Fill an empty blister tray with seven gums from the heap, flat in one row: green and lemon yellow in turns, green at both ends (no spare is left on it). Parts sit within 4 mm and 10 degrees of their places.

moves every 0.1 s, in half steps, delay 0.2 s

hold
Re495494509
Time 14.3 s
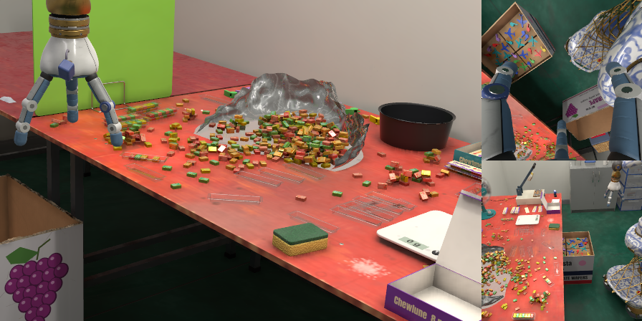C519 R441588549501600500407501537142t500418647i571541647m429541647e371515507

Re490488520
hold
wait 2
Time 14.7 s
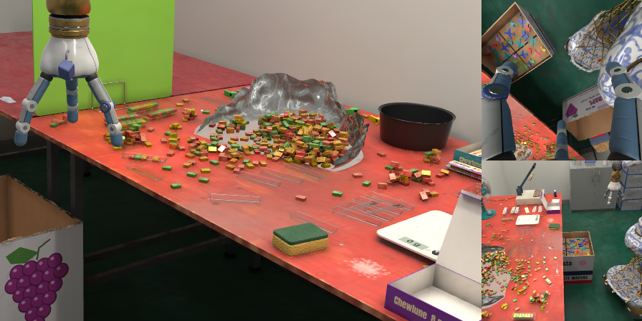C519 R441588549501600500407501537142t500418647i571541647m429541647e370513510

hold
B503500499
B509501498
B515501496
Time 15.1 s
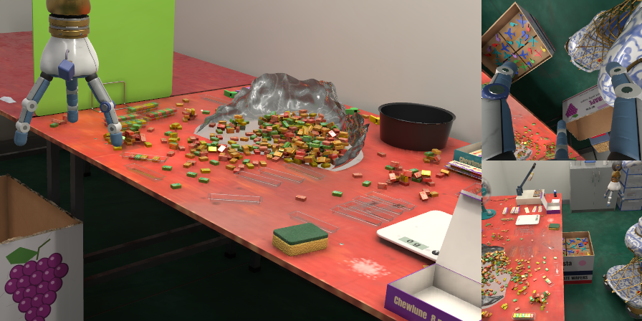C519 R441588549501600500407501537142t500418647i571541647m429541647e370513510

B521502495
B526502494
B531503493
B536503491
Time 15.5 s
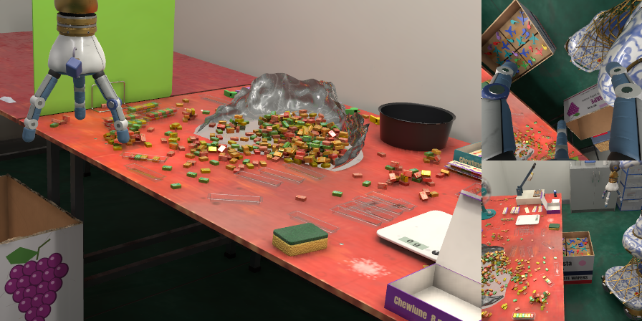C519 R443588556501600500407501538142t500418647i571541647m429541647e371513516

B540503490
B544503489
B547504489
B550504488
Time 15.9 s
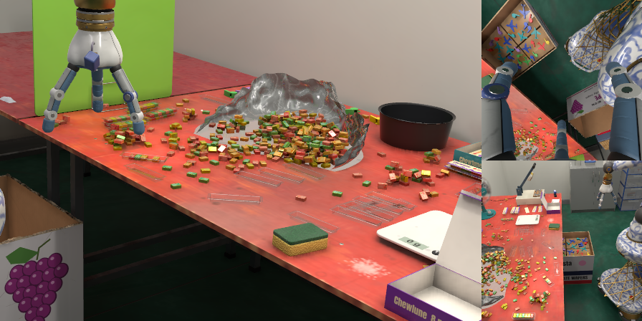C519 R448588569501600500408501540142t500418647i571541647m429541647e375513530

B552504487
B553504487
B553504487
B553504487
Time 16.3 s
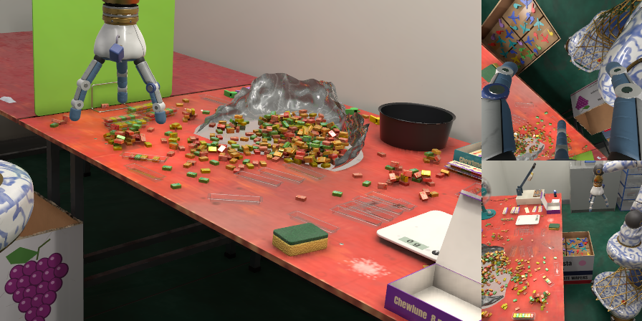C519 R455588584501600500410501543142t500418647i571541647m429541647e381513550

B553504488
B551504488
B548504488
B546503489
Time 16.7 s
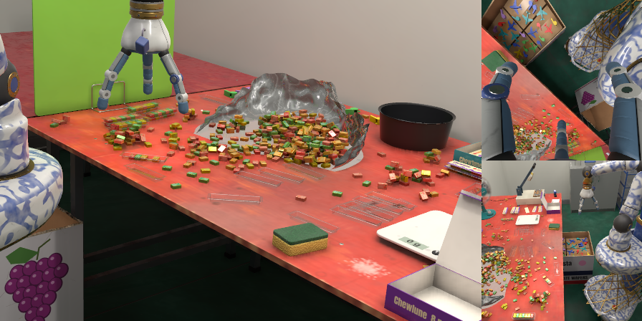C519 R465588605501600500412501547142t500418647i571541647m429541647e389513572

B542503490
B538503491
B533503492
B529502493
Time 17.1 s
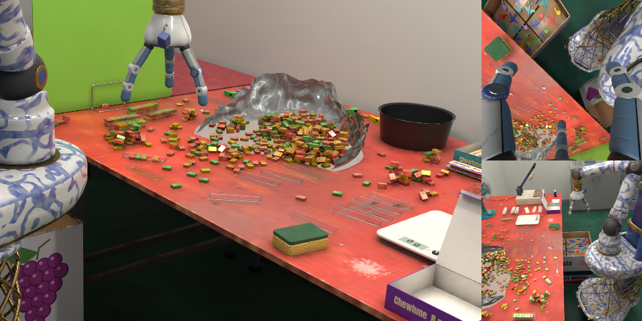C519 R473588620501600500413501550142t500418647i571541647m429541647e396513590

B524502494
B518502495
B512501497
B506500499
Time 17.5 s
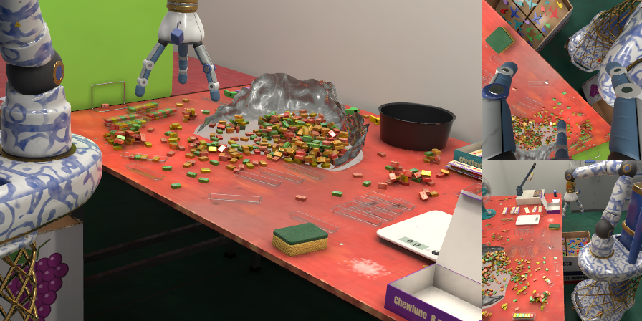C519 R478588629501600500414501552142t500418647i571541647m429541647e401513601

hold
hold
hold
hold
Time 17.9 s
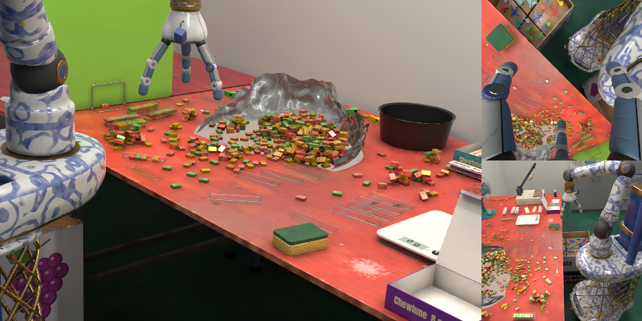C519 R479588631501600500415501552142t500418647i571541647m429541647e402513604

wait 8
R501502502500502500500
R499508507500510500500t500506500i495497500m505497500
R498518514500520500500t500512500i490494500m510494500
R498530523500530500500t500511500i490494500m510494500
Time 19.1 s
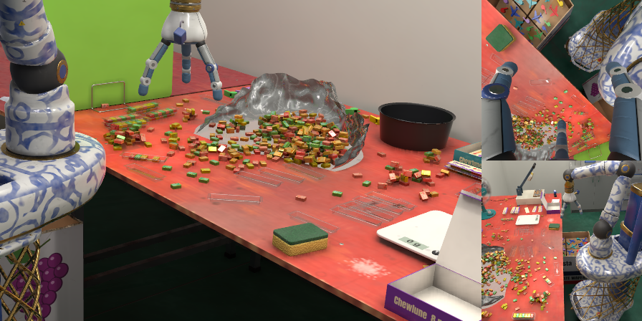C519 R479588631501600500415501553142t500418647i571541647m429541647e402513605

R499538530500536500500t500509499i491495499m509495499
R498540532500538500500t500506500i491495500m509495500
R497540530500538500500t500505500i490495500m510495500
R497540530500536500500t500506500i490494500m510494500
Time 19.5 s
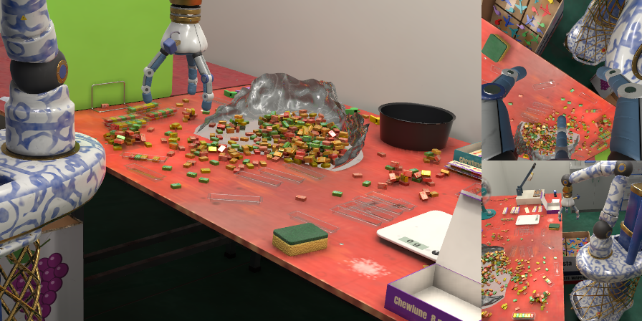C519 R479595637501600500430501571117t500433647i557533647m443533647e404510611

R497538530502536499500t500507500i490494500m510494500
R497538530502536499500t500508500i490494500m510494500
R497540530500538500500t500508500i490494498m510494498
R497540530500538500500t500508500i490494494m510494494
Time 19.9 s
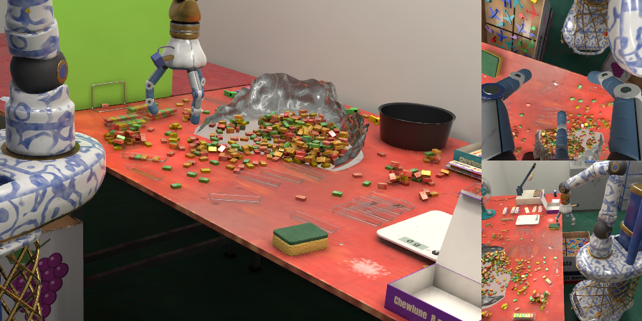C519 R478603643500600500449501586097t500439647i547527647m453527647e407506621

R497540530502536499500t500508500i490494490m510494490
R497538530502536499500t500508500i489494488m511494488
R497538530500536500500t500511495i490495492m510494492
R500538531500536500500t500512490i491495496m509495496
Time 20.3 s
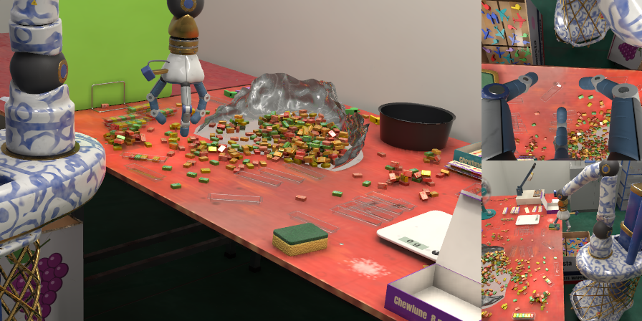C519 R477613650500600500479500598065t500451647i531518639m469518639e411504635

R500540531500538500500t500511488i493496499m507496499
R499540530502538499500t500512491
R498540528502536499500t500509496
R496540529500536500500t500507498
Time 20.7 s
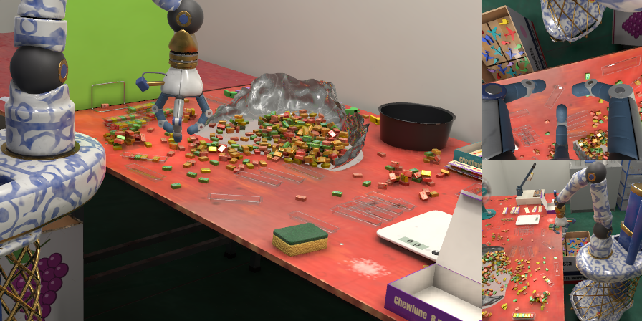C519 R477622657500600499507501600039t500466636i521512633m479512633e416504657

R497538530500536500500t500505499
R497538530502536499500t500495501i497498498m503498498
R499538530502536499500t500502500i500500499m500500499
R499538530500536500500i501500500m499500500
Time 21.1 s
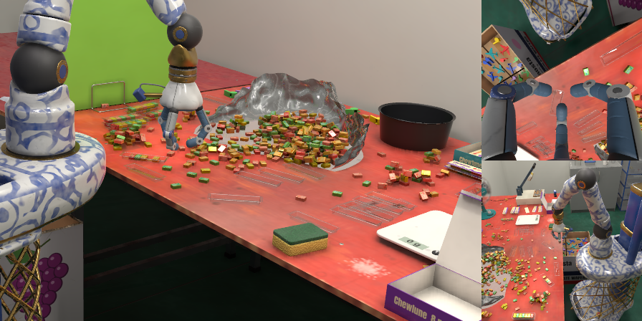C519 R476631664500600499534501594031t500475633i520511633m480511633e421508671

R499538530500536500500
R497538530502536499500
R497538530502536499500e515528544
R497538530500536500500
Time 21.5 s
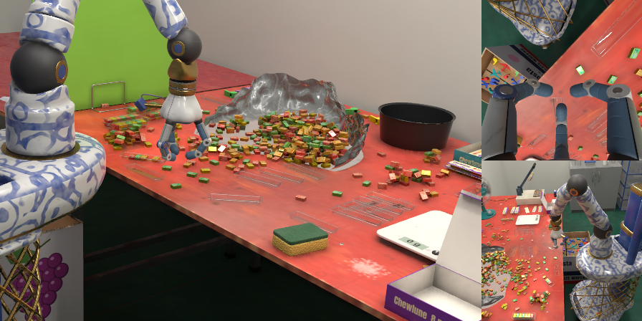C519 R476640670500600499559501581030t500477633i520511632m480511632e425514681

R497538530500536500500
R499532525502534499500
R498524519502530499500
R499516512502518499500
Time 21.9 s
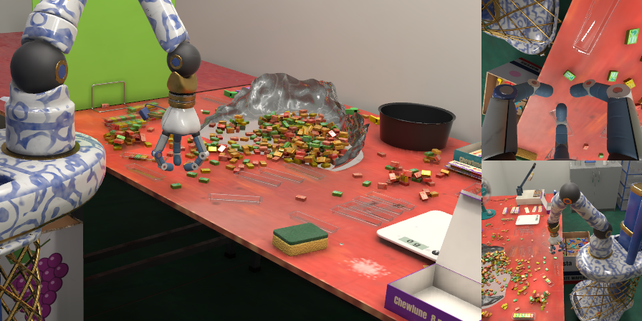C519 R476648677500600499579501562030t500477633i520511632m480511632e428520691

R499508507500508500500
hold
hold
hold
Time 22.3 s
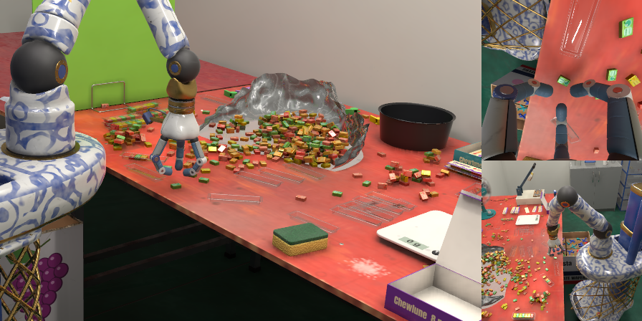C519 R475652679500600500586500551030t500477633i520511632m480511632e430523695

hold
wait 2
R495512504
R491526509
R493532508502498499500
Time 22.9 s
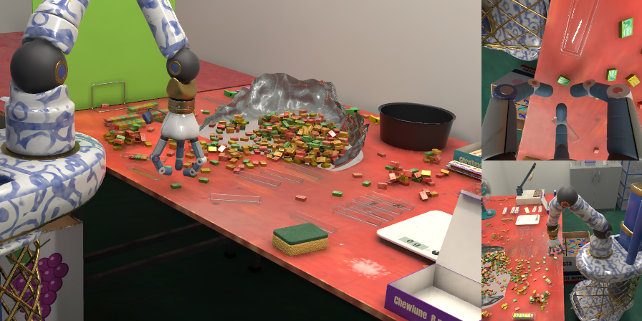C519 R475652679500600500586500552030t500477633i520511632m480511632e429523695

R495530504
R496522502
R498514501
hold
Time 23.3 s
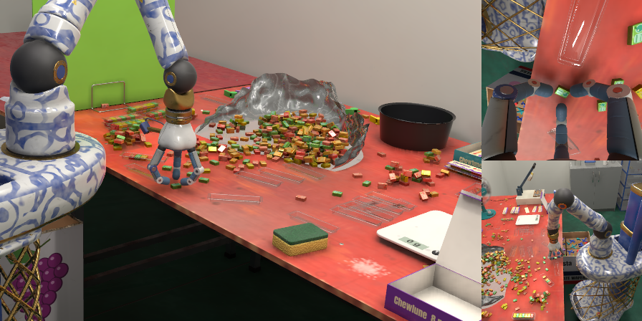C519 R474659681500600500585500552030t500477633i520511632m480511632e434526696

hold
hold
Rt500505500i496498500m504498500
hold
Rt500504500i496498500m504498500
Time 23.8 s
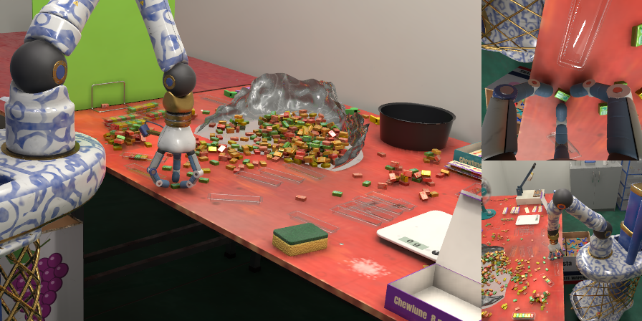C519 R474660681500600500585500552030t500477633i520511632m480511632e435527696

Rt500504500i496498500m504498500
Ri496498500m504498500
Rt500504500i496498500m504498500
Rt500504500i500501500m500501500
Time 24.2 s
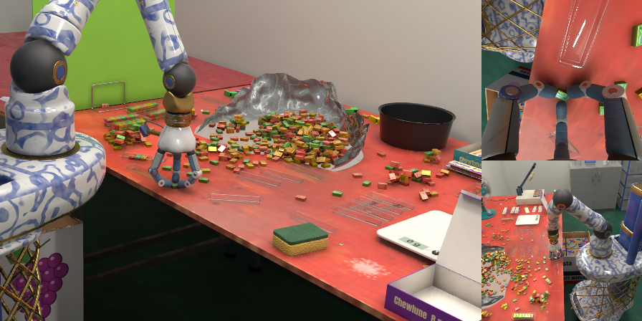C519 R474660681500600500585500552018t500483633i515508632m485508632e435527696

Rt500502500i500501500m500501500
Rt500500498i496498497m504498497
Rt500500498i495497497m505497497
hold
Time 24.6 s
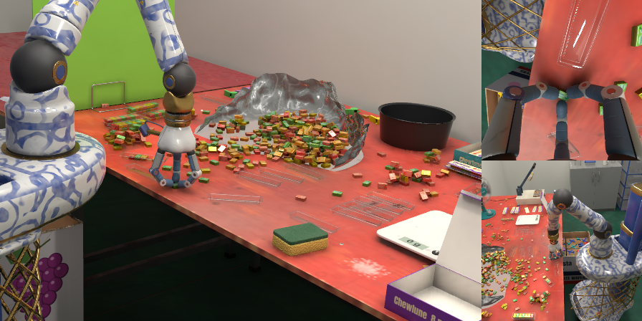C519 R474660681500600500585500552015t500487633i514509633m486508633e435527696

hold
R500484500
R498464501500498500500e467482496
R494446505500492500500
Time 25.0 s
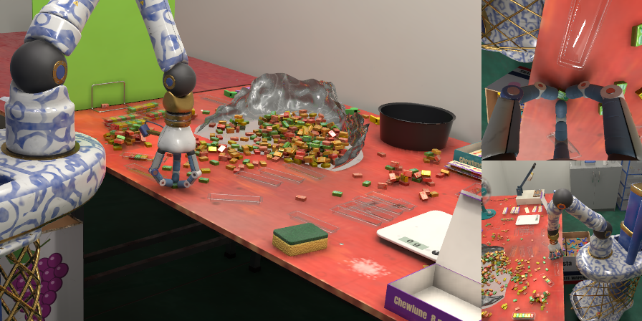C519 R474659681500600500585500552015t500485632i514507633m486507633e435527696

R484438512498488501500
R462452532498486501500
R439476554498486501500
R429492565500486500500
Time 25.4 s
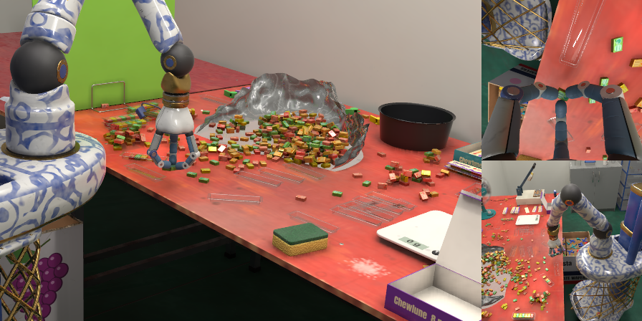C519 R471648683500600500582500558015t500486631i514507633m486507633e425521693

R426498567500486500500e434494501
R425504565501484502500e436500506
R431512560501486502500t500501500
R451524541501488502500
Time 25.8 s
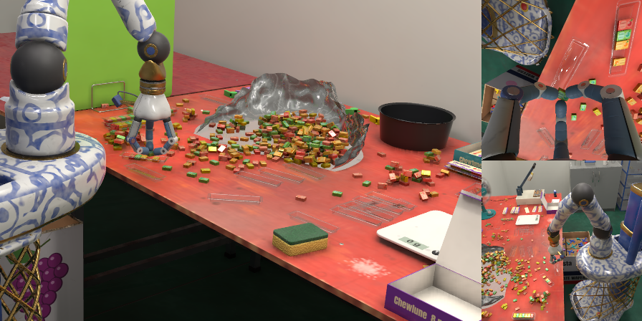C519 R456646697501600500575500566015t500486631i514507633m486507633e410517692

R473532522501488502500
R489524510501492502500
R497510504
hold
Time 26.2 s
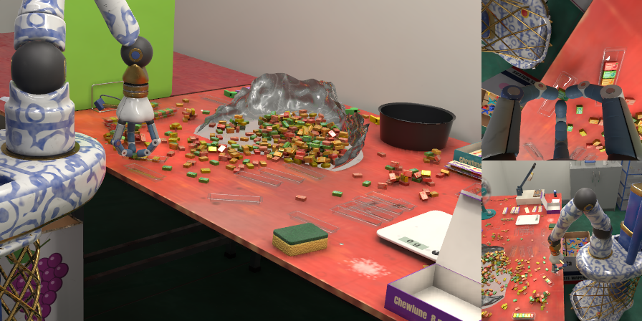C519 R447652705500600500569500573015t500486632i514507633m486507633e404520696

hold
hold
hold
hold
R496508506500502500500
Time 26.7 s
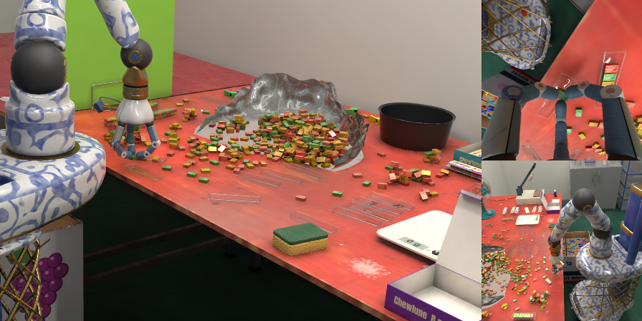C519 R446652706500600500568500573015t500486632i514507633m486507633e405520696

R494516510500504500500
R497516508
R502512504
R502510499
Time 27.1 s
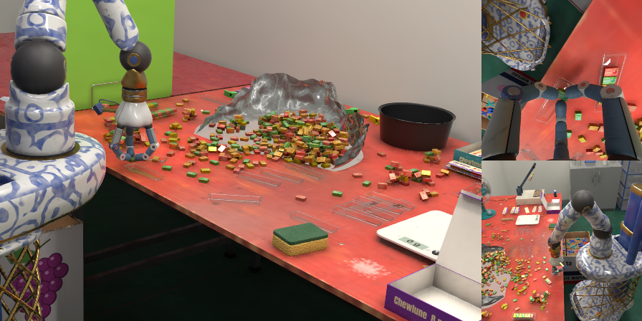C519 R445654707499600500569500572015t500486632i514507633m486507633e405521698

R500510500
R498510501
R500510500
R498506501
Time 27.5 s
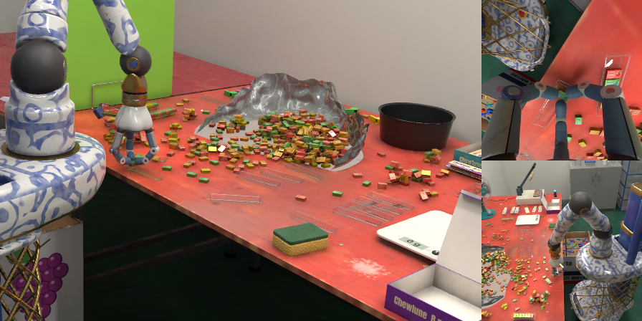C519 R446657707500600500569500572015t500486632i514507633m486507633e407523700

R497502504
hold
R500500500
hold
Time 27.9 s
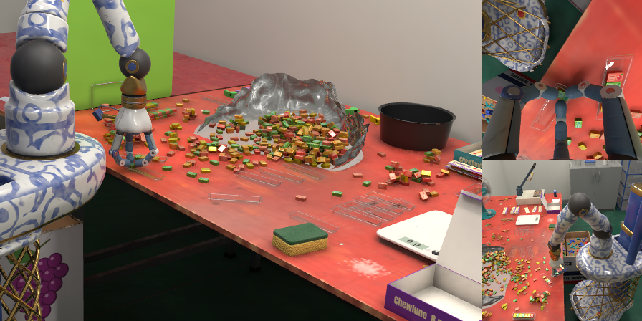C519 R445658708500600500569500572015t500486632i514507633m486507633e407524701

hold
Ri496499498m504499498
Ri499500500m501500500
Rt500499500i501500500m499500500
Rt500498500i501501500m499501500
Rt500497500i502501500m498501500
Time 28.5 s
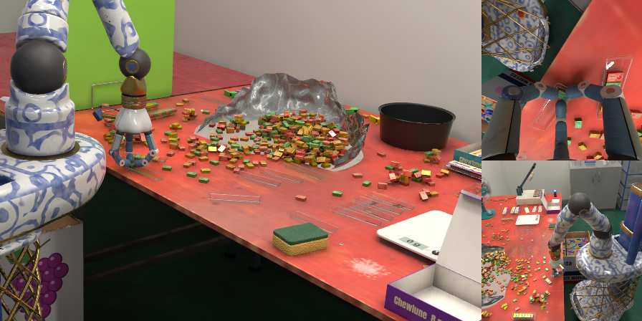C519 R445658708500600500569500572015t500486632i514507633m486507633e407524701

Rt500493500i506504500m495504500
Ri505504500
hold
Rt500498501
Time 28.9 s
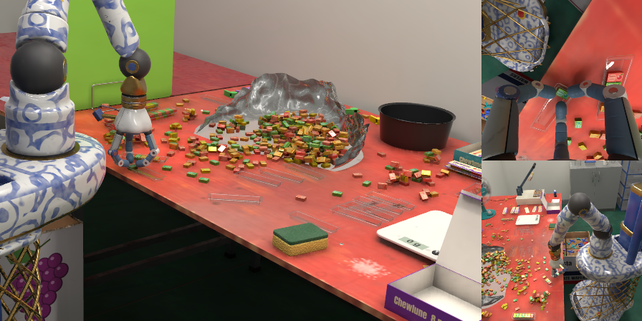C519 R445658708500600500569500572024t500480632i518509633m482509633e407524701

hold
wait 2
R500482500500502500500
R502464499500504500500
R509448500500510500500
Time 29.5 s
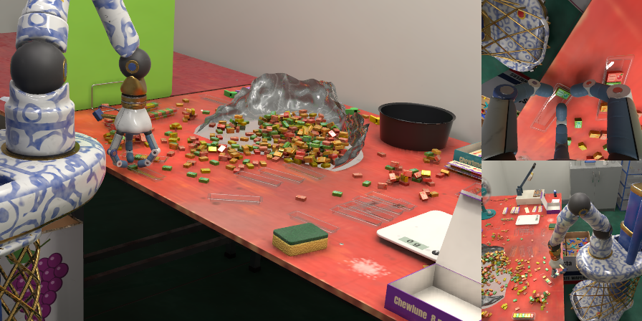C519 R445658708499600500570500572030t500477633i520511633m480511633e407524701

R522444500499518498500
R550460502499520498500e493498499
R580480504498520501500e524520526
R596494505498522501500e544530536
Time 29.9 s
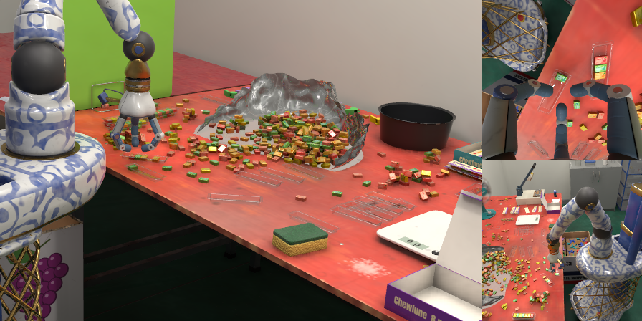C519 R449647708500600501576499565030t500477633i520512633m480511633e402519694

R597498502500522500500e551532537
R595500503502520499500e552534535
R596502505501520497500
R593508504499522498500
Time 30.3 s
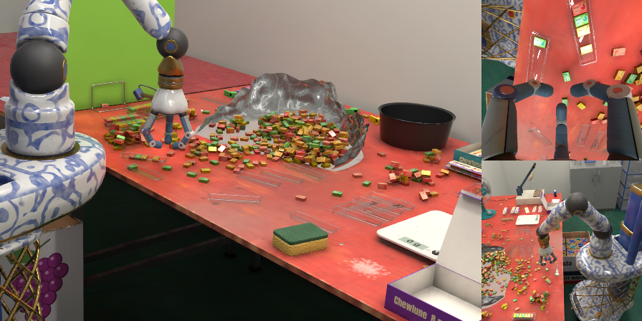C519 R466645708499600500585501553030t500477633i520512633m480511633e410524701

R586516503500522500500
R561528502502520499500
R531532500501516497500
R512522501501510497500
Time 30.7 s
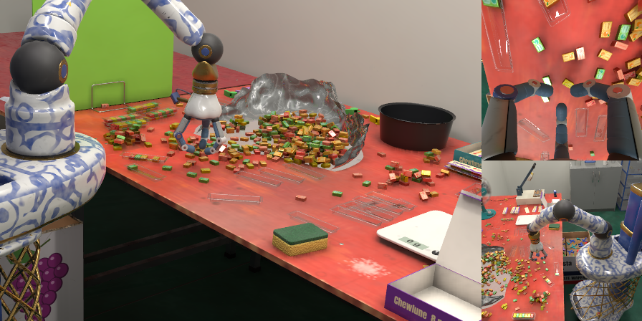C519 R488648709499600500593501537030t500477633i520512633m480511633e424534708

R504510500
hold
hold
hold
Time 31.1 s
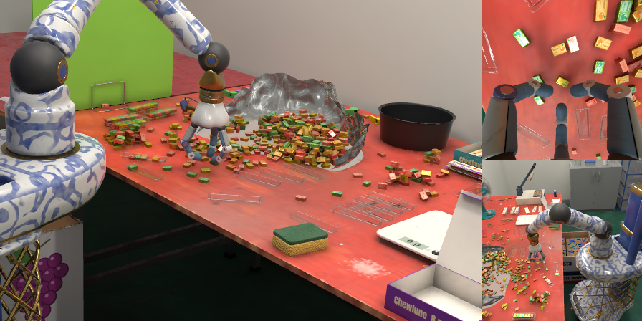C519 R491652709500600500595500532030t500477633i520512633m480511633e428538710

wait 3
R495512504
R491524509
R493528508
R495526504
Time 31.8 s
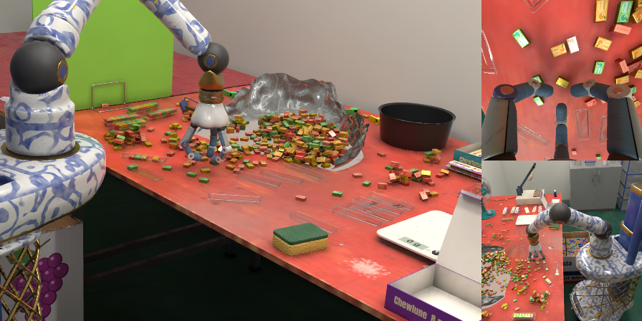C519 R491653709500600500595500532030t500477633i520512633m480511633e428538710

R498520501
R500512500
R500506500
hold
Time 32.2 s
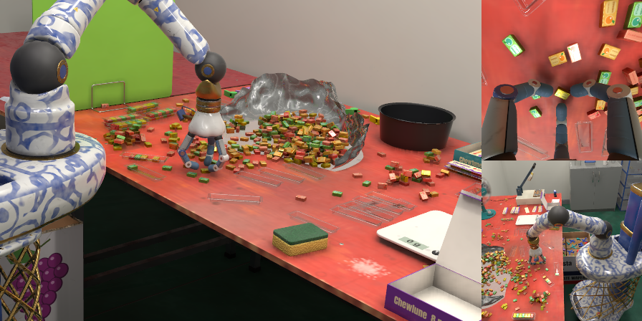C519 R490659710500600500595500532030t500477633i520512633m480511633e429541711

hold
Rt500504500i497499500m503499500
Rt500506500i495497500m505498500
hold
Rt500504500i495497500m505497500
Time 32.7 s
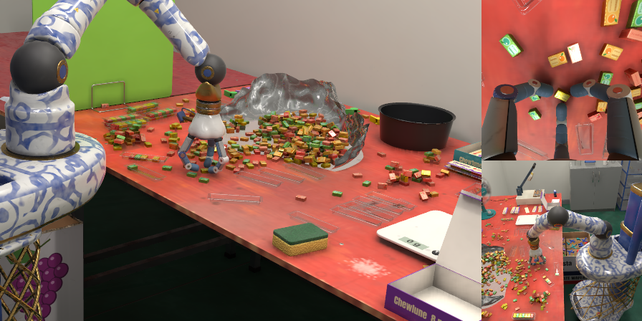C519 R490660710500600500595500532029t500478633i519511633m481511633e430542712

Rt500504500i495497500m505497500
Rt500504500i495497500m505497500
Rt500500499i498499498m502499498
Rt500501498i495498496m505498496
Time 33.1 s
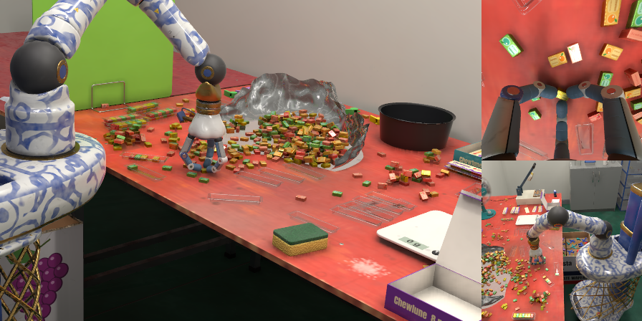C519 R490660710500600500595500532017t500484633i514508633m486508633e430542712

hold
hold
R500482500500498500500i495499497e489494501
R497464499500496500500
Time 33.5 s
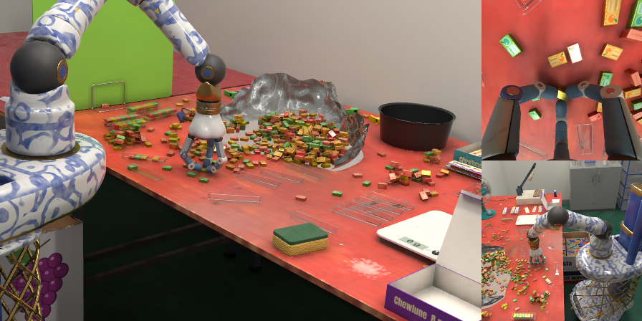C519 R490660710500600500595500532015t500485632i514507633m486507633e430542712

R493448499500488500500
R486440498500482500500
R457452494500480500500
R429472490498480501500
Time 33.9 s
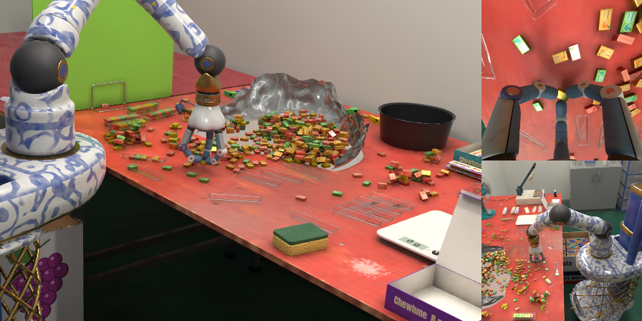C519 R489653710500600500593500536015t500485632i514507633m486507633e426537710

R413486486498478501500e440460473
R409496486498478501500t500501500
R407500487498480501500
R409502486499480503500
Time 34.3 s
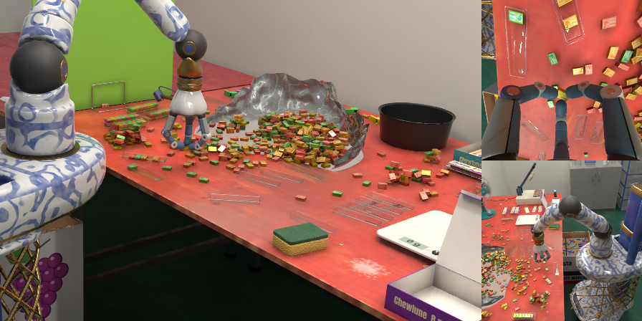C519 R476645708501600500586499550015t500485632i514507633m486507633e416527704

R413512486499480503500
R423524488500480500500m506500497
R448534494500480500500
R474536497499482503500e511512517
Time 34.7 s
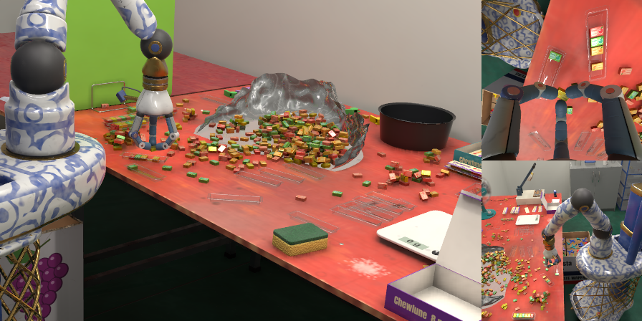C519 R458646706500600500579499561015t500485633i514507633m486507633e406520696

R492524497499490503500
R497510499500496500500t500500499
hold
hold
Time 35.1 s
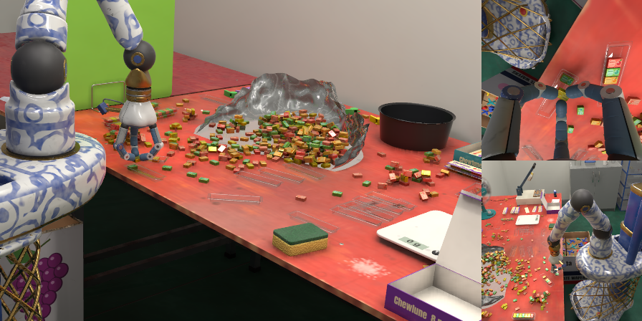C519 R448653705500600500570500572015t500485632i514507633m486507633e407521697

R500500500t500501499i495498497m504498497
hold
hold
Rm505499497
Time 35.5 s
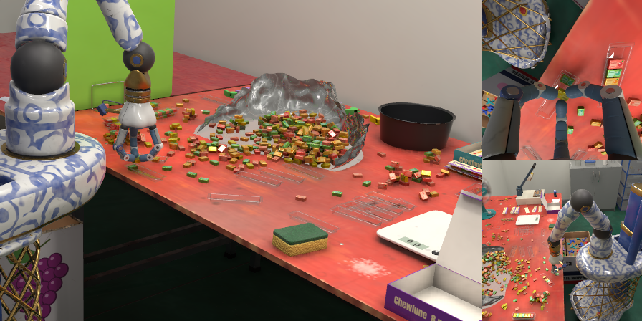C519 R448654705500600500569500572015t500485632i514507633m486507633e407521698

hold
hold
R500506500
R502514499500502500500
R504516498
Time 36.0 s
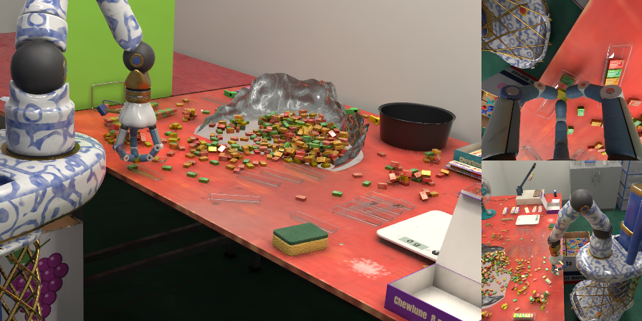C519 R448654705500600500569500572015t500485632i514507633m486507633e407521698

R502512499
R500510500
R500510500
R498506501
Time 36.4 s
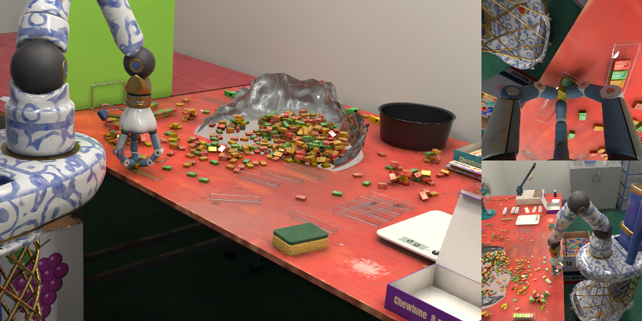C519 R449657705500600500570500572015t500485632i514507633m486507633e409523700

R497502504
Ri496499497
hold
R500500500
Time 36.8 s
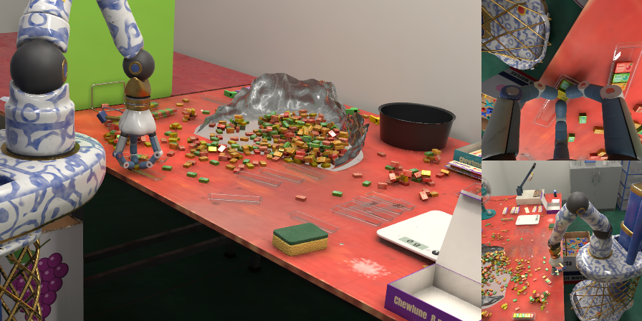C519 R448658705500600500570500572015t500485632i514507633m486507633e410524700

hold
Ri497499498m504499498
Rt500501500i499500500m501500500
Rt500499500i501500500m499500500
Rt500498500i501501500m499501500
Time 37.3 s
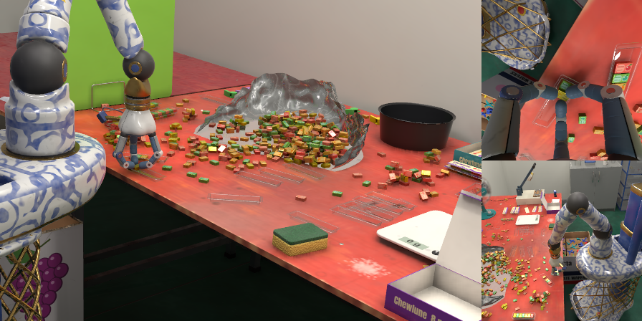C519 R448659705500600500570500572015t500485632i514507633m486507633e410524701

Rt500497500i502501500m498501500
Rt500494500i505504500m494504500
hold
Rt500496501m497503500
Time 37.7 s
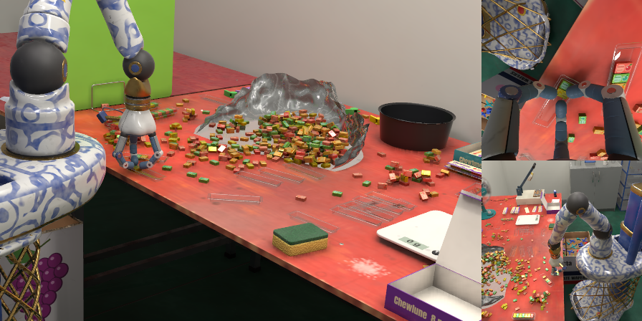C519 R448658705500600500570500572018t500483632i515508633m485507633e410524701

hold
hold
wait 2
R500482500500502500500
R502466499500506500500
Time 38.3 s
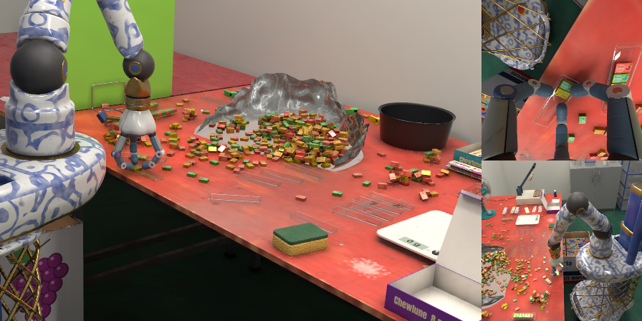C519 R448658705500600500570500572029t500477633i520511633m481511633e410524701

R502462499500516500500
R506464499500528500500
R514464497500534500500
R525468497498534501500e483498497
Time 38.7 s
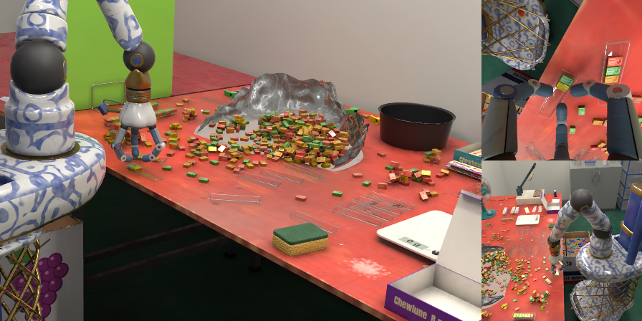C519 R448653705500600500574500567029t500477633i520511633m481511633e406521697

R536480496498534501500e495508513
R542492495500534500500e510514522
R548498494500534500500e519518524
R548500494500534500500
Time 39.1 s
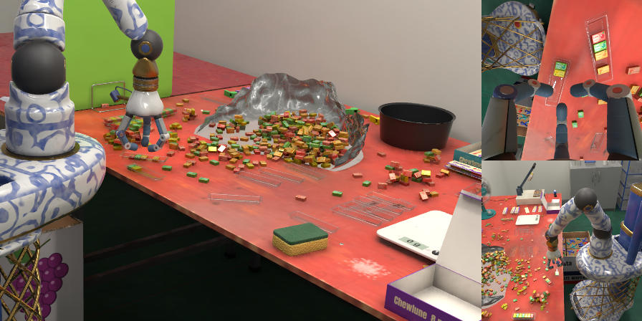C519 R452646704500600500587500549029t500477633i520511633m481511633e403520696

R548500494500534500500
R548500494499534498500
R547500495499534498500
R546500493500534500500
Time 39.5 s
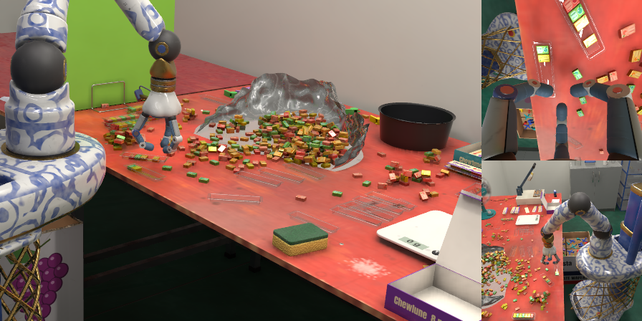C519 R464646703499600500598500522029t500477633i520511633m481511633e408524701

R547500492500534500500
R547504495500534500500
R540516496500534500500
R533526495501532497500e526534525
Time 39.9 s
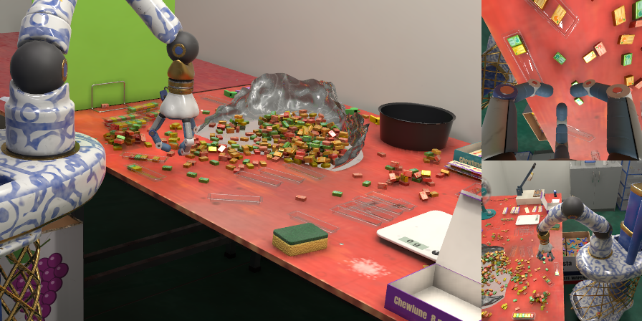C519 R474646701499600500600501496029t500477633i520511633m481511633e414529705

R522526496501530497500
R513520498499528498500
R506512499500518500500
R502506499
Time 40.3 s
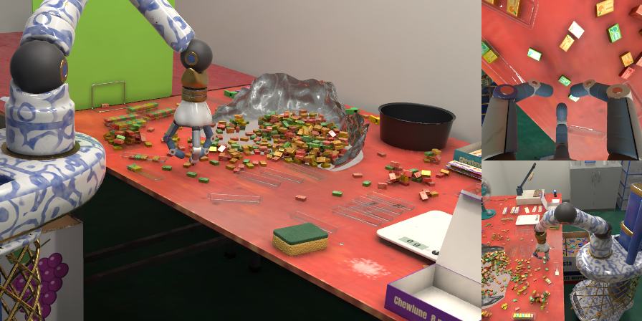C519 R482651700500600500596500471030t500477633i520511633m481511633e420536710

R500502500502502499500
R500500500
hold
hold
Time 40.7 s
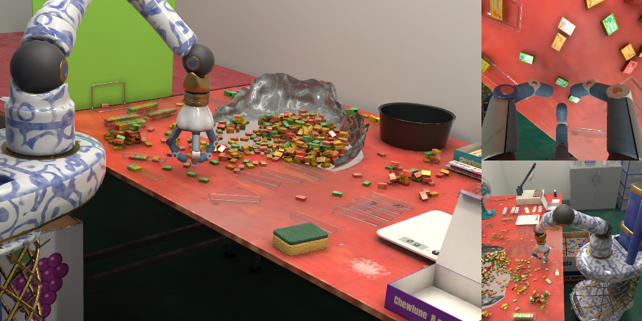C519 R482652700500600500593500463030t500477633i520511633m481511633e421537711

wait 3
R498510505
R496524511
R495528509
R495526504
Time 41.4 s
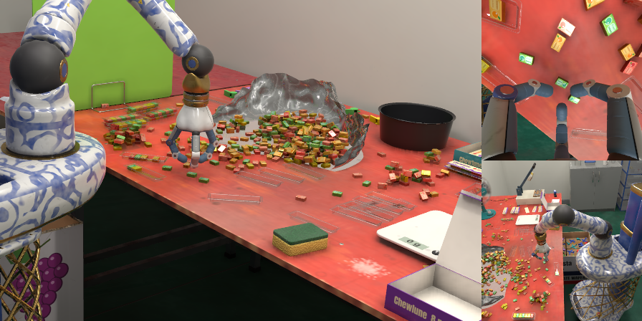C519 R482653701500600501593500463030t500477633i520511633m481511633e421538712

R499520503
R500514500
hold
hold
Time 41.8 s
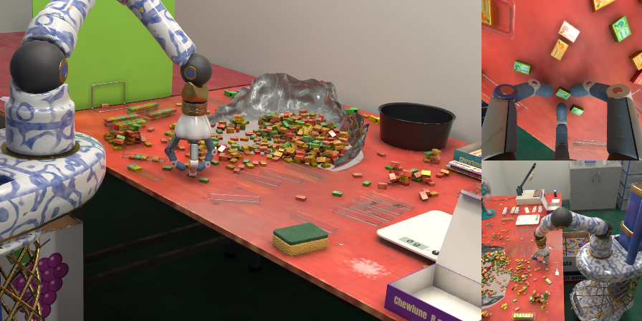C519 R482659702500600500593500463030t500477633i520511633m481511633e423541713

hold
Rt500506500i495498500m505497500
hold
Rt500505500i496497500m505497500
Rt500504500i496497500m505497500
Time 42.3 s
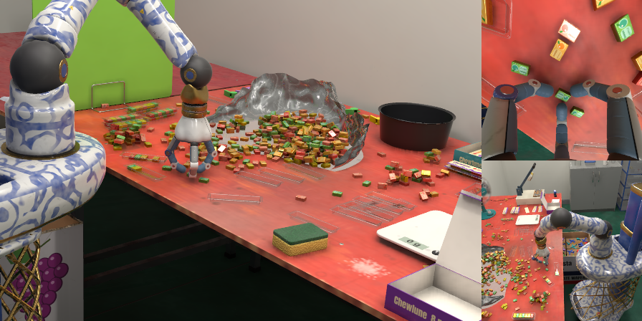C519 R482660702500600501593500463029t500477633i520511633m481511633e424541714

Rt500503500i496497500m505497500
Rt500504500i498499500m503499500
Rt500500499i498500498m502499498
Rt500502498i495498496m505497496
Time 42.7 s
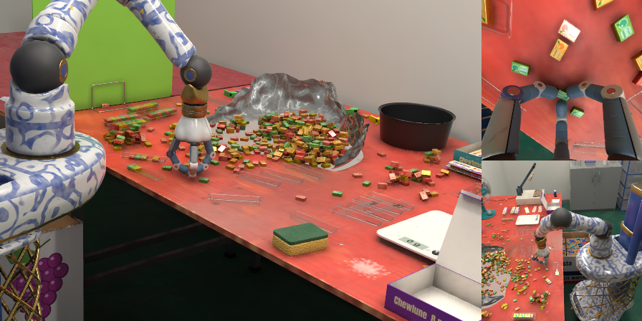C519 R482660702500600501593500463015t500485633i515508634m487507634e424541714

Rm506497496
hold
Rt500501499
hold
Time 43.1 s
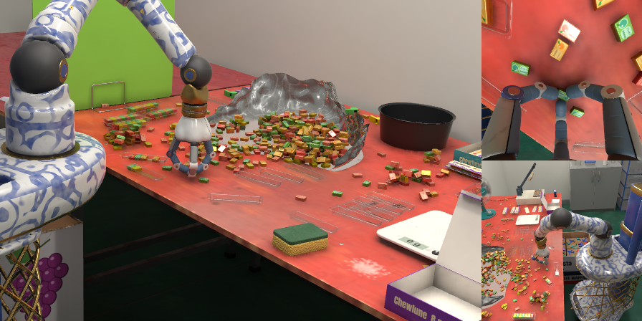C519 R482660702500600501593500463015t500486632i515507633m487506633e424541714

Rm506499496
R500490500
R500474500498498501500
R498464501498490501500m506499497
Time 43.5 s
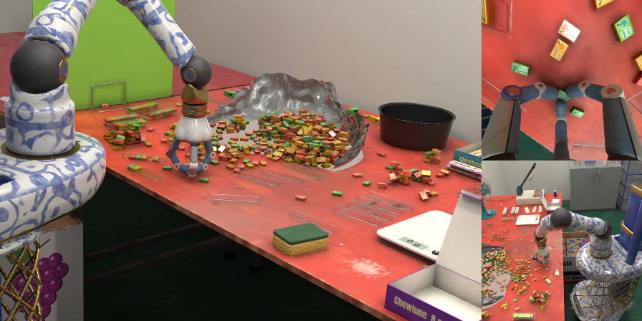C519 R482660702500600501593500463015t500486632i515507633m487506633e424541714

R497464499500476500500i494499497e482478486
R493464499500468500500t500501500
R487462500500466500500
R478466500500466500500
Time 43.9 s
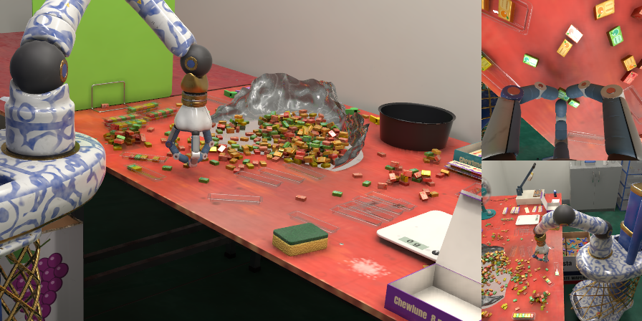C519 R481652702500600500597500475015t500486632i515507633m487506633e420537711

R466478499500466500500
R458490500500466500500m506500497
R455498499498466501500
R455500499498466501500e475480485
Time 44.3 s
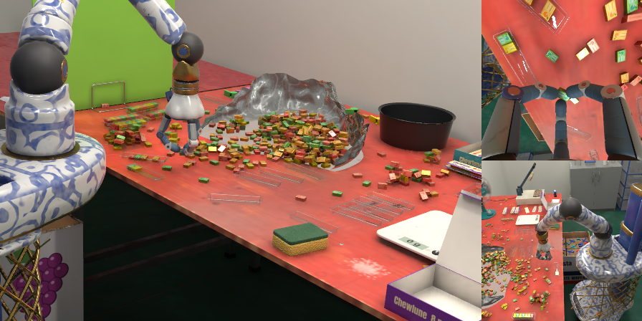C519 R476646702500600500600500497015t500486632i515507633m487506633e415530706

R453500500500466500500e476480483
R453500500501466502500e479480479
R454500498501466502500
R455500499500466500500
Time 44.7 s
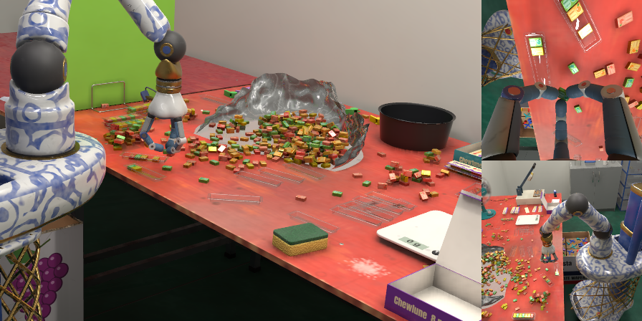C519 R466646702501600500597499523015t500486632i515507633m487506633e410524702

R455504499498466501500
R462516499498466501500
R470528499501466502500
R479530499501468502500
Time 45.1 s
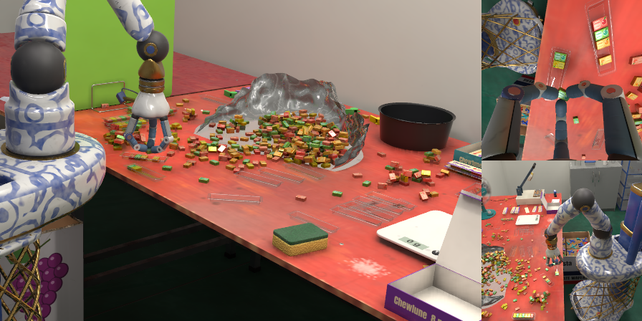C519 R455647702500600500586500551015t500486632i515507633m487506633e406520697

R487524500500470500500
R494516501500476500500
R497508499500488500500
R500504500500496500500
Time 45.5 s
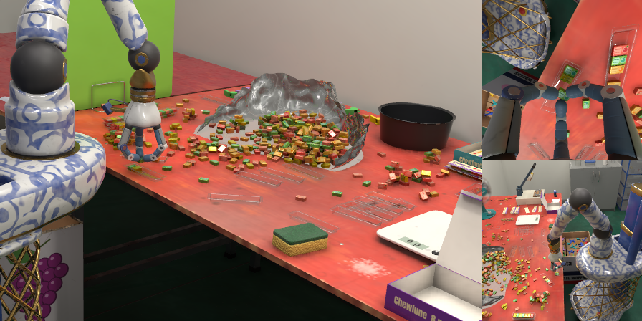C519 R451653702500600500572500569014t500486632i515507633m487506633e409520697

hold
Rt500499500m507500496
hold
Rt500501499i495498497m505498497
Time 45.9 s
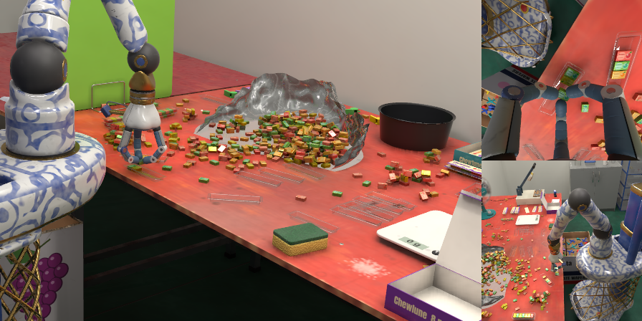C519 R451654702500600500569500572014t500486632i515507633m487506633e410521697

Rt500502499
hold
hold
hold
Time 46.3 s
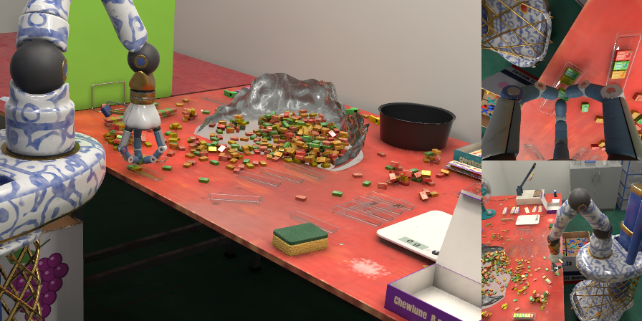C519 R451654702500600500569500572015t500486632i515507633m487506633e410521697

R501506497
R501512497
R501514497
R502512499
R502512499e507508510
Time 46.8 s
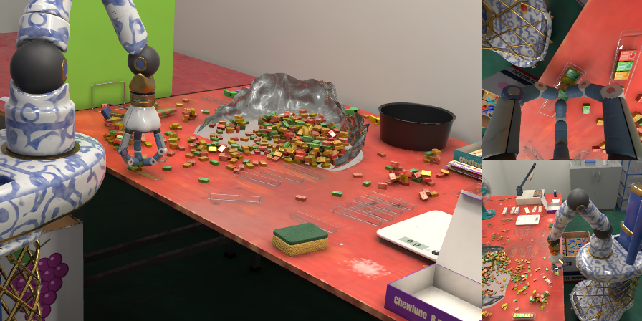C519 R451656702500600500570500572015t500486632i515507633m487506633e411522698

R500510500e504508509
R496506502e502504504
R497502504e499502503
Re498500501
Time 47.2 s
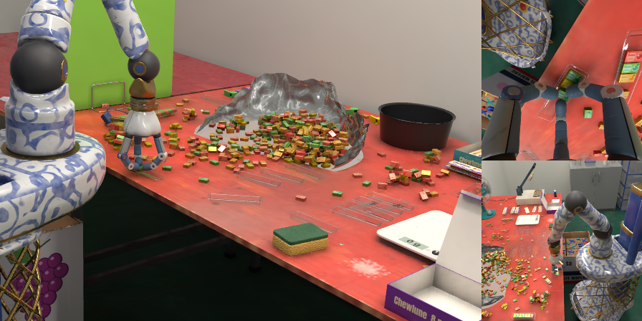C519 R451658702500600500569500572015t500486632i515507633m487506633e413523700

hold
R500500500
hold
Rt500501499i496499498m504499498
Ri499500499m501500499
Rt500499500i501500500m499500500
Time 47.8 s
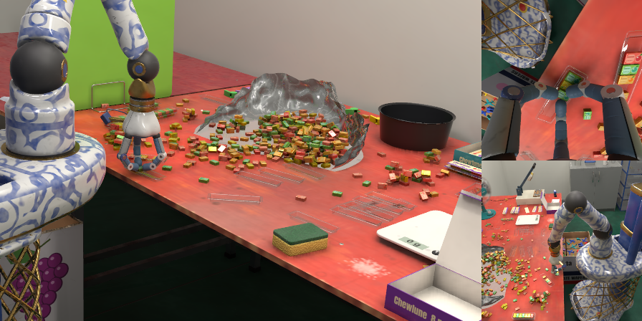C519 R451658702500600500570500572015t500486632i515507633m487506633e413524700

Rt500498500i501501500m499501500
Rt500497500i502501500m498501500
Rt500493501i505504500m494504500
Rm494504500
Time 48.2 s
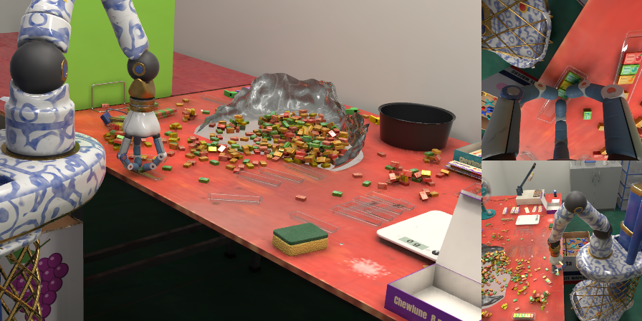C519 R451658702500600500570500572016t500485632i516507633m486506633e413524700

Ri503503500
Rt500498500i501501500m498502500
hold
hold
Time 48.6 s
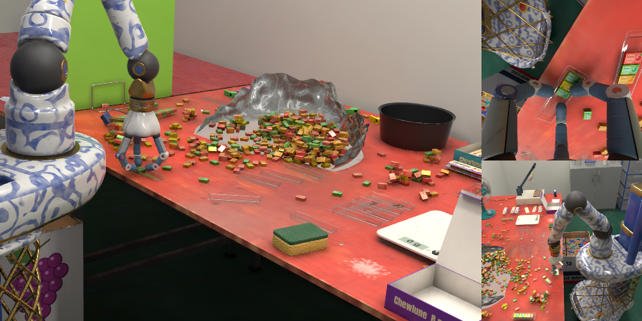C519 R451658702500600500569500572029t500478633i520511633m480510633e413524700

hold
R500482500
R500464500500494500500
R501452502500482500500
R503448507500472500500
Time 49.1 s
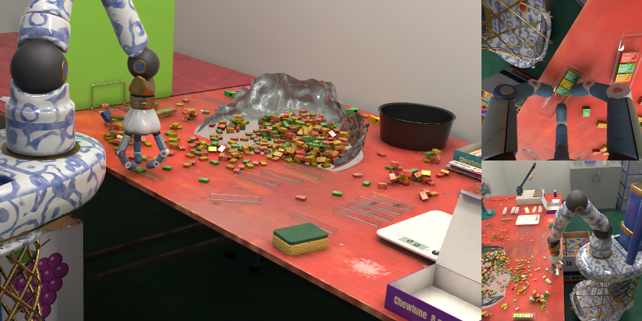C519 R451656702500600500569500572030t500477632i520511633m480511633e412523699

R515450522500466500500
R526458536500464500500e486494494
R536476551500464500500
R539492561500464500500
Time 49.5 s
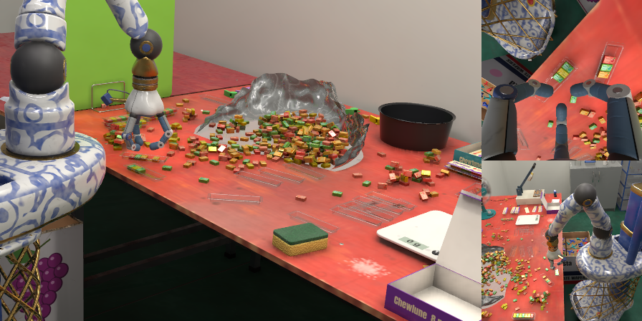C519 R453645706500600500552500585030t500477633i520511633m480511633e407517692

R542500564500464500500
R542500564500466500500
R542500564502466499500
R544500563502464499500
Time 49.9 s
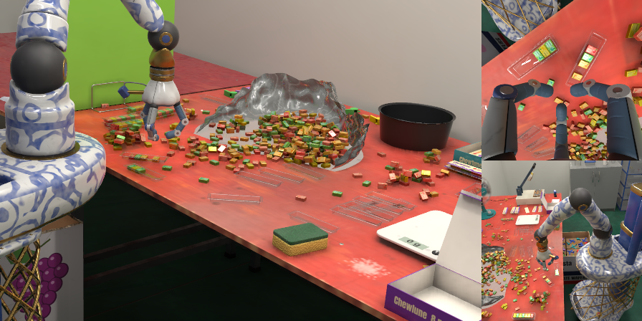C519 R461643717500600500530500595030t500477633i520511633m480511633e409520697

R544500563502464499500e526532530
R542500564502466499500e525532528
R541500562503466501500e528532526
R541498562503466501500
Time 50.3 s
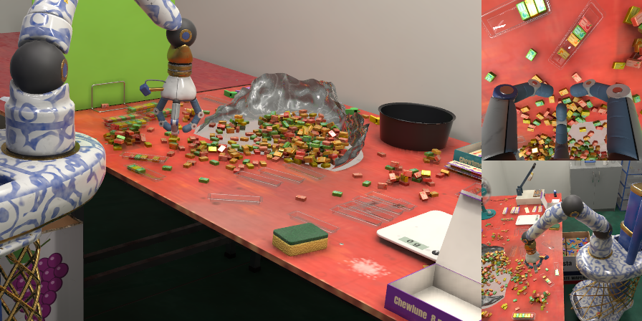C519 R471643732500600499500501600030t500477633i520511633m480511633e415527704

R542500564502466499500
R542502564502464499500
R540512560504464498500
R536522551504466498500
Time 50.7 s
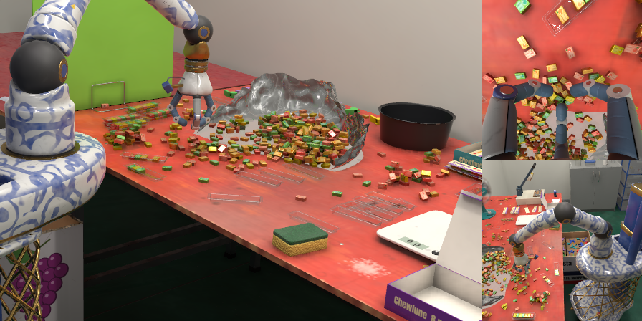C519 R479643744500600499478501598030t500477633i520511633m480511633e422535710

R524530535503468501500
R513530518503472501500
R505520506502482499500
R501508502502492499500
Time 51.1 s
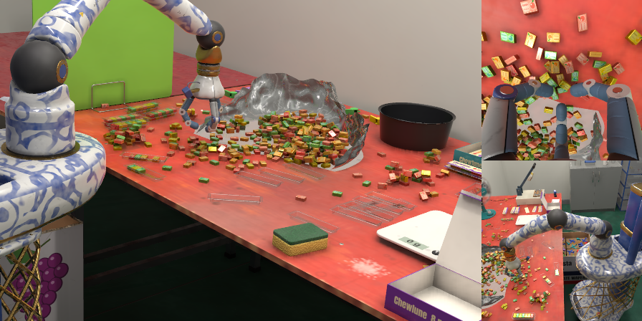C519 R487647755499600499453501588030t500477633i520511633m480511633e430544714

hold
R500500500
hold
hold
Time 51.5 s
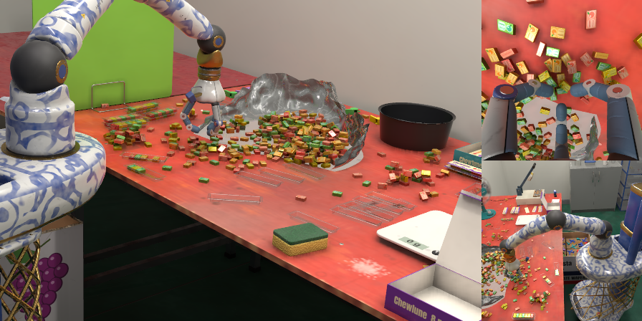C519 R487650756500600500446500584030t500477633i520511633m480511633e432546714

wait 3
R496510502
R494522505
R494528505
R496528502e496518511
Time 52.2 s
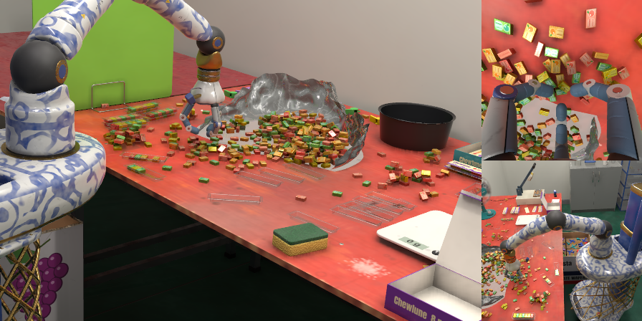C519 R487651757500600500446500584030t500477633i520511633m480511633e432546714

R499522498
R500512500
R500506500
hold
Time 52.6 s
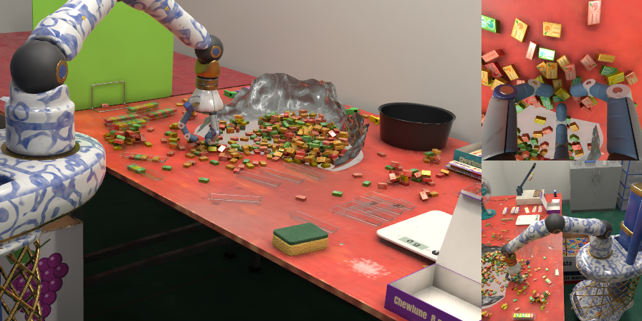C519 R486657757500600500446500584030t500477633i520511633m480511633e431550716

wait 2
Rt500506500i495498500m505498500
hold
Ri495497500m505497500
Rt500504500i495497499m505497499
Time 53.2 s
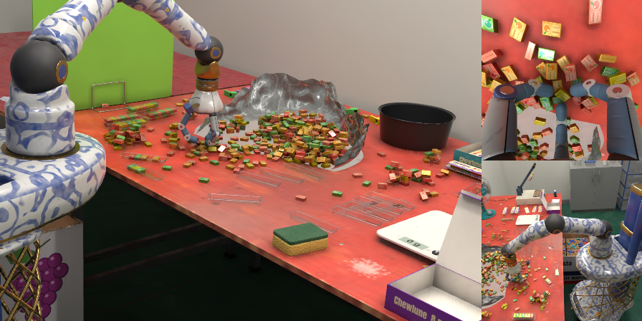C519 R486657757500600500446500584028t500479633i519511633m481511633e432550716

Ri495497499m505497499
Rt500504500i498499500m502499500
Rt500500499i497498498m503499498
Rt500500498i495498496m505498496
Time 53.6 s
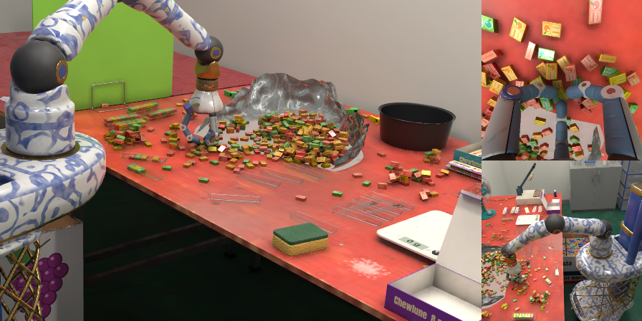C519 R486657757500600500446500584016t500485633i514508633m486508633e432550716

Ri496498497m504498497
hold
hold
R499482498500504500500
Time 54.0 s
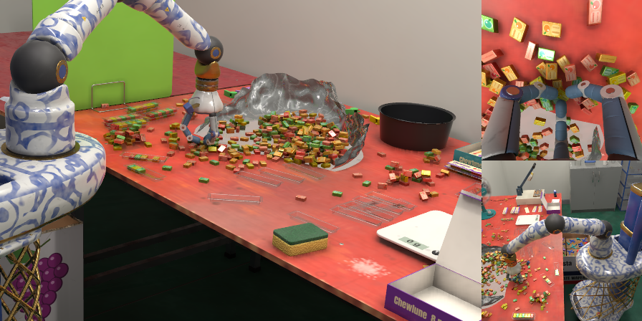C519 R486657757500600500446500584015t500485632i514507633m486507633e432550716

R499462498500508500500
R498450496500518500500
R494446492500528500500
R484452472500534500500
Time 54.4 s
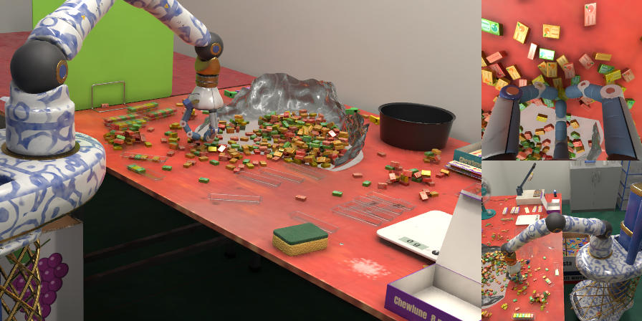C519 R486653757500600500448500586015t500485631i514507633m486507633e431548715

R473464453498534501500
R467480441498534501500
R463494433498534501500e461460479
R461498430497534499500
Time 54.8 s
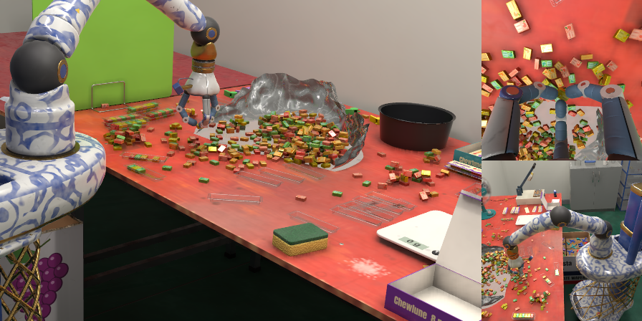C519 R483644751500600501470499595015t500485631i514507633m486507633e425539711

R461498430497536499500
R461500430498536501500
R461500430498534501500
R461500430498534501500
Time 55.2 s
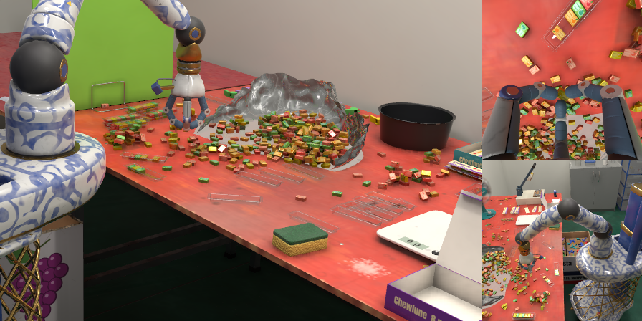C519 R474643737501600501496499600015t500485631i514507633m486507633e417530706

R462500432498534501500e474476475
R462500432498534501500e474478475
R461500430498534501500e477476471
R461500430498534501500
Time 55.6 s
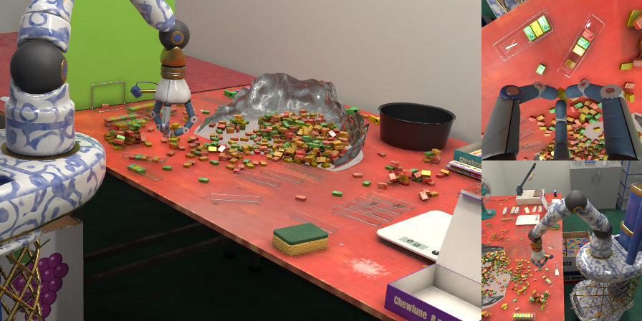C519 R466643721501600501522499598015t500485631i514507633m486507633e412523699

R463504433498536501500
R468524444496536502500
R477546458498534501500
R487548473498532501500
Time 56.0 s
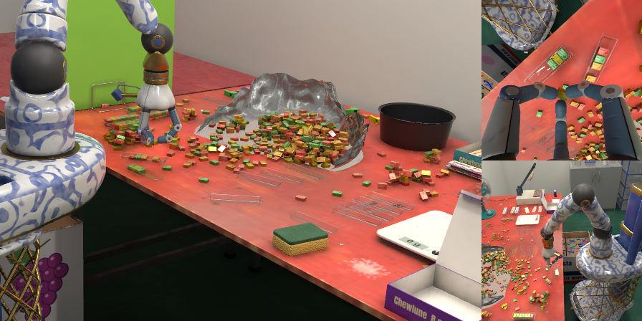C519 R457643706501600501547499588015t500485631i514507633m486507633e408517692

R492536484498528501500
R496522495500518500500
R499510498
R499502498500502500500m503500498
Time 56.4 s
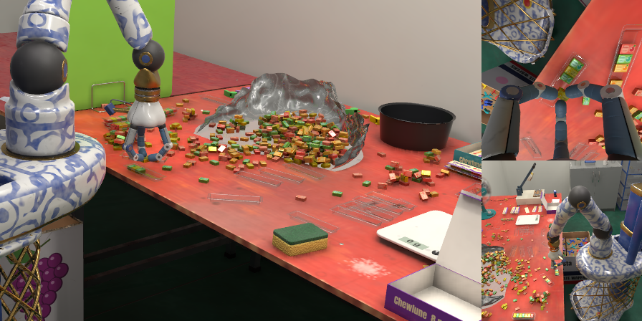C519 R454652700500600500567500574015t500485631i514507633m486507633e412520695

hold
hold
Ri497500498
hold
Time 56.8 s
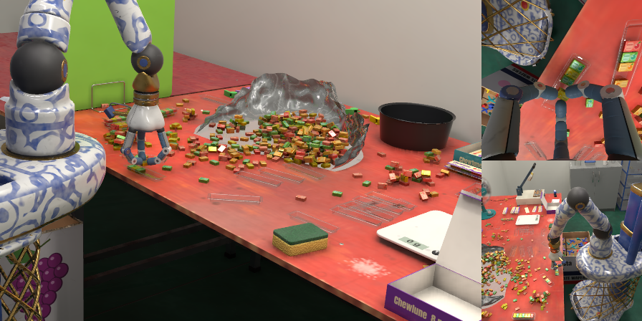C519 R454654699500600500569500572015t500485631i514507633m486507633e413520696

hold
hold
hold
R502506499500496500500
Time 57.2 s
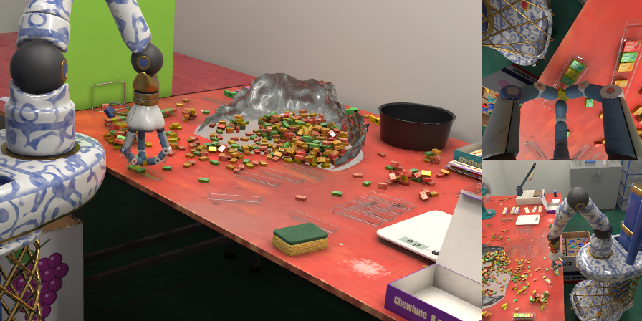C519 R454654699500600500569500572015t500485631i514507632m486507632e413520696

R501514497500492500500
R499516498500492500500
R500512500
R500510500
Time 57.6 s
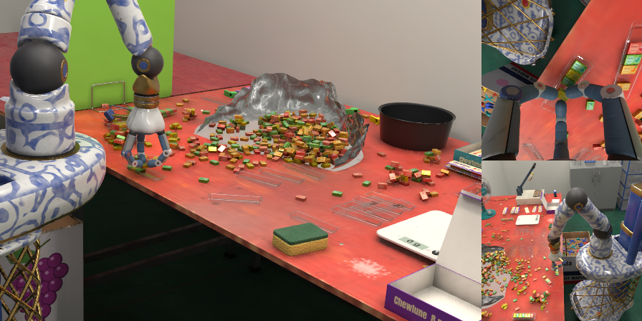C519 R454656699500600500567500574015t500485631i514507632m486507632e414521697

R500510500
R498508501
R497504504
hold
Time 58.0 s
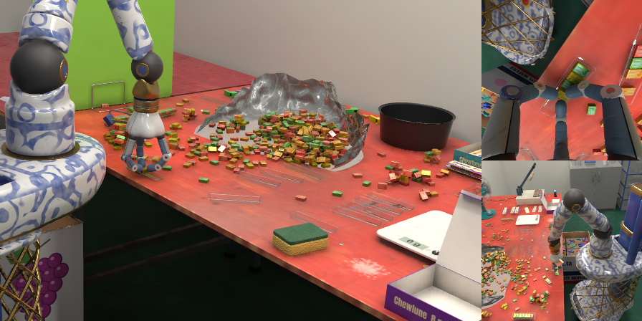C519 R454658699500600500566500575015t500485631i514507632m486507632e417523698

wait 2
Rt500499501m503500499
Rt500496501i501502500m499502500
Rt500494501i504504500m496504500
Rt500494501i505504500m494504500
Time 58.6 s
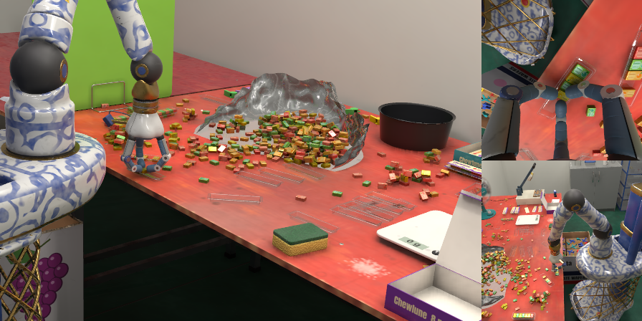C519 R453659700500600500566500575015t500485631i514507632m486507632e417523698

hold
Rt500498500
hold
hold
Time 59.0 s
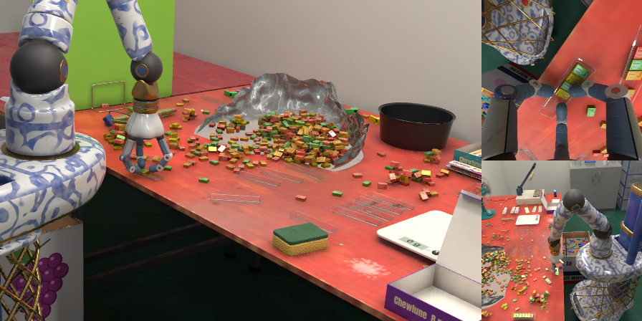C519 R453659700500600500566500575027t500478633i519510632m481511633e417523698

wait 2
R500482500500502500500
R502464499500506500500
R504460498500518500500e464484486
R506464499500528500500
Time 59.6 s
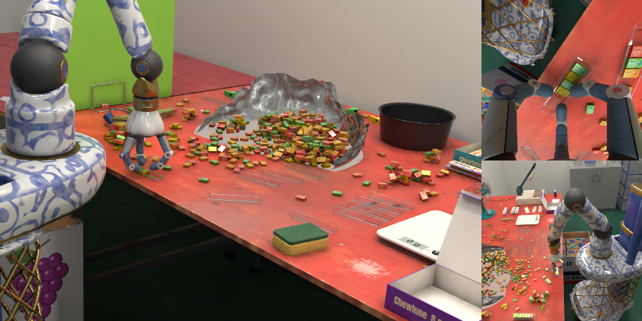C519 R453656700500600500567500574029t500477632i519511632m480511633e416522698

R517464498500534500500
R527466496498534501500
R539480492498534501500
R547494492500534500500
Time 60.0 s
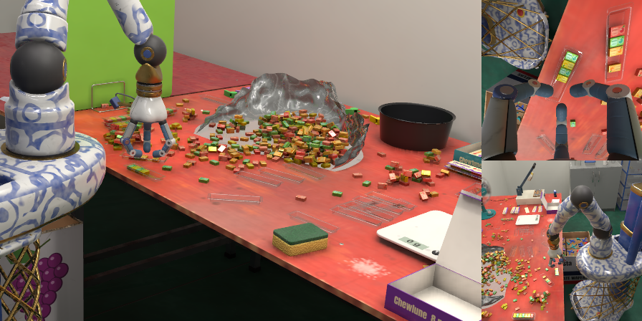C519 R456647699500600501581500558029t500477632i519511632m480511633e409519694

R552498493500534500500
R549500492500534500500
R549500492499534498500e521524525
R551500491499534498500e522526527
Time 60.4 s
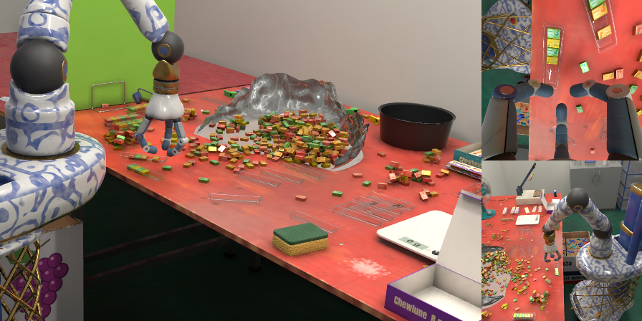C519 R465646698500600500592500539029t500477632i519511632m480511633e412521697

R549500492500532500500e527526523
R551500491500534500500
R549500492500534500500
R547504492499534498500
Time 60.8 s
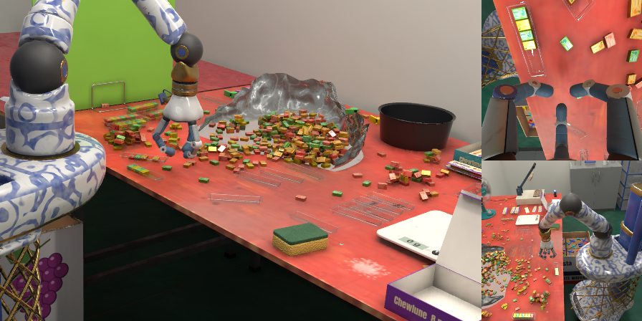C519 R477646695499600500599501511029t500477632i519511632m480511633e418527702

R543516492499534498500
R537526493502532499500
R526528494502530499500
R513522496499528498500
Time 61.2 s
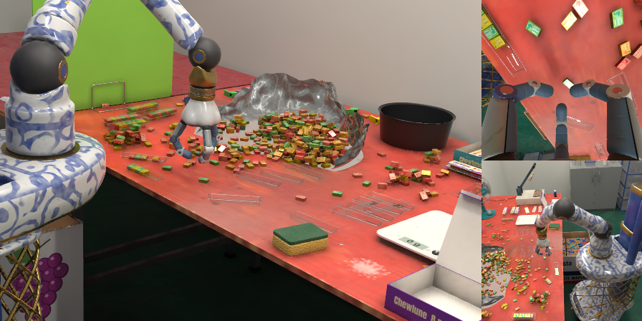C519 R487648694500600500599500485029t500477632i519511632m480511633e425533706

R506512499499518498500
R502504499500508500500
hold
R500500500
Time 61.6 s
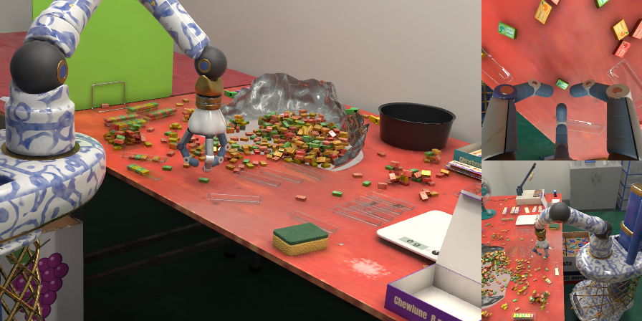C519 R490652693500600500595500468029t500477632i519511632m480511633e429538709

hold
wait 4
R499512503
R497524504e503516512
R497528504
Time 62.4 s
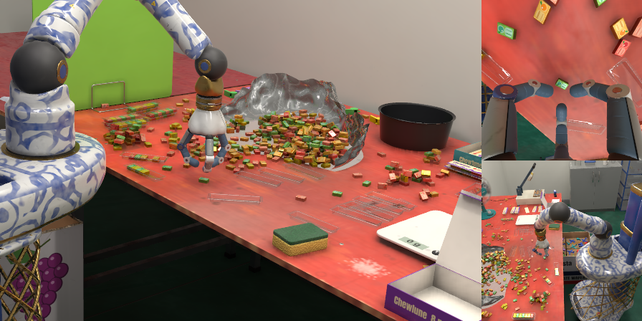C519 R490652693500600500595500468029t500477632i519511632m480511633e429538709

R499526503
R500520500
R500514500
hold
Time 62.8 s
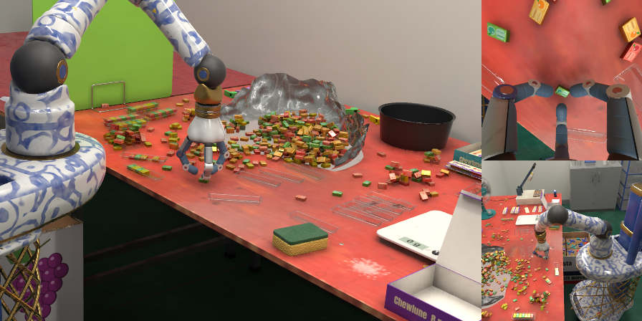C519 R490658694500600500595500468029t500477632i519511632m480511633e431541711

hold
hold
Rt500506500i496498500m505498500
hold
Rt500505500i496498500m505498500
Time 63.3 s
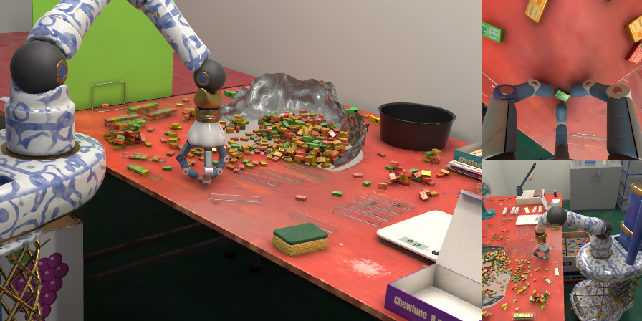C519 R490660694500600500595500468029t500477632i519511632m480511633e432542711

Rt500504500i496498500m504497500
Rt500503500i496498500m504497500
Rt500504500i496498500m504497500
Rt500500499i498499499m502499499
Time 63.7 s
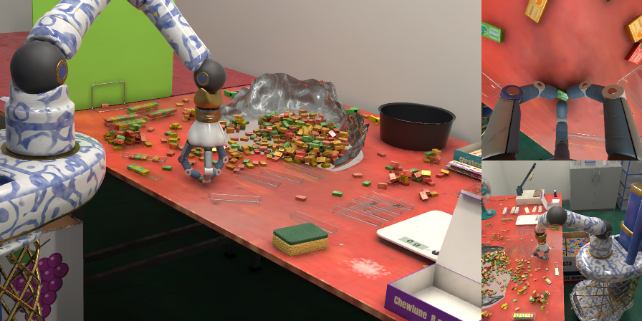C519 R490660694500600500595500468016t500485633i514508633m486508633e432542711

Rt500501498i496498496m505498496
hold
Ri496498497
Ri496499498m505499497
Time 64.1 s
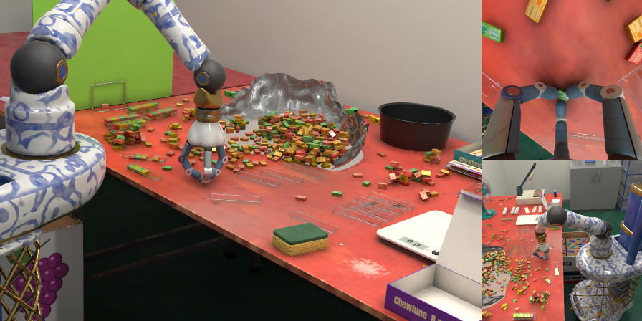C519 R490660694500600500595500468015t500485632i514507633m486507633e432542711

hold
hold
R498482501502498499500t500501500
R498466501502494499500
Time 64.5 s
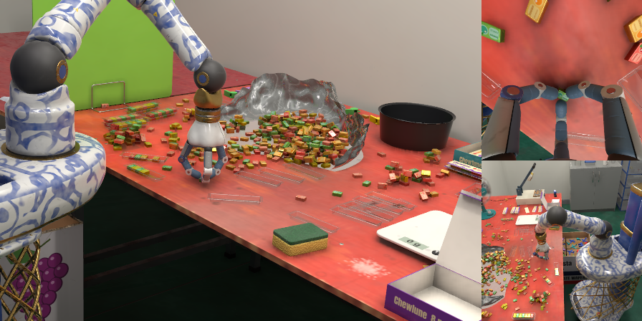C519 R490660694500600500595500468015t500485632i515507632m486507633e432542711

R497458499500482500500
R494458501498470501500i495499498
R483460502500464500500e471468485
R470462501500462500500
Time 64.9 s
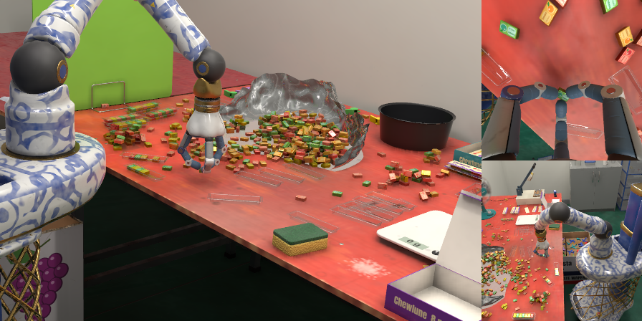C519 R489653694500600500597500477015t500485632i515507632m486507633e430538709

R457476503500462500500m505500497
R449490505500464500500i495499497
R447498506498464501500
R445500507498462501500
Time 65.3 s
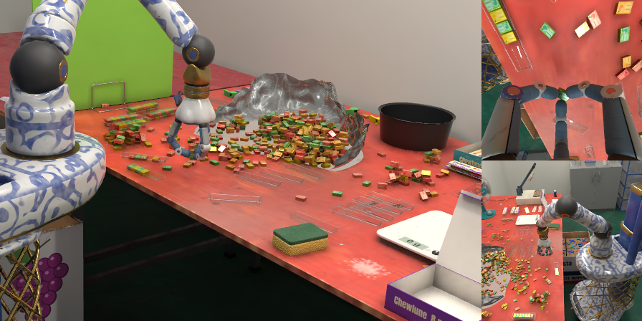C519 R482646694501600501600499506015t500485632i515507633m486507633e423530704

R444500505500464500500
R444500505501464502500
R444500505499464503500
R447504506498462501500
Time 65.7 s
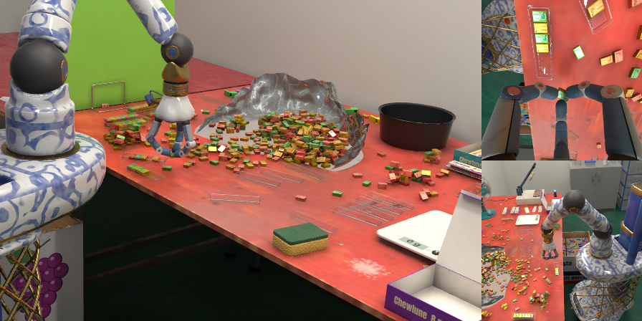C519 R470646696501600501595499533015t500485632i515507633m486507633e416523699

R455518504500464500500e489494492
R465532501501464502500t500499500
R477532502501466502500
R487524502500470500500t500501499i496499498m504499498
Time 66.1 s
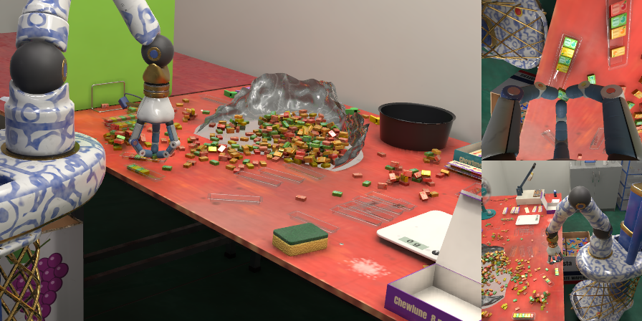C519 R459649697500600500582500558015t500485632i515507633m486507633e411520695

R494514501500482500500
R497506499500492500500
hold
hold
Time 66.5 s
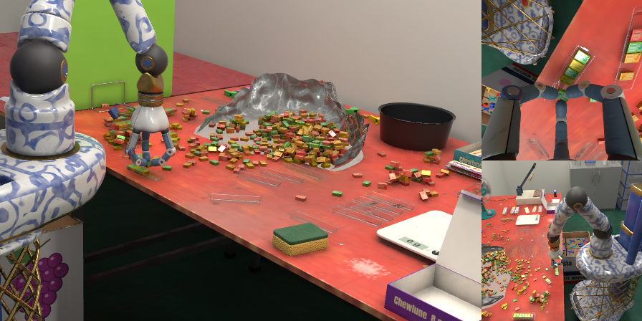C519 R456654697500600500570500572015t500485632i515507633m486507633e415521696

hold
R500500500
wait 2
R500506500500504500500
R499514498500506500500
R501516497
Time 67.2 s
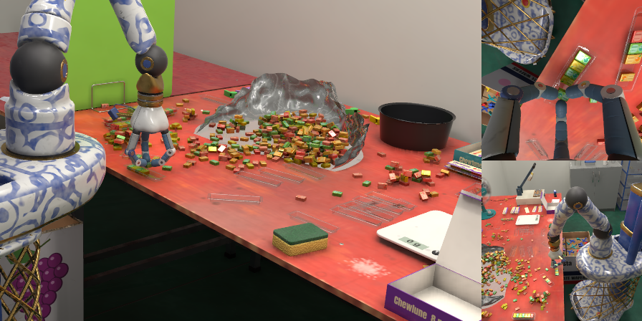C519 R456654697500600500570500572015t500485632i515507633m486507633e415521696

R502512499
R500510500
R500510500
R498506501
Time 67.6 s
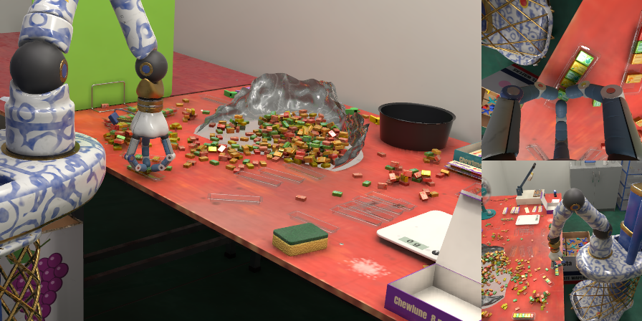C519 R456657697500600500571500570015t500485632i515507633m486507633e417522698

R497502504
hold
hold
R500500500
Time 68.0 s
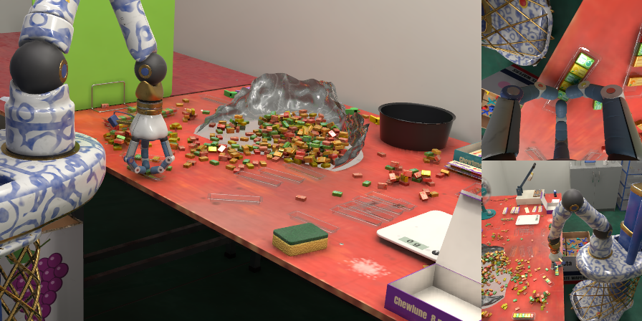C519 R456658697500600500571500570015t500485632i515507633m486507633e418523699

hold
Ri497499498m503499498
Rt500501500i499500499m501500499
Rt500499500i501500500m499500500
Rt500498500i501501500m499501500
Rt500497500i502501500m498501500
Rt500493500i505504500m494504500
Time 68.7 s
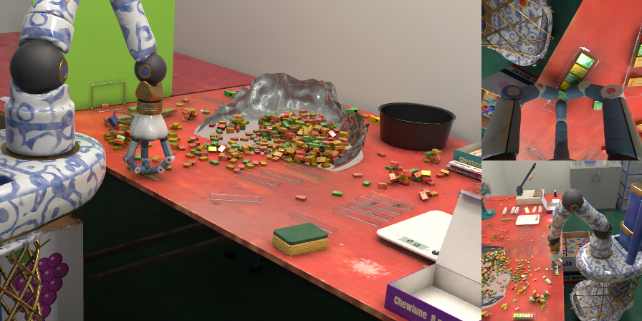C519 R456658697500600500571500570015t500485632i515507632m486507633e418523699

Rt500494501
hold
Rm499501500
hold
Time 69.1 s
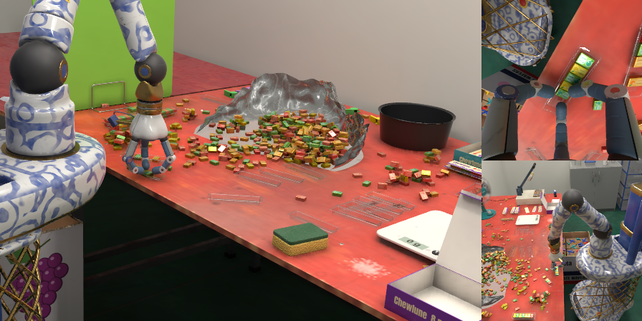C519 R456658697500600500571500570027t500479632i519510632m481510633e418523699

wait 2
R500482500500502500500
R500464500500506500500
R501452502500518500500
R507448510500530500500e452484488
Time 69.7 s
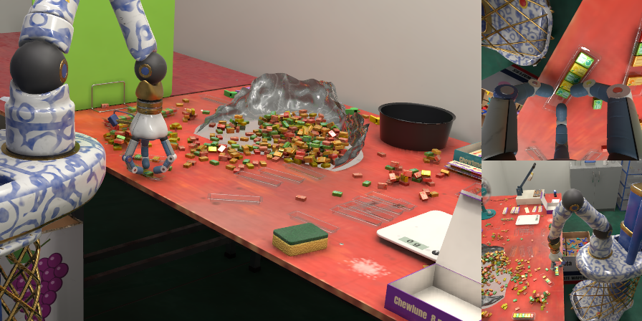C519 R456657697500600500572500570030t500478633i520511633m480511633e417522698

R520454528498534501500e456500506
R532466547498536501500e471518523
R541484558500536500500e486532540
R545496565500536500500e499540547
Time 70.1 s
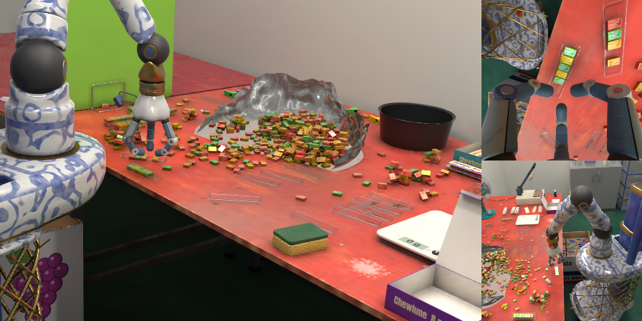C519 R458646700500600500583500555030t500478633i520511633m480511633e408519695

R546500567500536500500e506544548
R546500567500534500500
R546500567502534499500
R546500567502536499500
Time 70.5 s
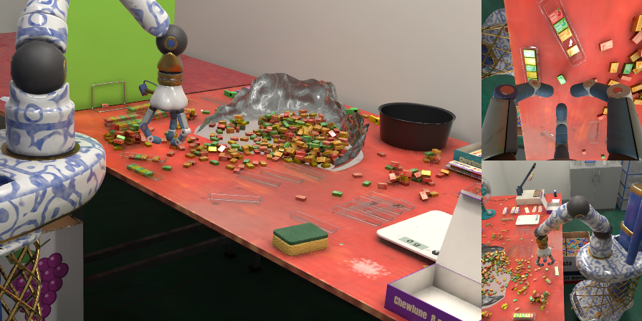C519 R467644713500600500595500531030t500478633i520511633m480511633e407527705

R547500564502536499500
R548500566502534499500e517550534
R545500565502534499500
R545500565501534497500
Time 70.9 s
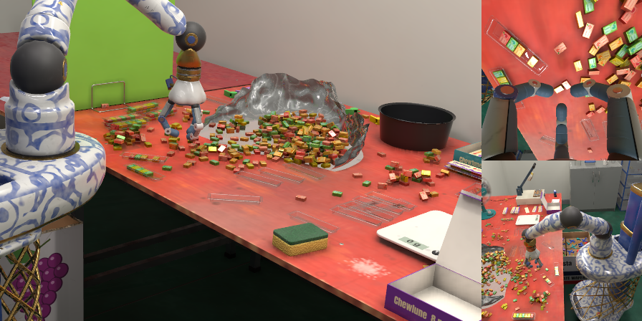C519 R477644728499600499600501504030t500478633i520511633m480511633e411537713

R546500567502536499500
R546500567502536499500
R546500567502534499500
R548500566502534499500
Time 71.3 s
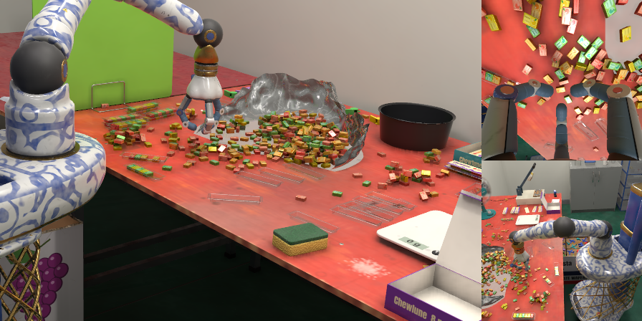C519 R487644742500600499597500478030t500478633i520511633m480511633e416548719

R548500566502536499500
R545502565504536498500e554558507
R542516560504534498500
R539530552502534499500
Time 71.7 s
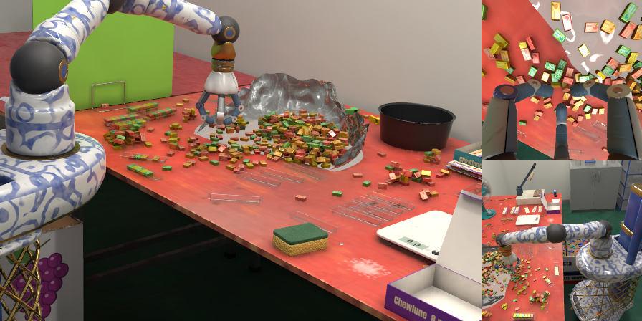C519 R497644756500600499588500453030t500478633i520511633m480511633e427560722

R526536536502532499500
R513532518504528498500
R506520508504518498500
R504510503502508499500
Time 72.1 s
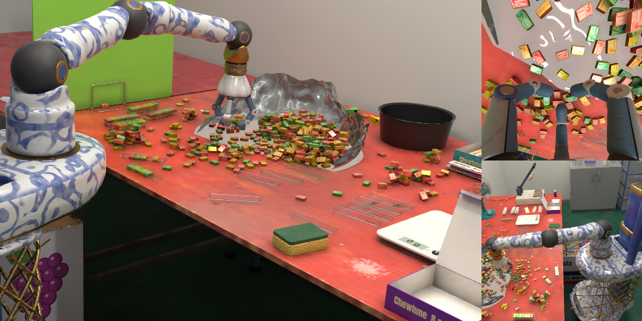C519 R504649767500600498573499432030t500478633i520511633m480511633e439573721

hold
hold
hold
hold
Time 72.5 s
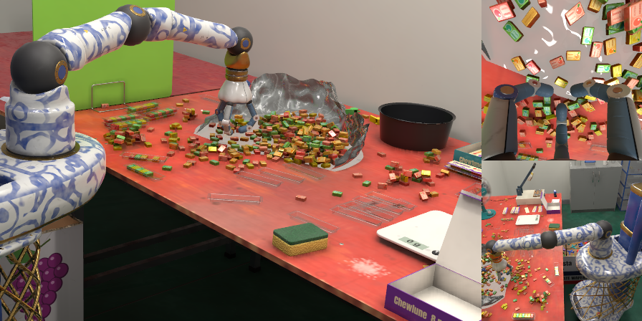C519 R505652768500600500567500426030t500478633i520511633m480511633e440576721

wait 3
R500512504500502500500
R499524512500504500500
R498528510
R498526505
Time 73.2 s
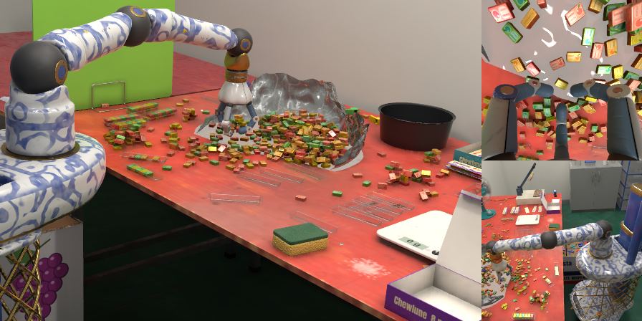C519 R505654769500600500566500425030t500478633i520511633m480511633e440576721

R499520503
R500514500
hold
R500502500
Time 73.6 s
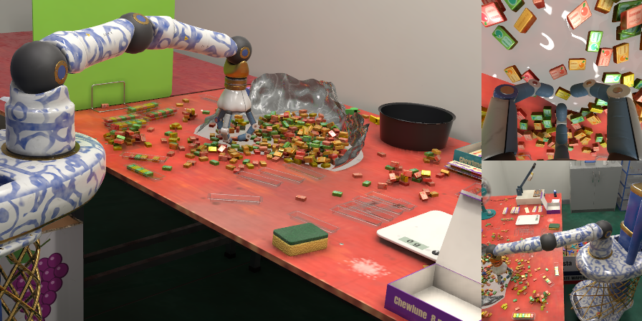C519 R505659770500600500566500425030t500478633i520511633m480511633e442580721

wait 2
Rt500503500i497499500m503499500
Rt500506500i496498500m505498500
Ri496498500
Rt500504500i496497500m504497500
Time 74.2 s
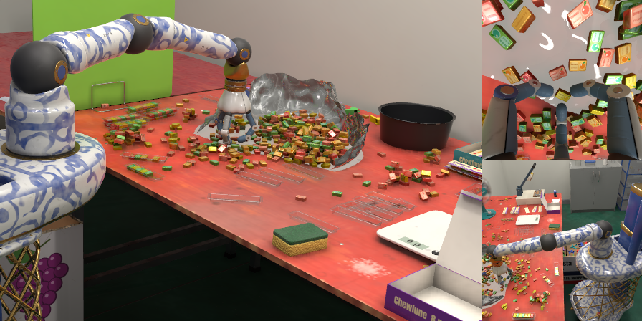C519 R505660770500600500566500425028t500478633i519511633m481511633e442581721

Rt500503500i496497500m504497500
Rt500504500i496497500m504497500
Rt500504500i498499500m502499500
Rt500500499i498500498m502499498
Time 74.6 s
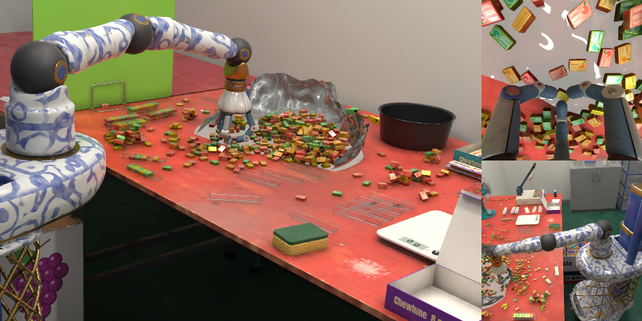C519 R505660770500600500566500425016t500484633i515508633m486508633e442581721

Rt500501498i495498496m505498496
hold
hold
hold
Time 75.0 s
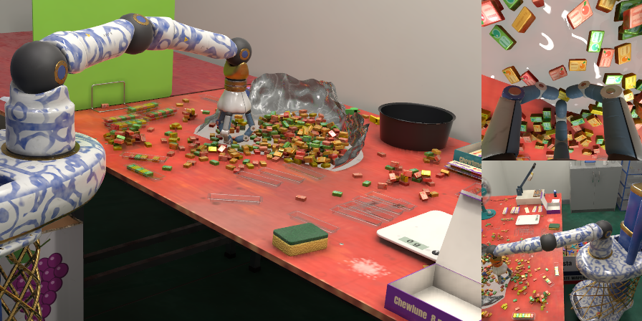C519 R505660770500600500566500425014t500486632i514507633m486507633e442581721

R500482500
R499462498500494500500
R498448496500482500500
R494444492500470500500
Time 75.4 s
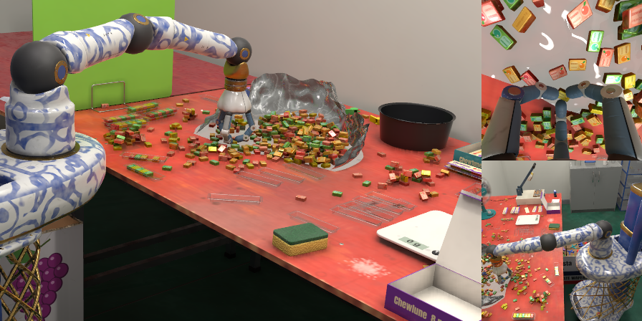C519 R505658770500600500566500425014t500486632i514507633m486507633e442580721

R483448475500464500500e461448508
R474456455500464500500e443440510
R464474440500464500500e435438507
R457490430498464501500
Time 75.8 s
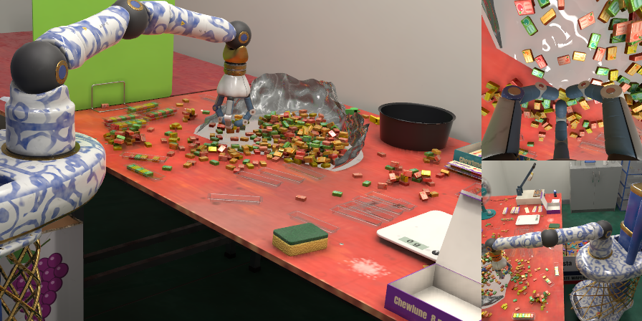C519 R503647767500600500579500439014t500486632i514507633m486507633e437570721

R454500429498464501500
R456500428498464501500
R457500425498464501500
R456500428498464501500e461454483
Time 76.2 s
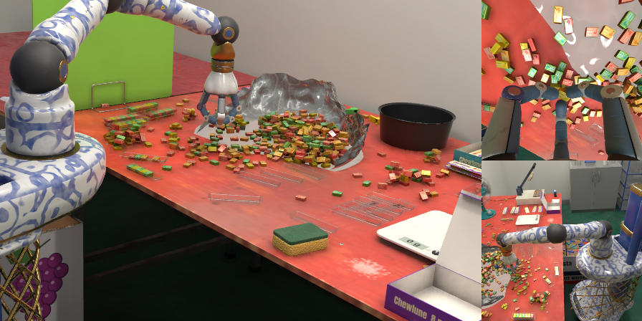C519 R494644754500600501593500463014t500486632i514507633m486507633e423557722

R456500428498464501500
R456500428497464499500
R456500428497464499500
R456500428498464501500
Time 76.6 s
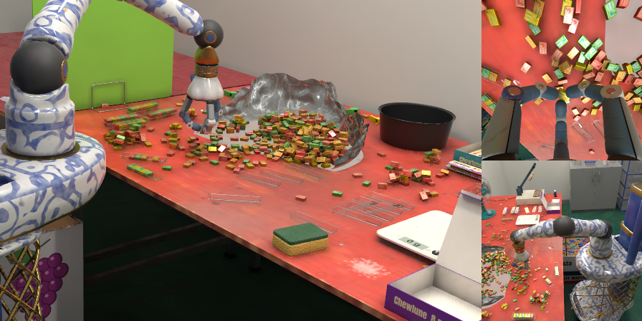C519 R485644738500600502599500489014t500486632i514507633m486507633e415545717

R458500427498464501500i495499497e483458470
R459500429498464501500
R457500430498464501500
R456500428498464501500
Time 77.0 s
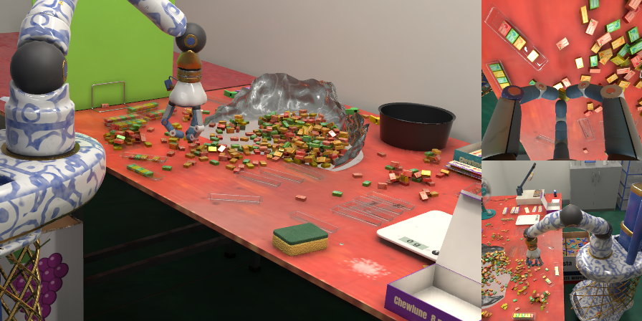C519 R475644722500600501599499517014t500486632i514507633m486507633e410534710

R458498427498464501500
R460502431498464501500
R463520438498464501500
R470536448497466499500e523492487
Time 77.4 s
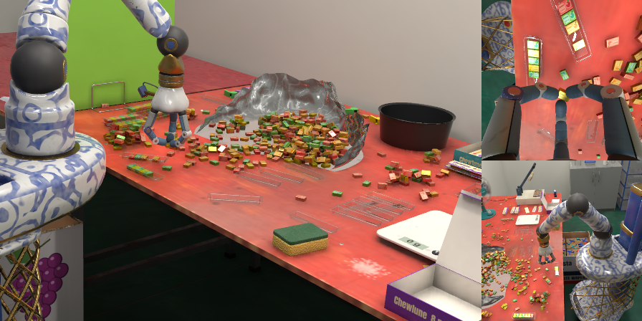C519 R466644707500600501590499543014t500486632i514507633m486507633e409523700

R482540467497468499500e528504502
R489534483500472500500e529508506
R497522493500482500500e522508505
R498510496500492500500
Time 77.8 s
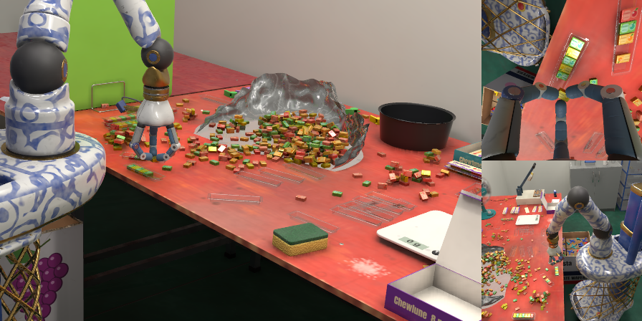C519 R460649696500600500578500563014t500486632i514507633m486506633e414520696

hold
R500500500
hold
hold
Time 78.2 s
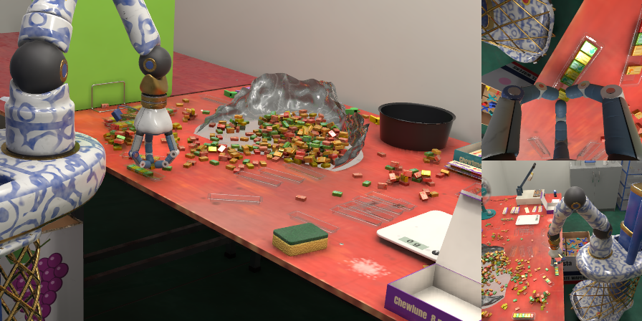C519 R459654695500600500570500572014t500486632i514507633m486506633e417521696

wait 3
R499506498500498500500i494499497
R498514496
R499516498
R500512500
R500510500
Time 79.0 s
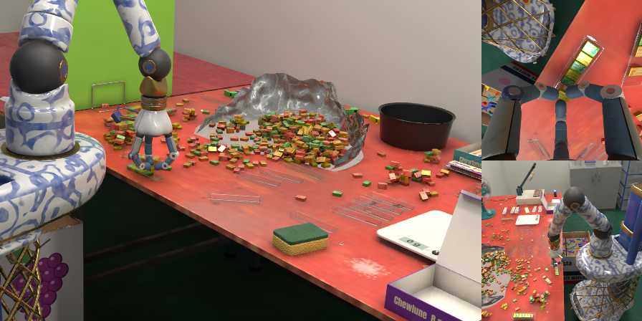C519 R459655694500600500569500572014t500486632i514507633m486506633e419522697

R500510500
R498506501m506500497
R499502503
hold
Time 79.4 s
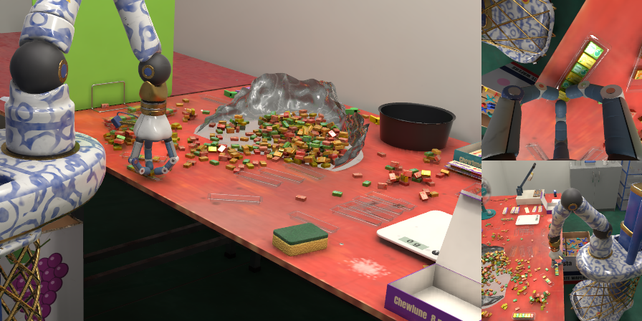C519 R459658694500600500569500572014t500486632i514507633m486506633e421523698

R498500501
hold
hold
Rt500500501i496499498m504500498
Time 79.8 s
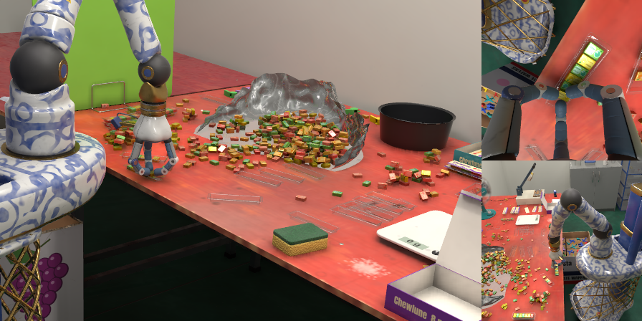C519 R458658695500600500569500572014t500487632i514507633m486507633e421523698

Rt500500501i498500499m501500499
Rt500499500i501500500m499500500
Rt500498499i501501500m499501500
Rt500497499i502501500m498501500
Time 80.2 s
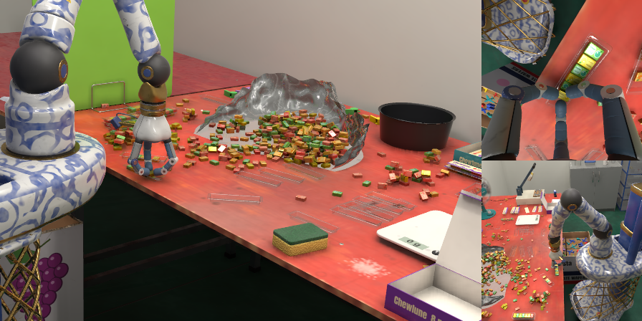C519 R458658695500600500569500572014t500486632i514507633m486507633e421523698

Rt500493500i505504500m495504500
Rt500493501m495504500
hold
hold
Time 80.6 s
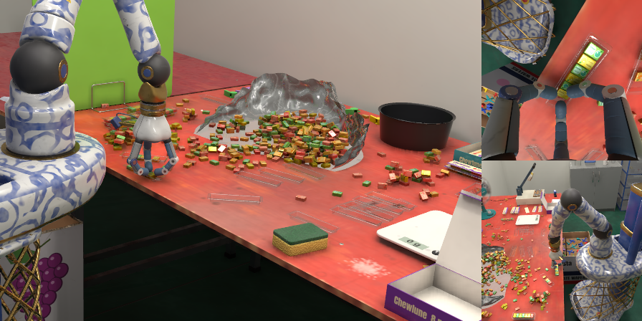C519 R458658695500600500569500572020t500482632i517509633m484508633e421523698

hold
hold
hold
R500482500
R500466500498506501500
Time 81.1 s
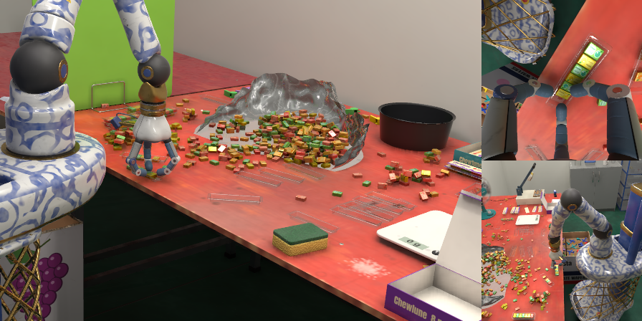C519 R458658695500600500569500572029t500478633i520511633m480511633e421523698

R501466502498518501500
R503472505500530500500
R506472508500536500500
R508472512500538500500e465502506
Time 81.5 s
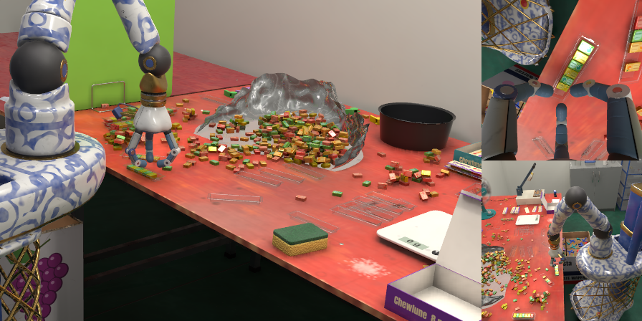C519 R458652695500600500576500565029t500478633i520511633m480511633e416521696

R510478522498538501500e470510517
R514488529498536501500e480518523
R518496532500536500500
R519500531500538500500
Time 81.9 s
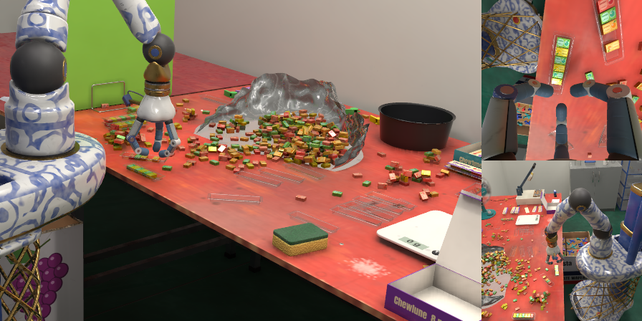C519 R460647699500600500591500541029t500478633i520511633m480511633e409521697

R519504531500538500500
R518508532500536500500
R513514527500536500500
R512522521501536497500
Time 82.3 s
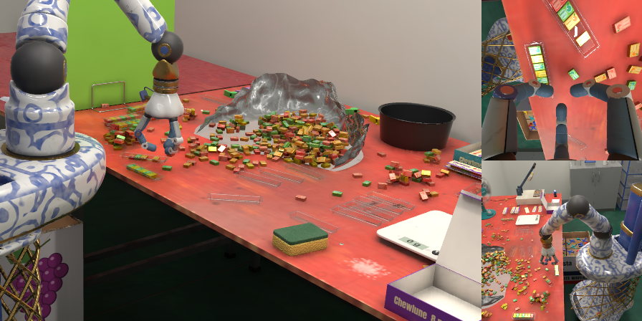C519 R464647705499600500599501514029t500478633i520511633m480511633e408526703

R509522514501534497500e499528525
R504516509500530500500e499522521
R502508504500520500500e501512511
R503504501e500504504
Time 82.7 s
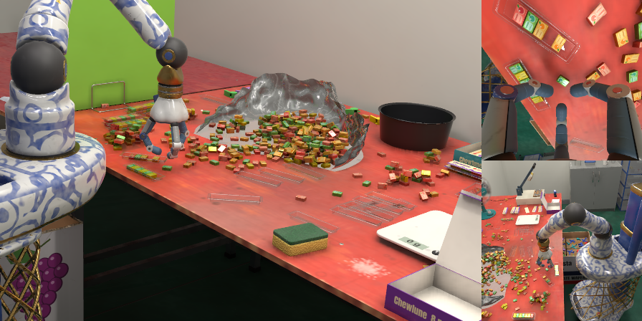C519 R467651710500600500599500487030t500478633i520511633m480511633e408532709

R500500500502502499500
hold
R500500500
hold
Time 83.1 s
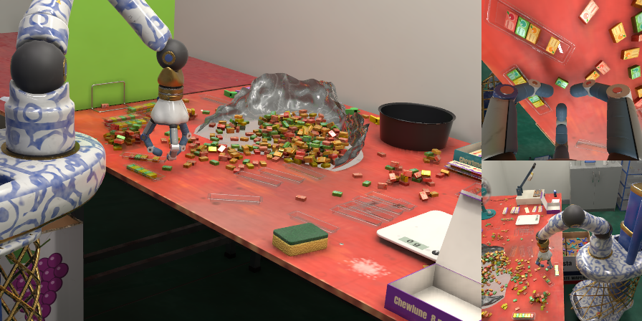C519 R467652710500600500598500481030t500478633i520511633m480511633e408534711

hold
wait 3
R497512504
R496524506
R496528506
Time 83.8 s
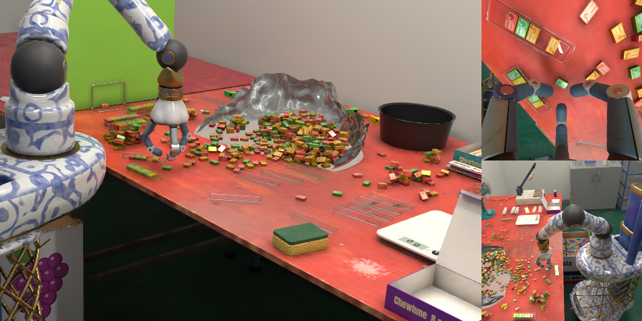C519 R467653710500600500598500481030t500478633i520511633m480511633e408534711

R497526504
R498520501
R500512500
hold
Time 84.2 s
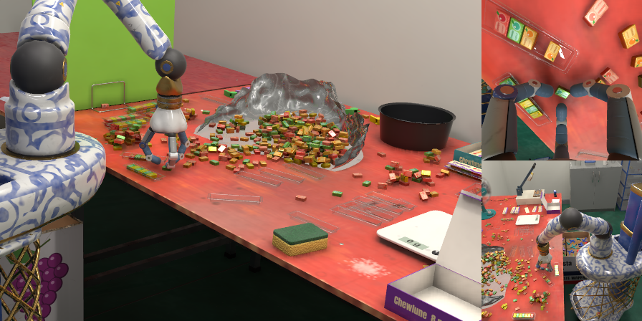C519 R466659711500600500598500481030t500478633i520511633m480511633e409537713

hold
R500500500
hold
Rt500503500i497499500m503499500
Rt500506500i495498500m505498500
Ri496497500
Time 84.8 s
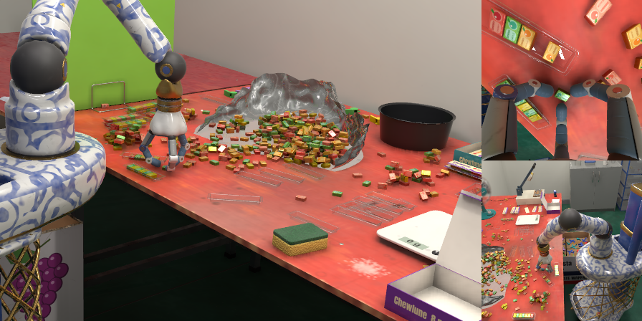C519 R466660711500600500598500481029t500478633i520511633m480511633e410538714

Rt500504500i496497500m504497500
Rt500503500i496497500m504497500
Rt500503500i495498500m504497500
Rt500504500i499500500m501500500
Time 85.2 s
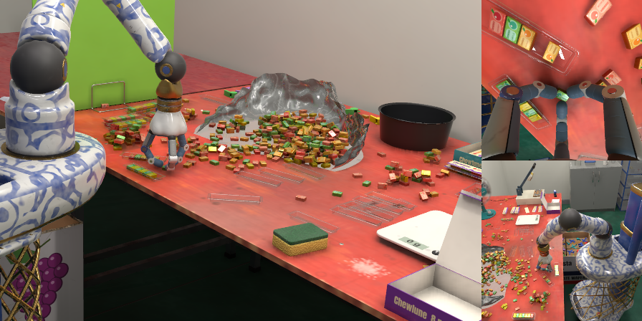C519 R466660711500600500598500481017t500484633i515508633m485508633e410538714

Rt500501498i497499497m503499497
Ri495498496m505498496
hold
hold
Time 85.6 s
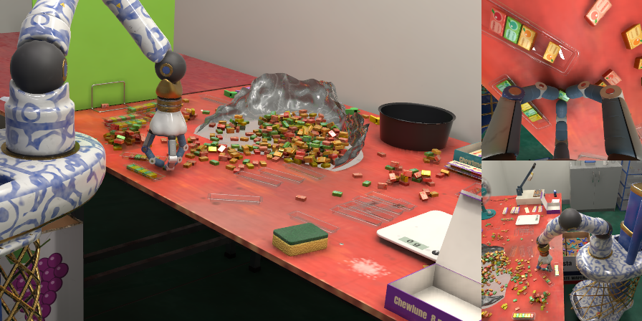C519 R466660711500600500598500481015t500486632i514507633m486507633e410538713

R500482500500498500500m505499497
R499466498500494500500
R498462496500482500500
R500466496500470500500e489478481
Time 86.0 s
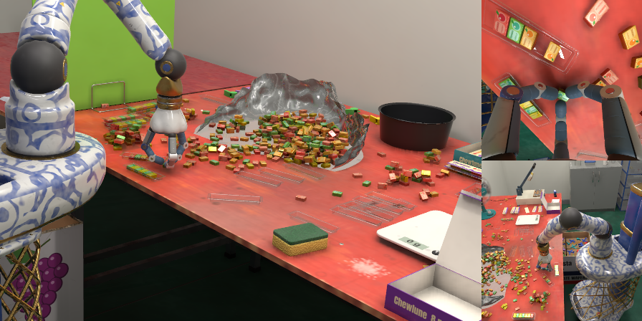C519 R466657711500600500598500482015t500485631i514507633m486507633e410537713

R497466490498464501500
R497466484498462501500
R494474474500462500500t500500501m506500497
R491486464500464500500
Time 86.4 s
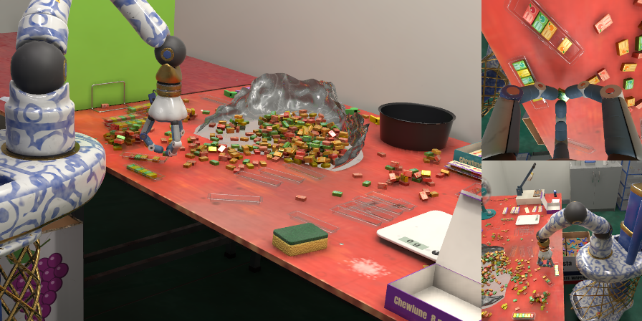C519 R466649710500600500600500505015t500485631i514507633m486507633e407531708

R492494460500464500500t500501500m505499498
R491498458500464500500
R491504458498464501500
R491510462498462501500
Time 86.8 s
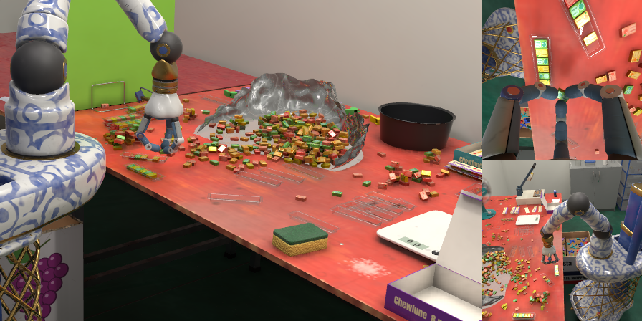C519 R464646702500600501595499532015t500485632i514507633m486507633e409524701

R491520469500462500500e526496490
R494528474500464500500
R497526484500468500500
R498518492500470500500m505499497
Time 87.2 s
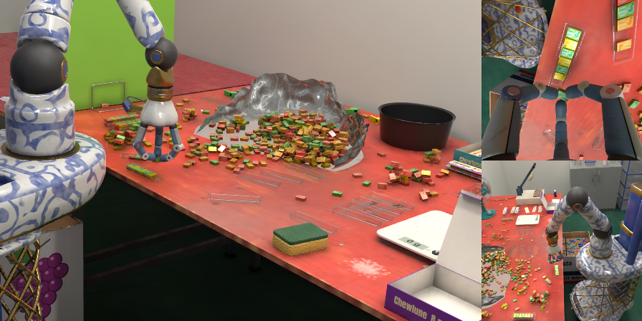C519 R462649695500600500584500555015t500485632i514507633m486507633e414521696

R500510496500480500500
R499504498500492500500
R499502498
hold
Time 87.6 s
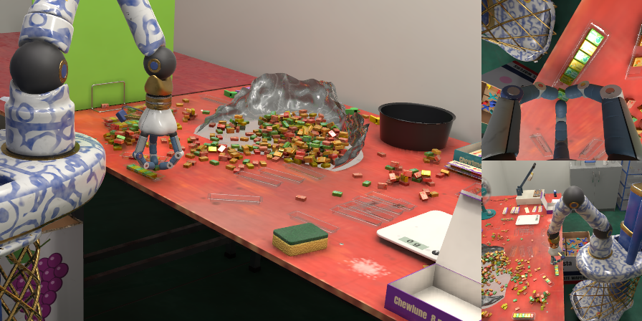C519 R462654692500600500570500572015t500485632i514507633m486507633e419521696

Ri496499498
hold
hold
hold
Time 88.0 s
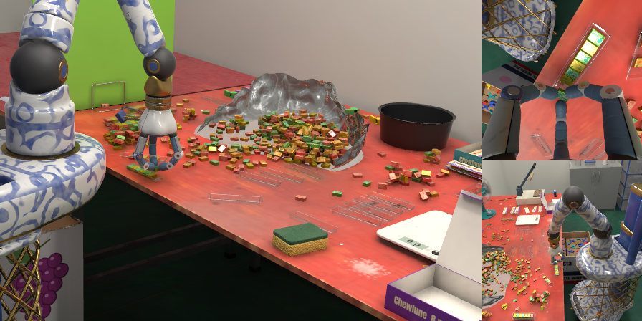C519 R461654692500600500570500572015t500485632i514507633m486507633e420521695

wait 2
R500506500500502500500
R499514498500506500500
R500514500
R500512500
R500512500
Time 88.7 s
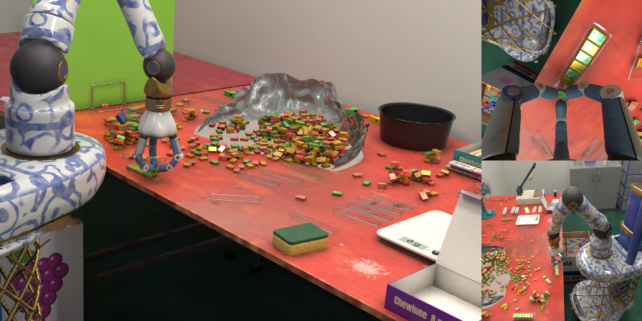C519 R461655692500600500571500570015t500485632i514507633m486507633e421522696

R500510500
R500506500
hold
hold
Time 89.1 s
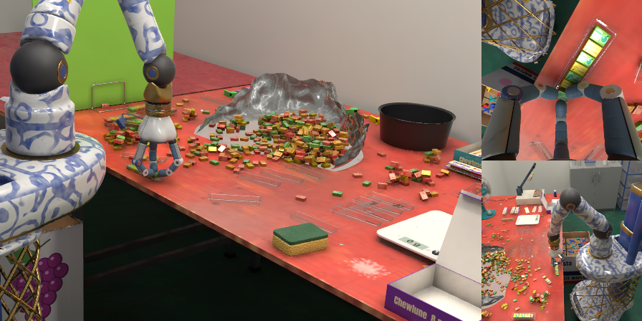C519 R461658692500600500572500570015t500485632i514507633m486507633e423524697

R500500500
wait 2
Ri497499498m504499497
Ri499500499m501500499
Rt500499500i501500500m499500500
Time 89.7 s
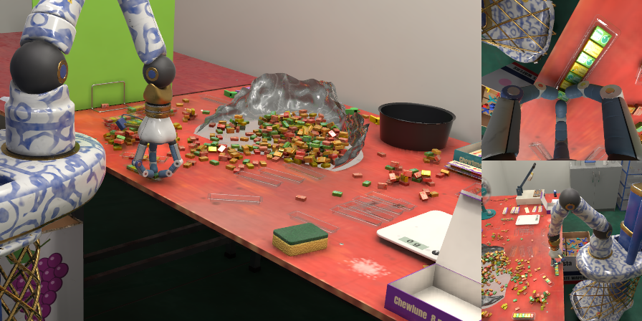C519 R461658692500600500572500570015t500485632i514507633m486507633e423524698

Rt500498500i501501500m499501500
Rt500497500i502501500m498501500
Rt500493500i506504500m494504500
Ri505504500m495504500
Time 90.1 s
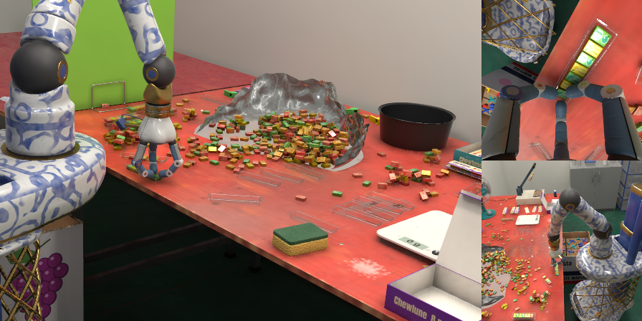C519 R461658692500600500572500570016t500485632i515507633m485507633e423524698

Rt500496501
hold
hold
hold
hold
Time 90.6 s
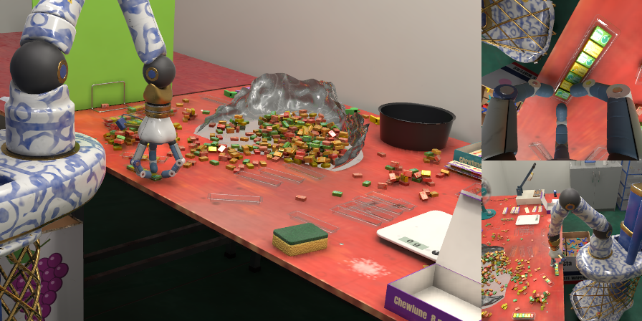C519 R461658692500600500572500570030t500478633i520511633m480511633e423524698

R500484500t500495500i504503500m496503500
R500466500t500490501i509506502m491505502
R499448498t500488504i510506505m490506505
R500432500e447468468
R500416500e437464457
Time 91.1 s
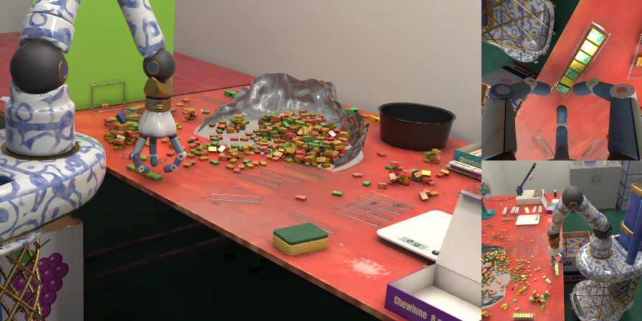C519 R461653692500600500572500570043t500470634i526515634m474515634e421521696

R500410500e441462447
R500426500498500501500e457472452
R500450500
R503472501
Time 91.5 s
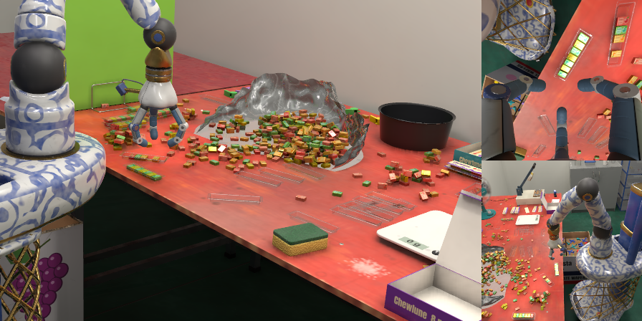C519 R461635692500600501572499570055t500465637i531518638m469518638e408513685

R502486499
hold
hold
hold
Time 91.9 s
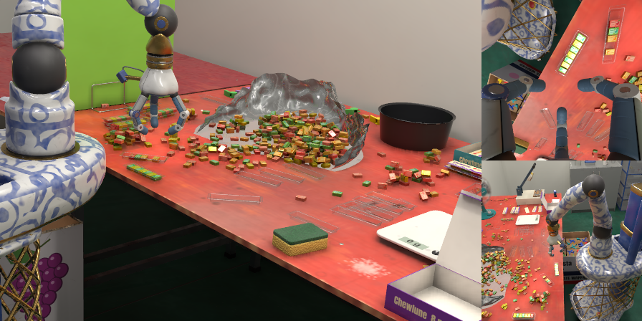C519 R462630692500600500572500570055t500464637i531518638m469518638e404510680

hold
hold
hold
hold
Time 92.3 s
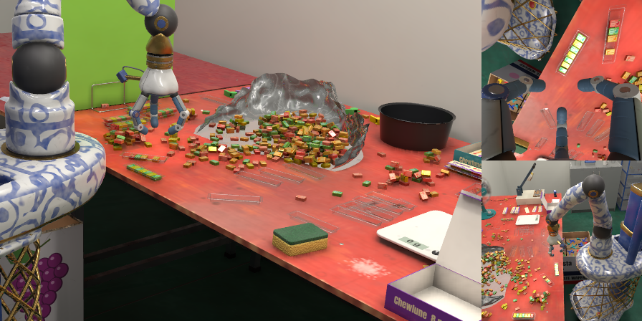C519 R462630692500600500572500570055t500464637i531518638m469518638e404510680

hold
hold
hold
hold
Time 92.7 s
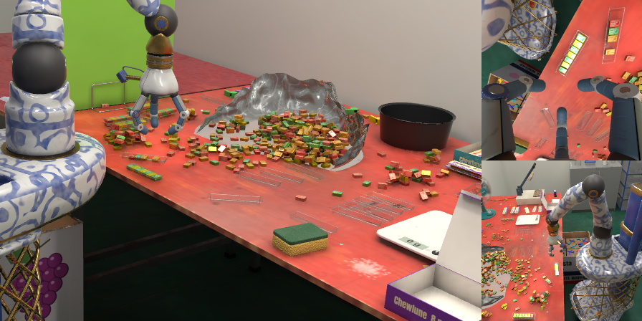C519 R462630692500600500572500570055t500464637i531518638m469518638e404510680

done
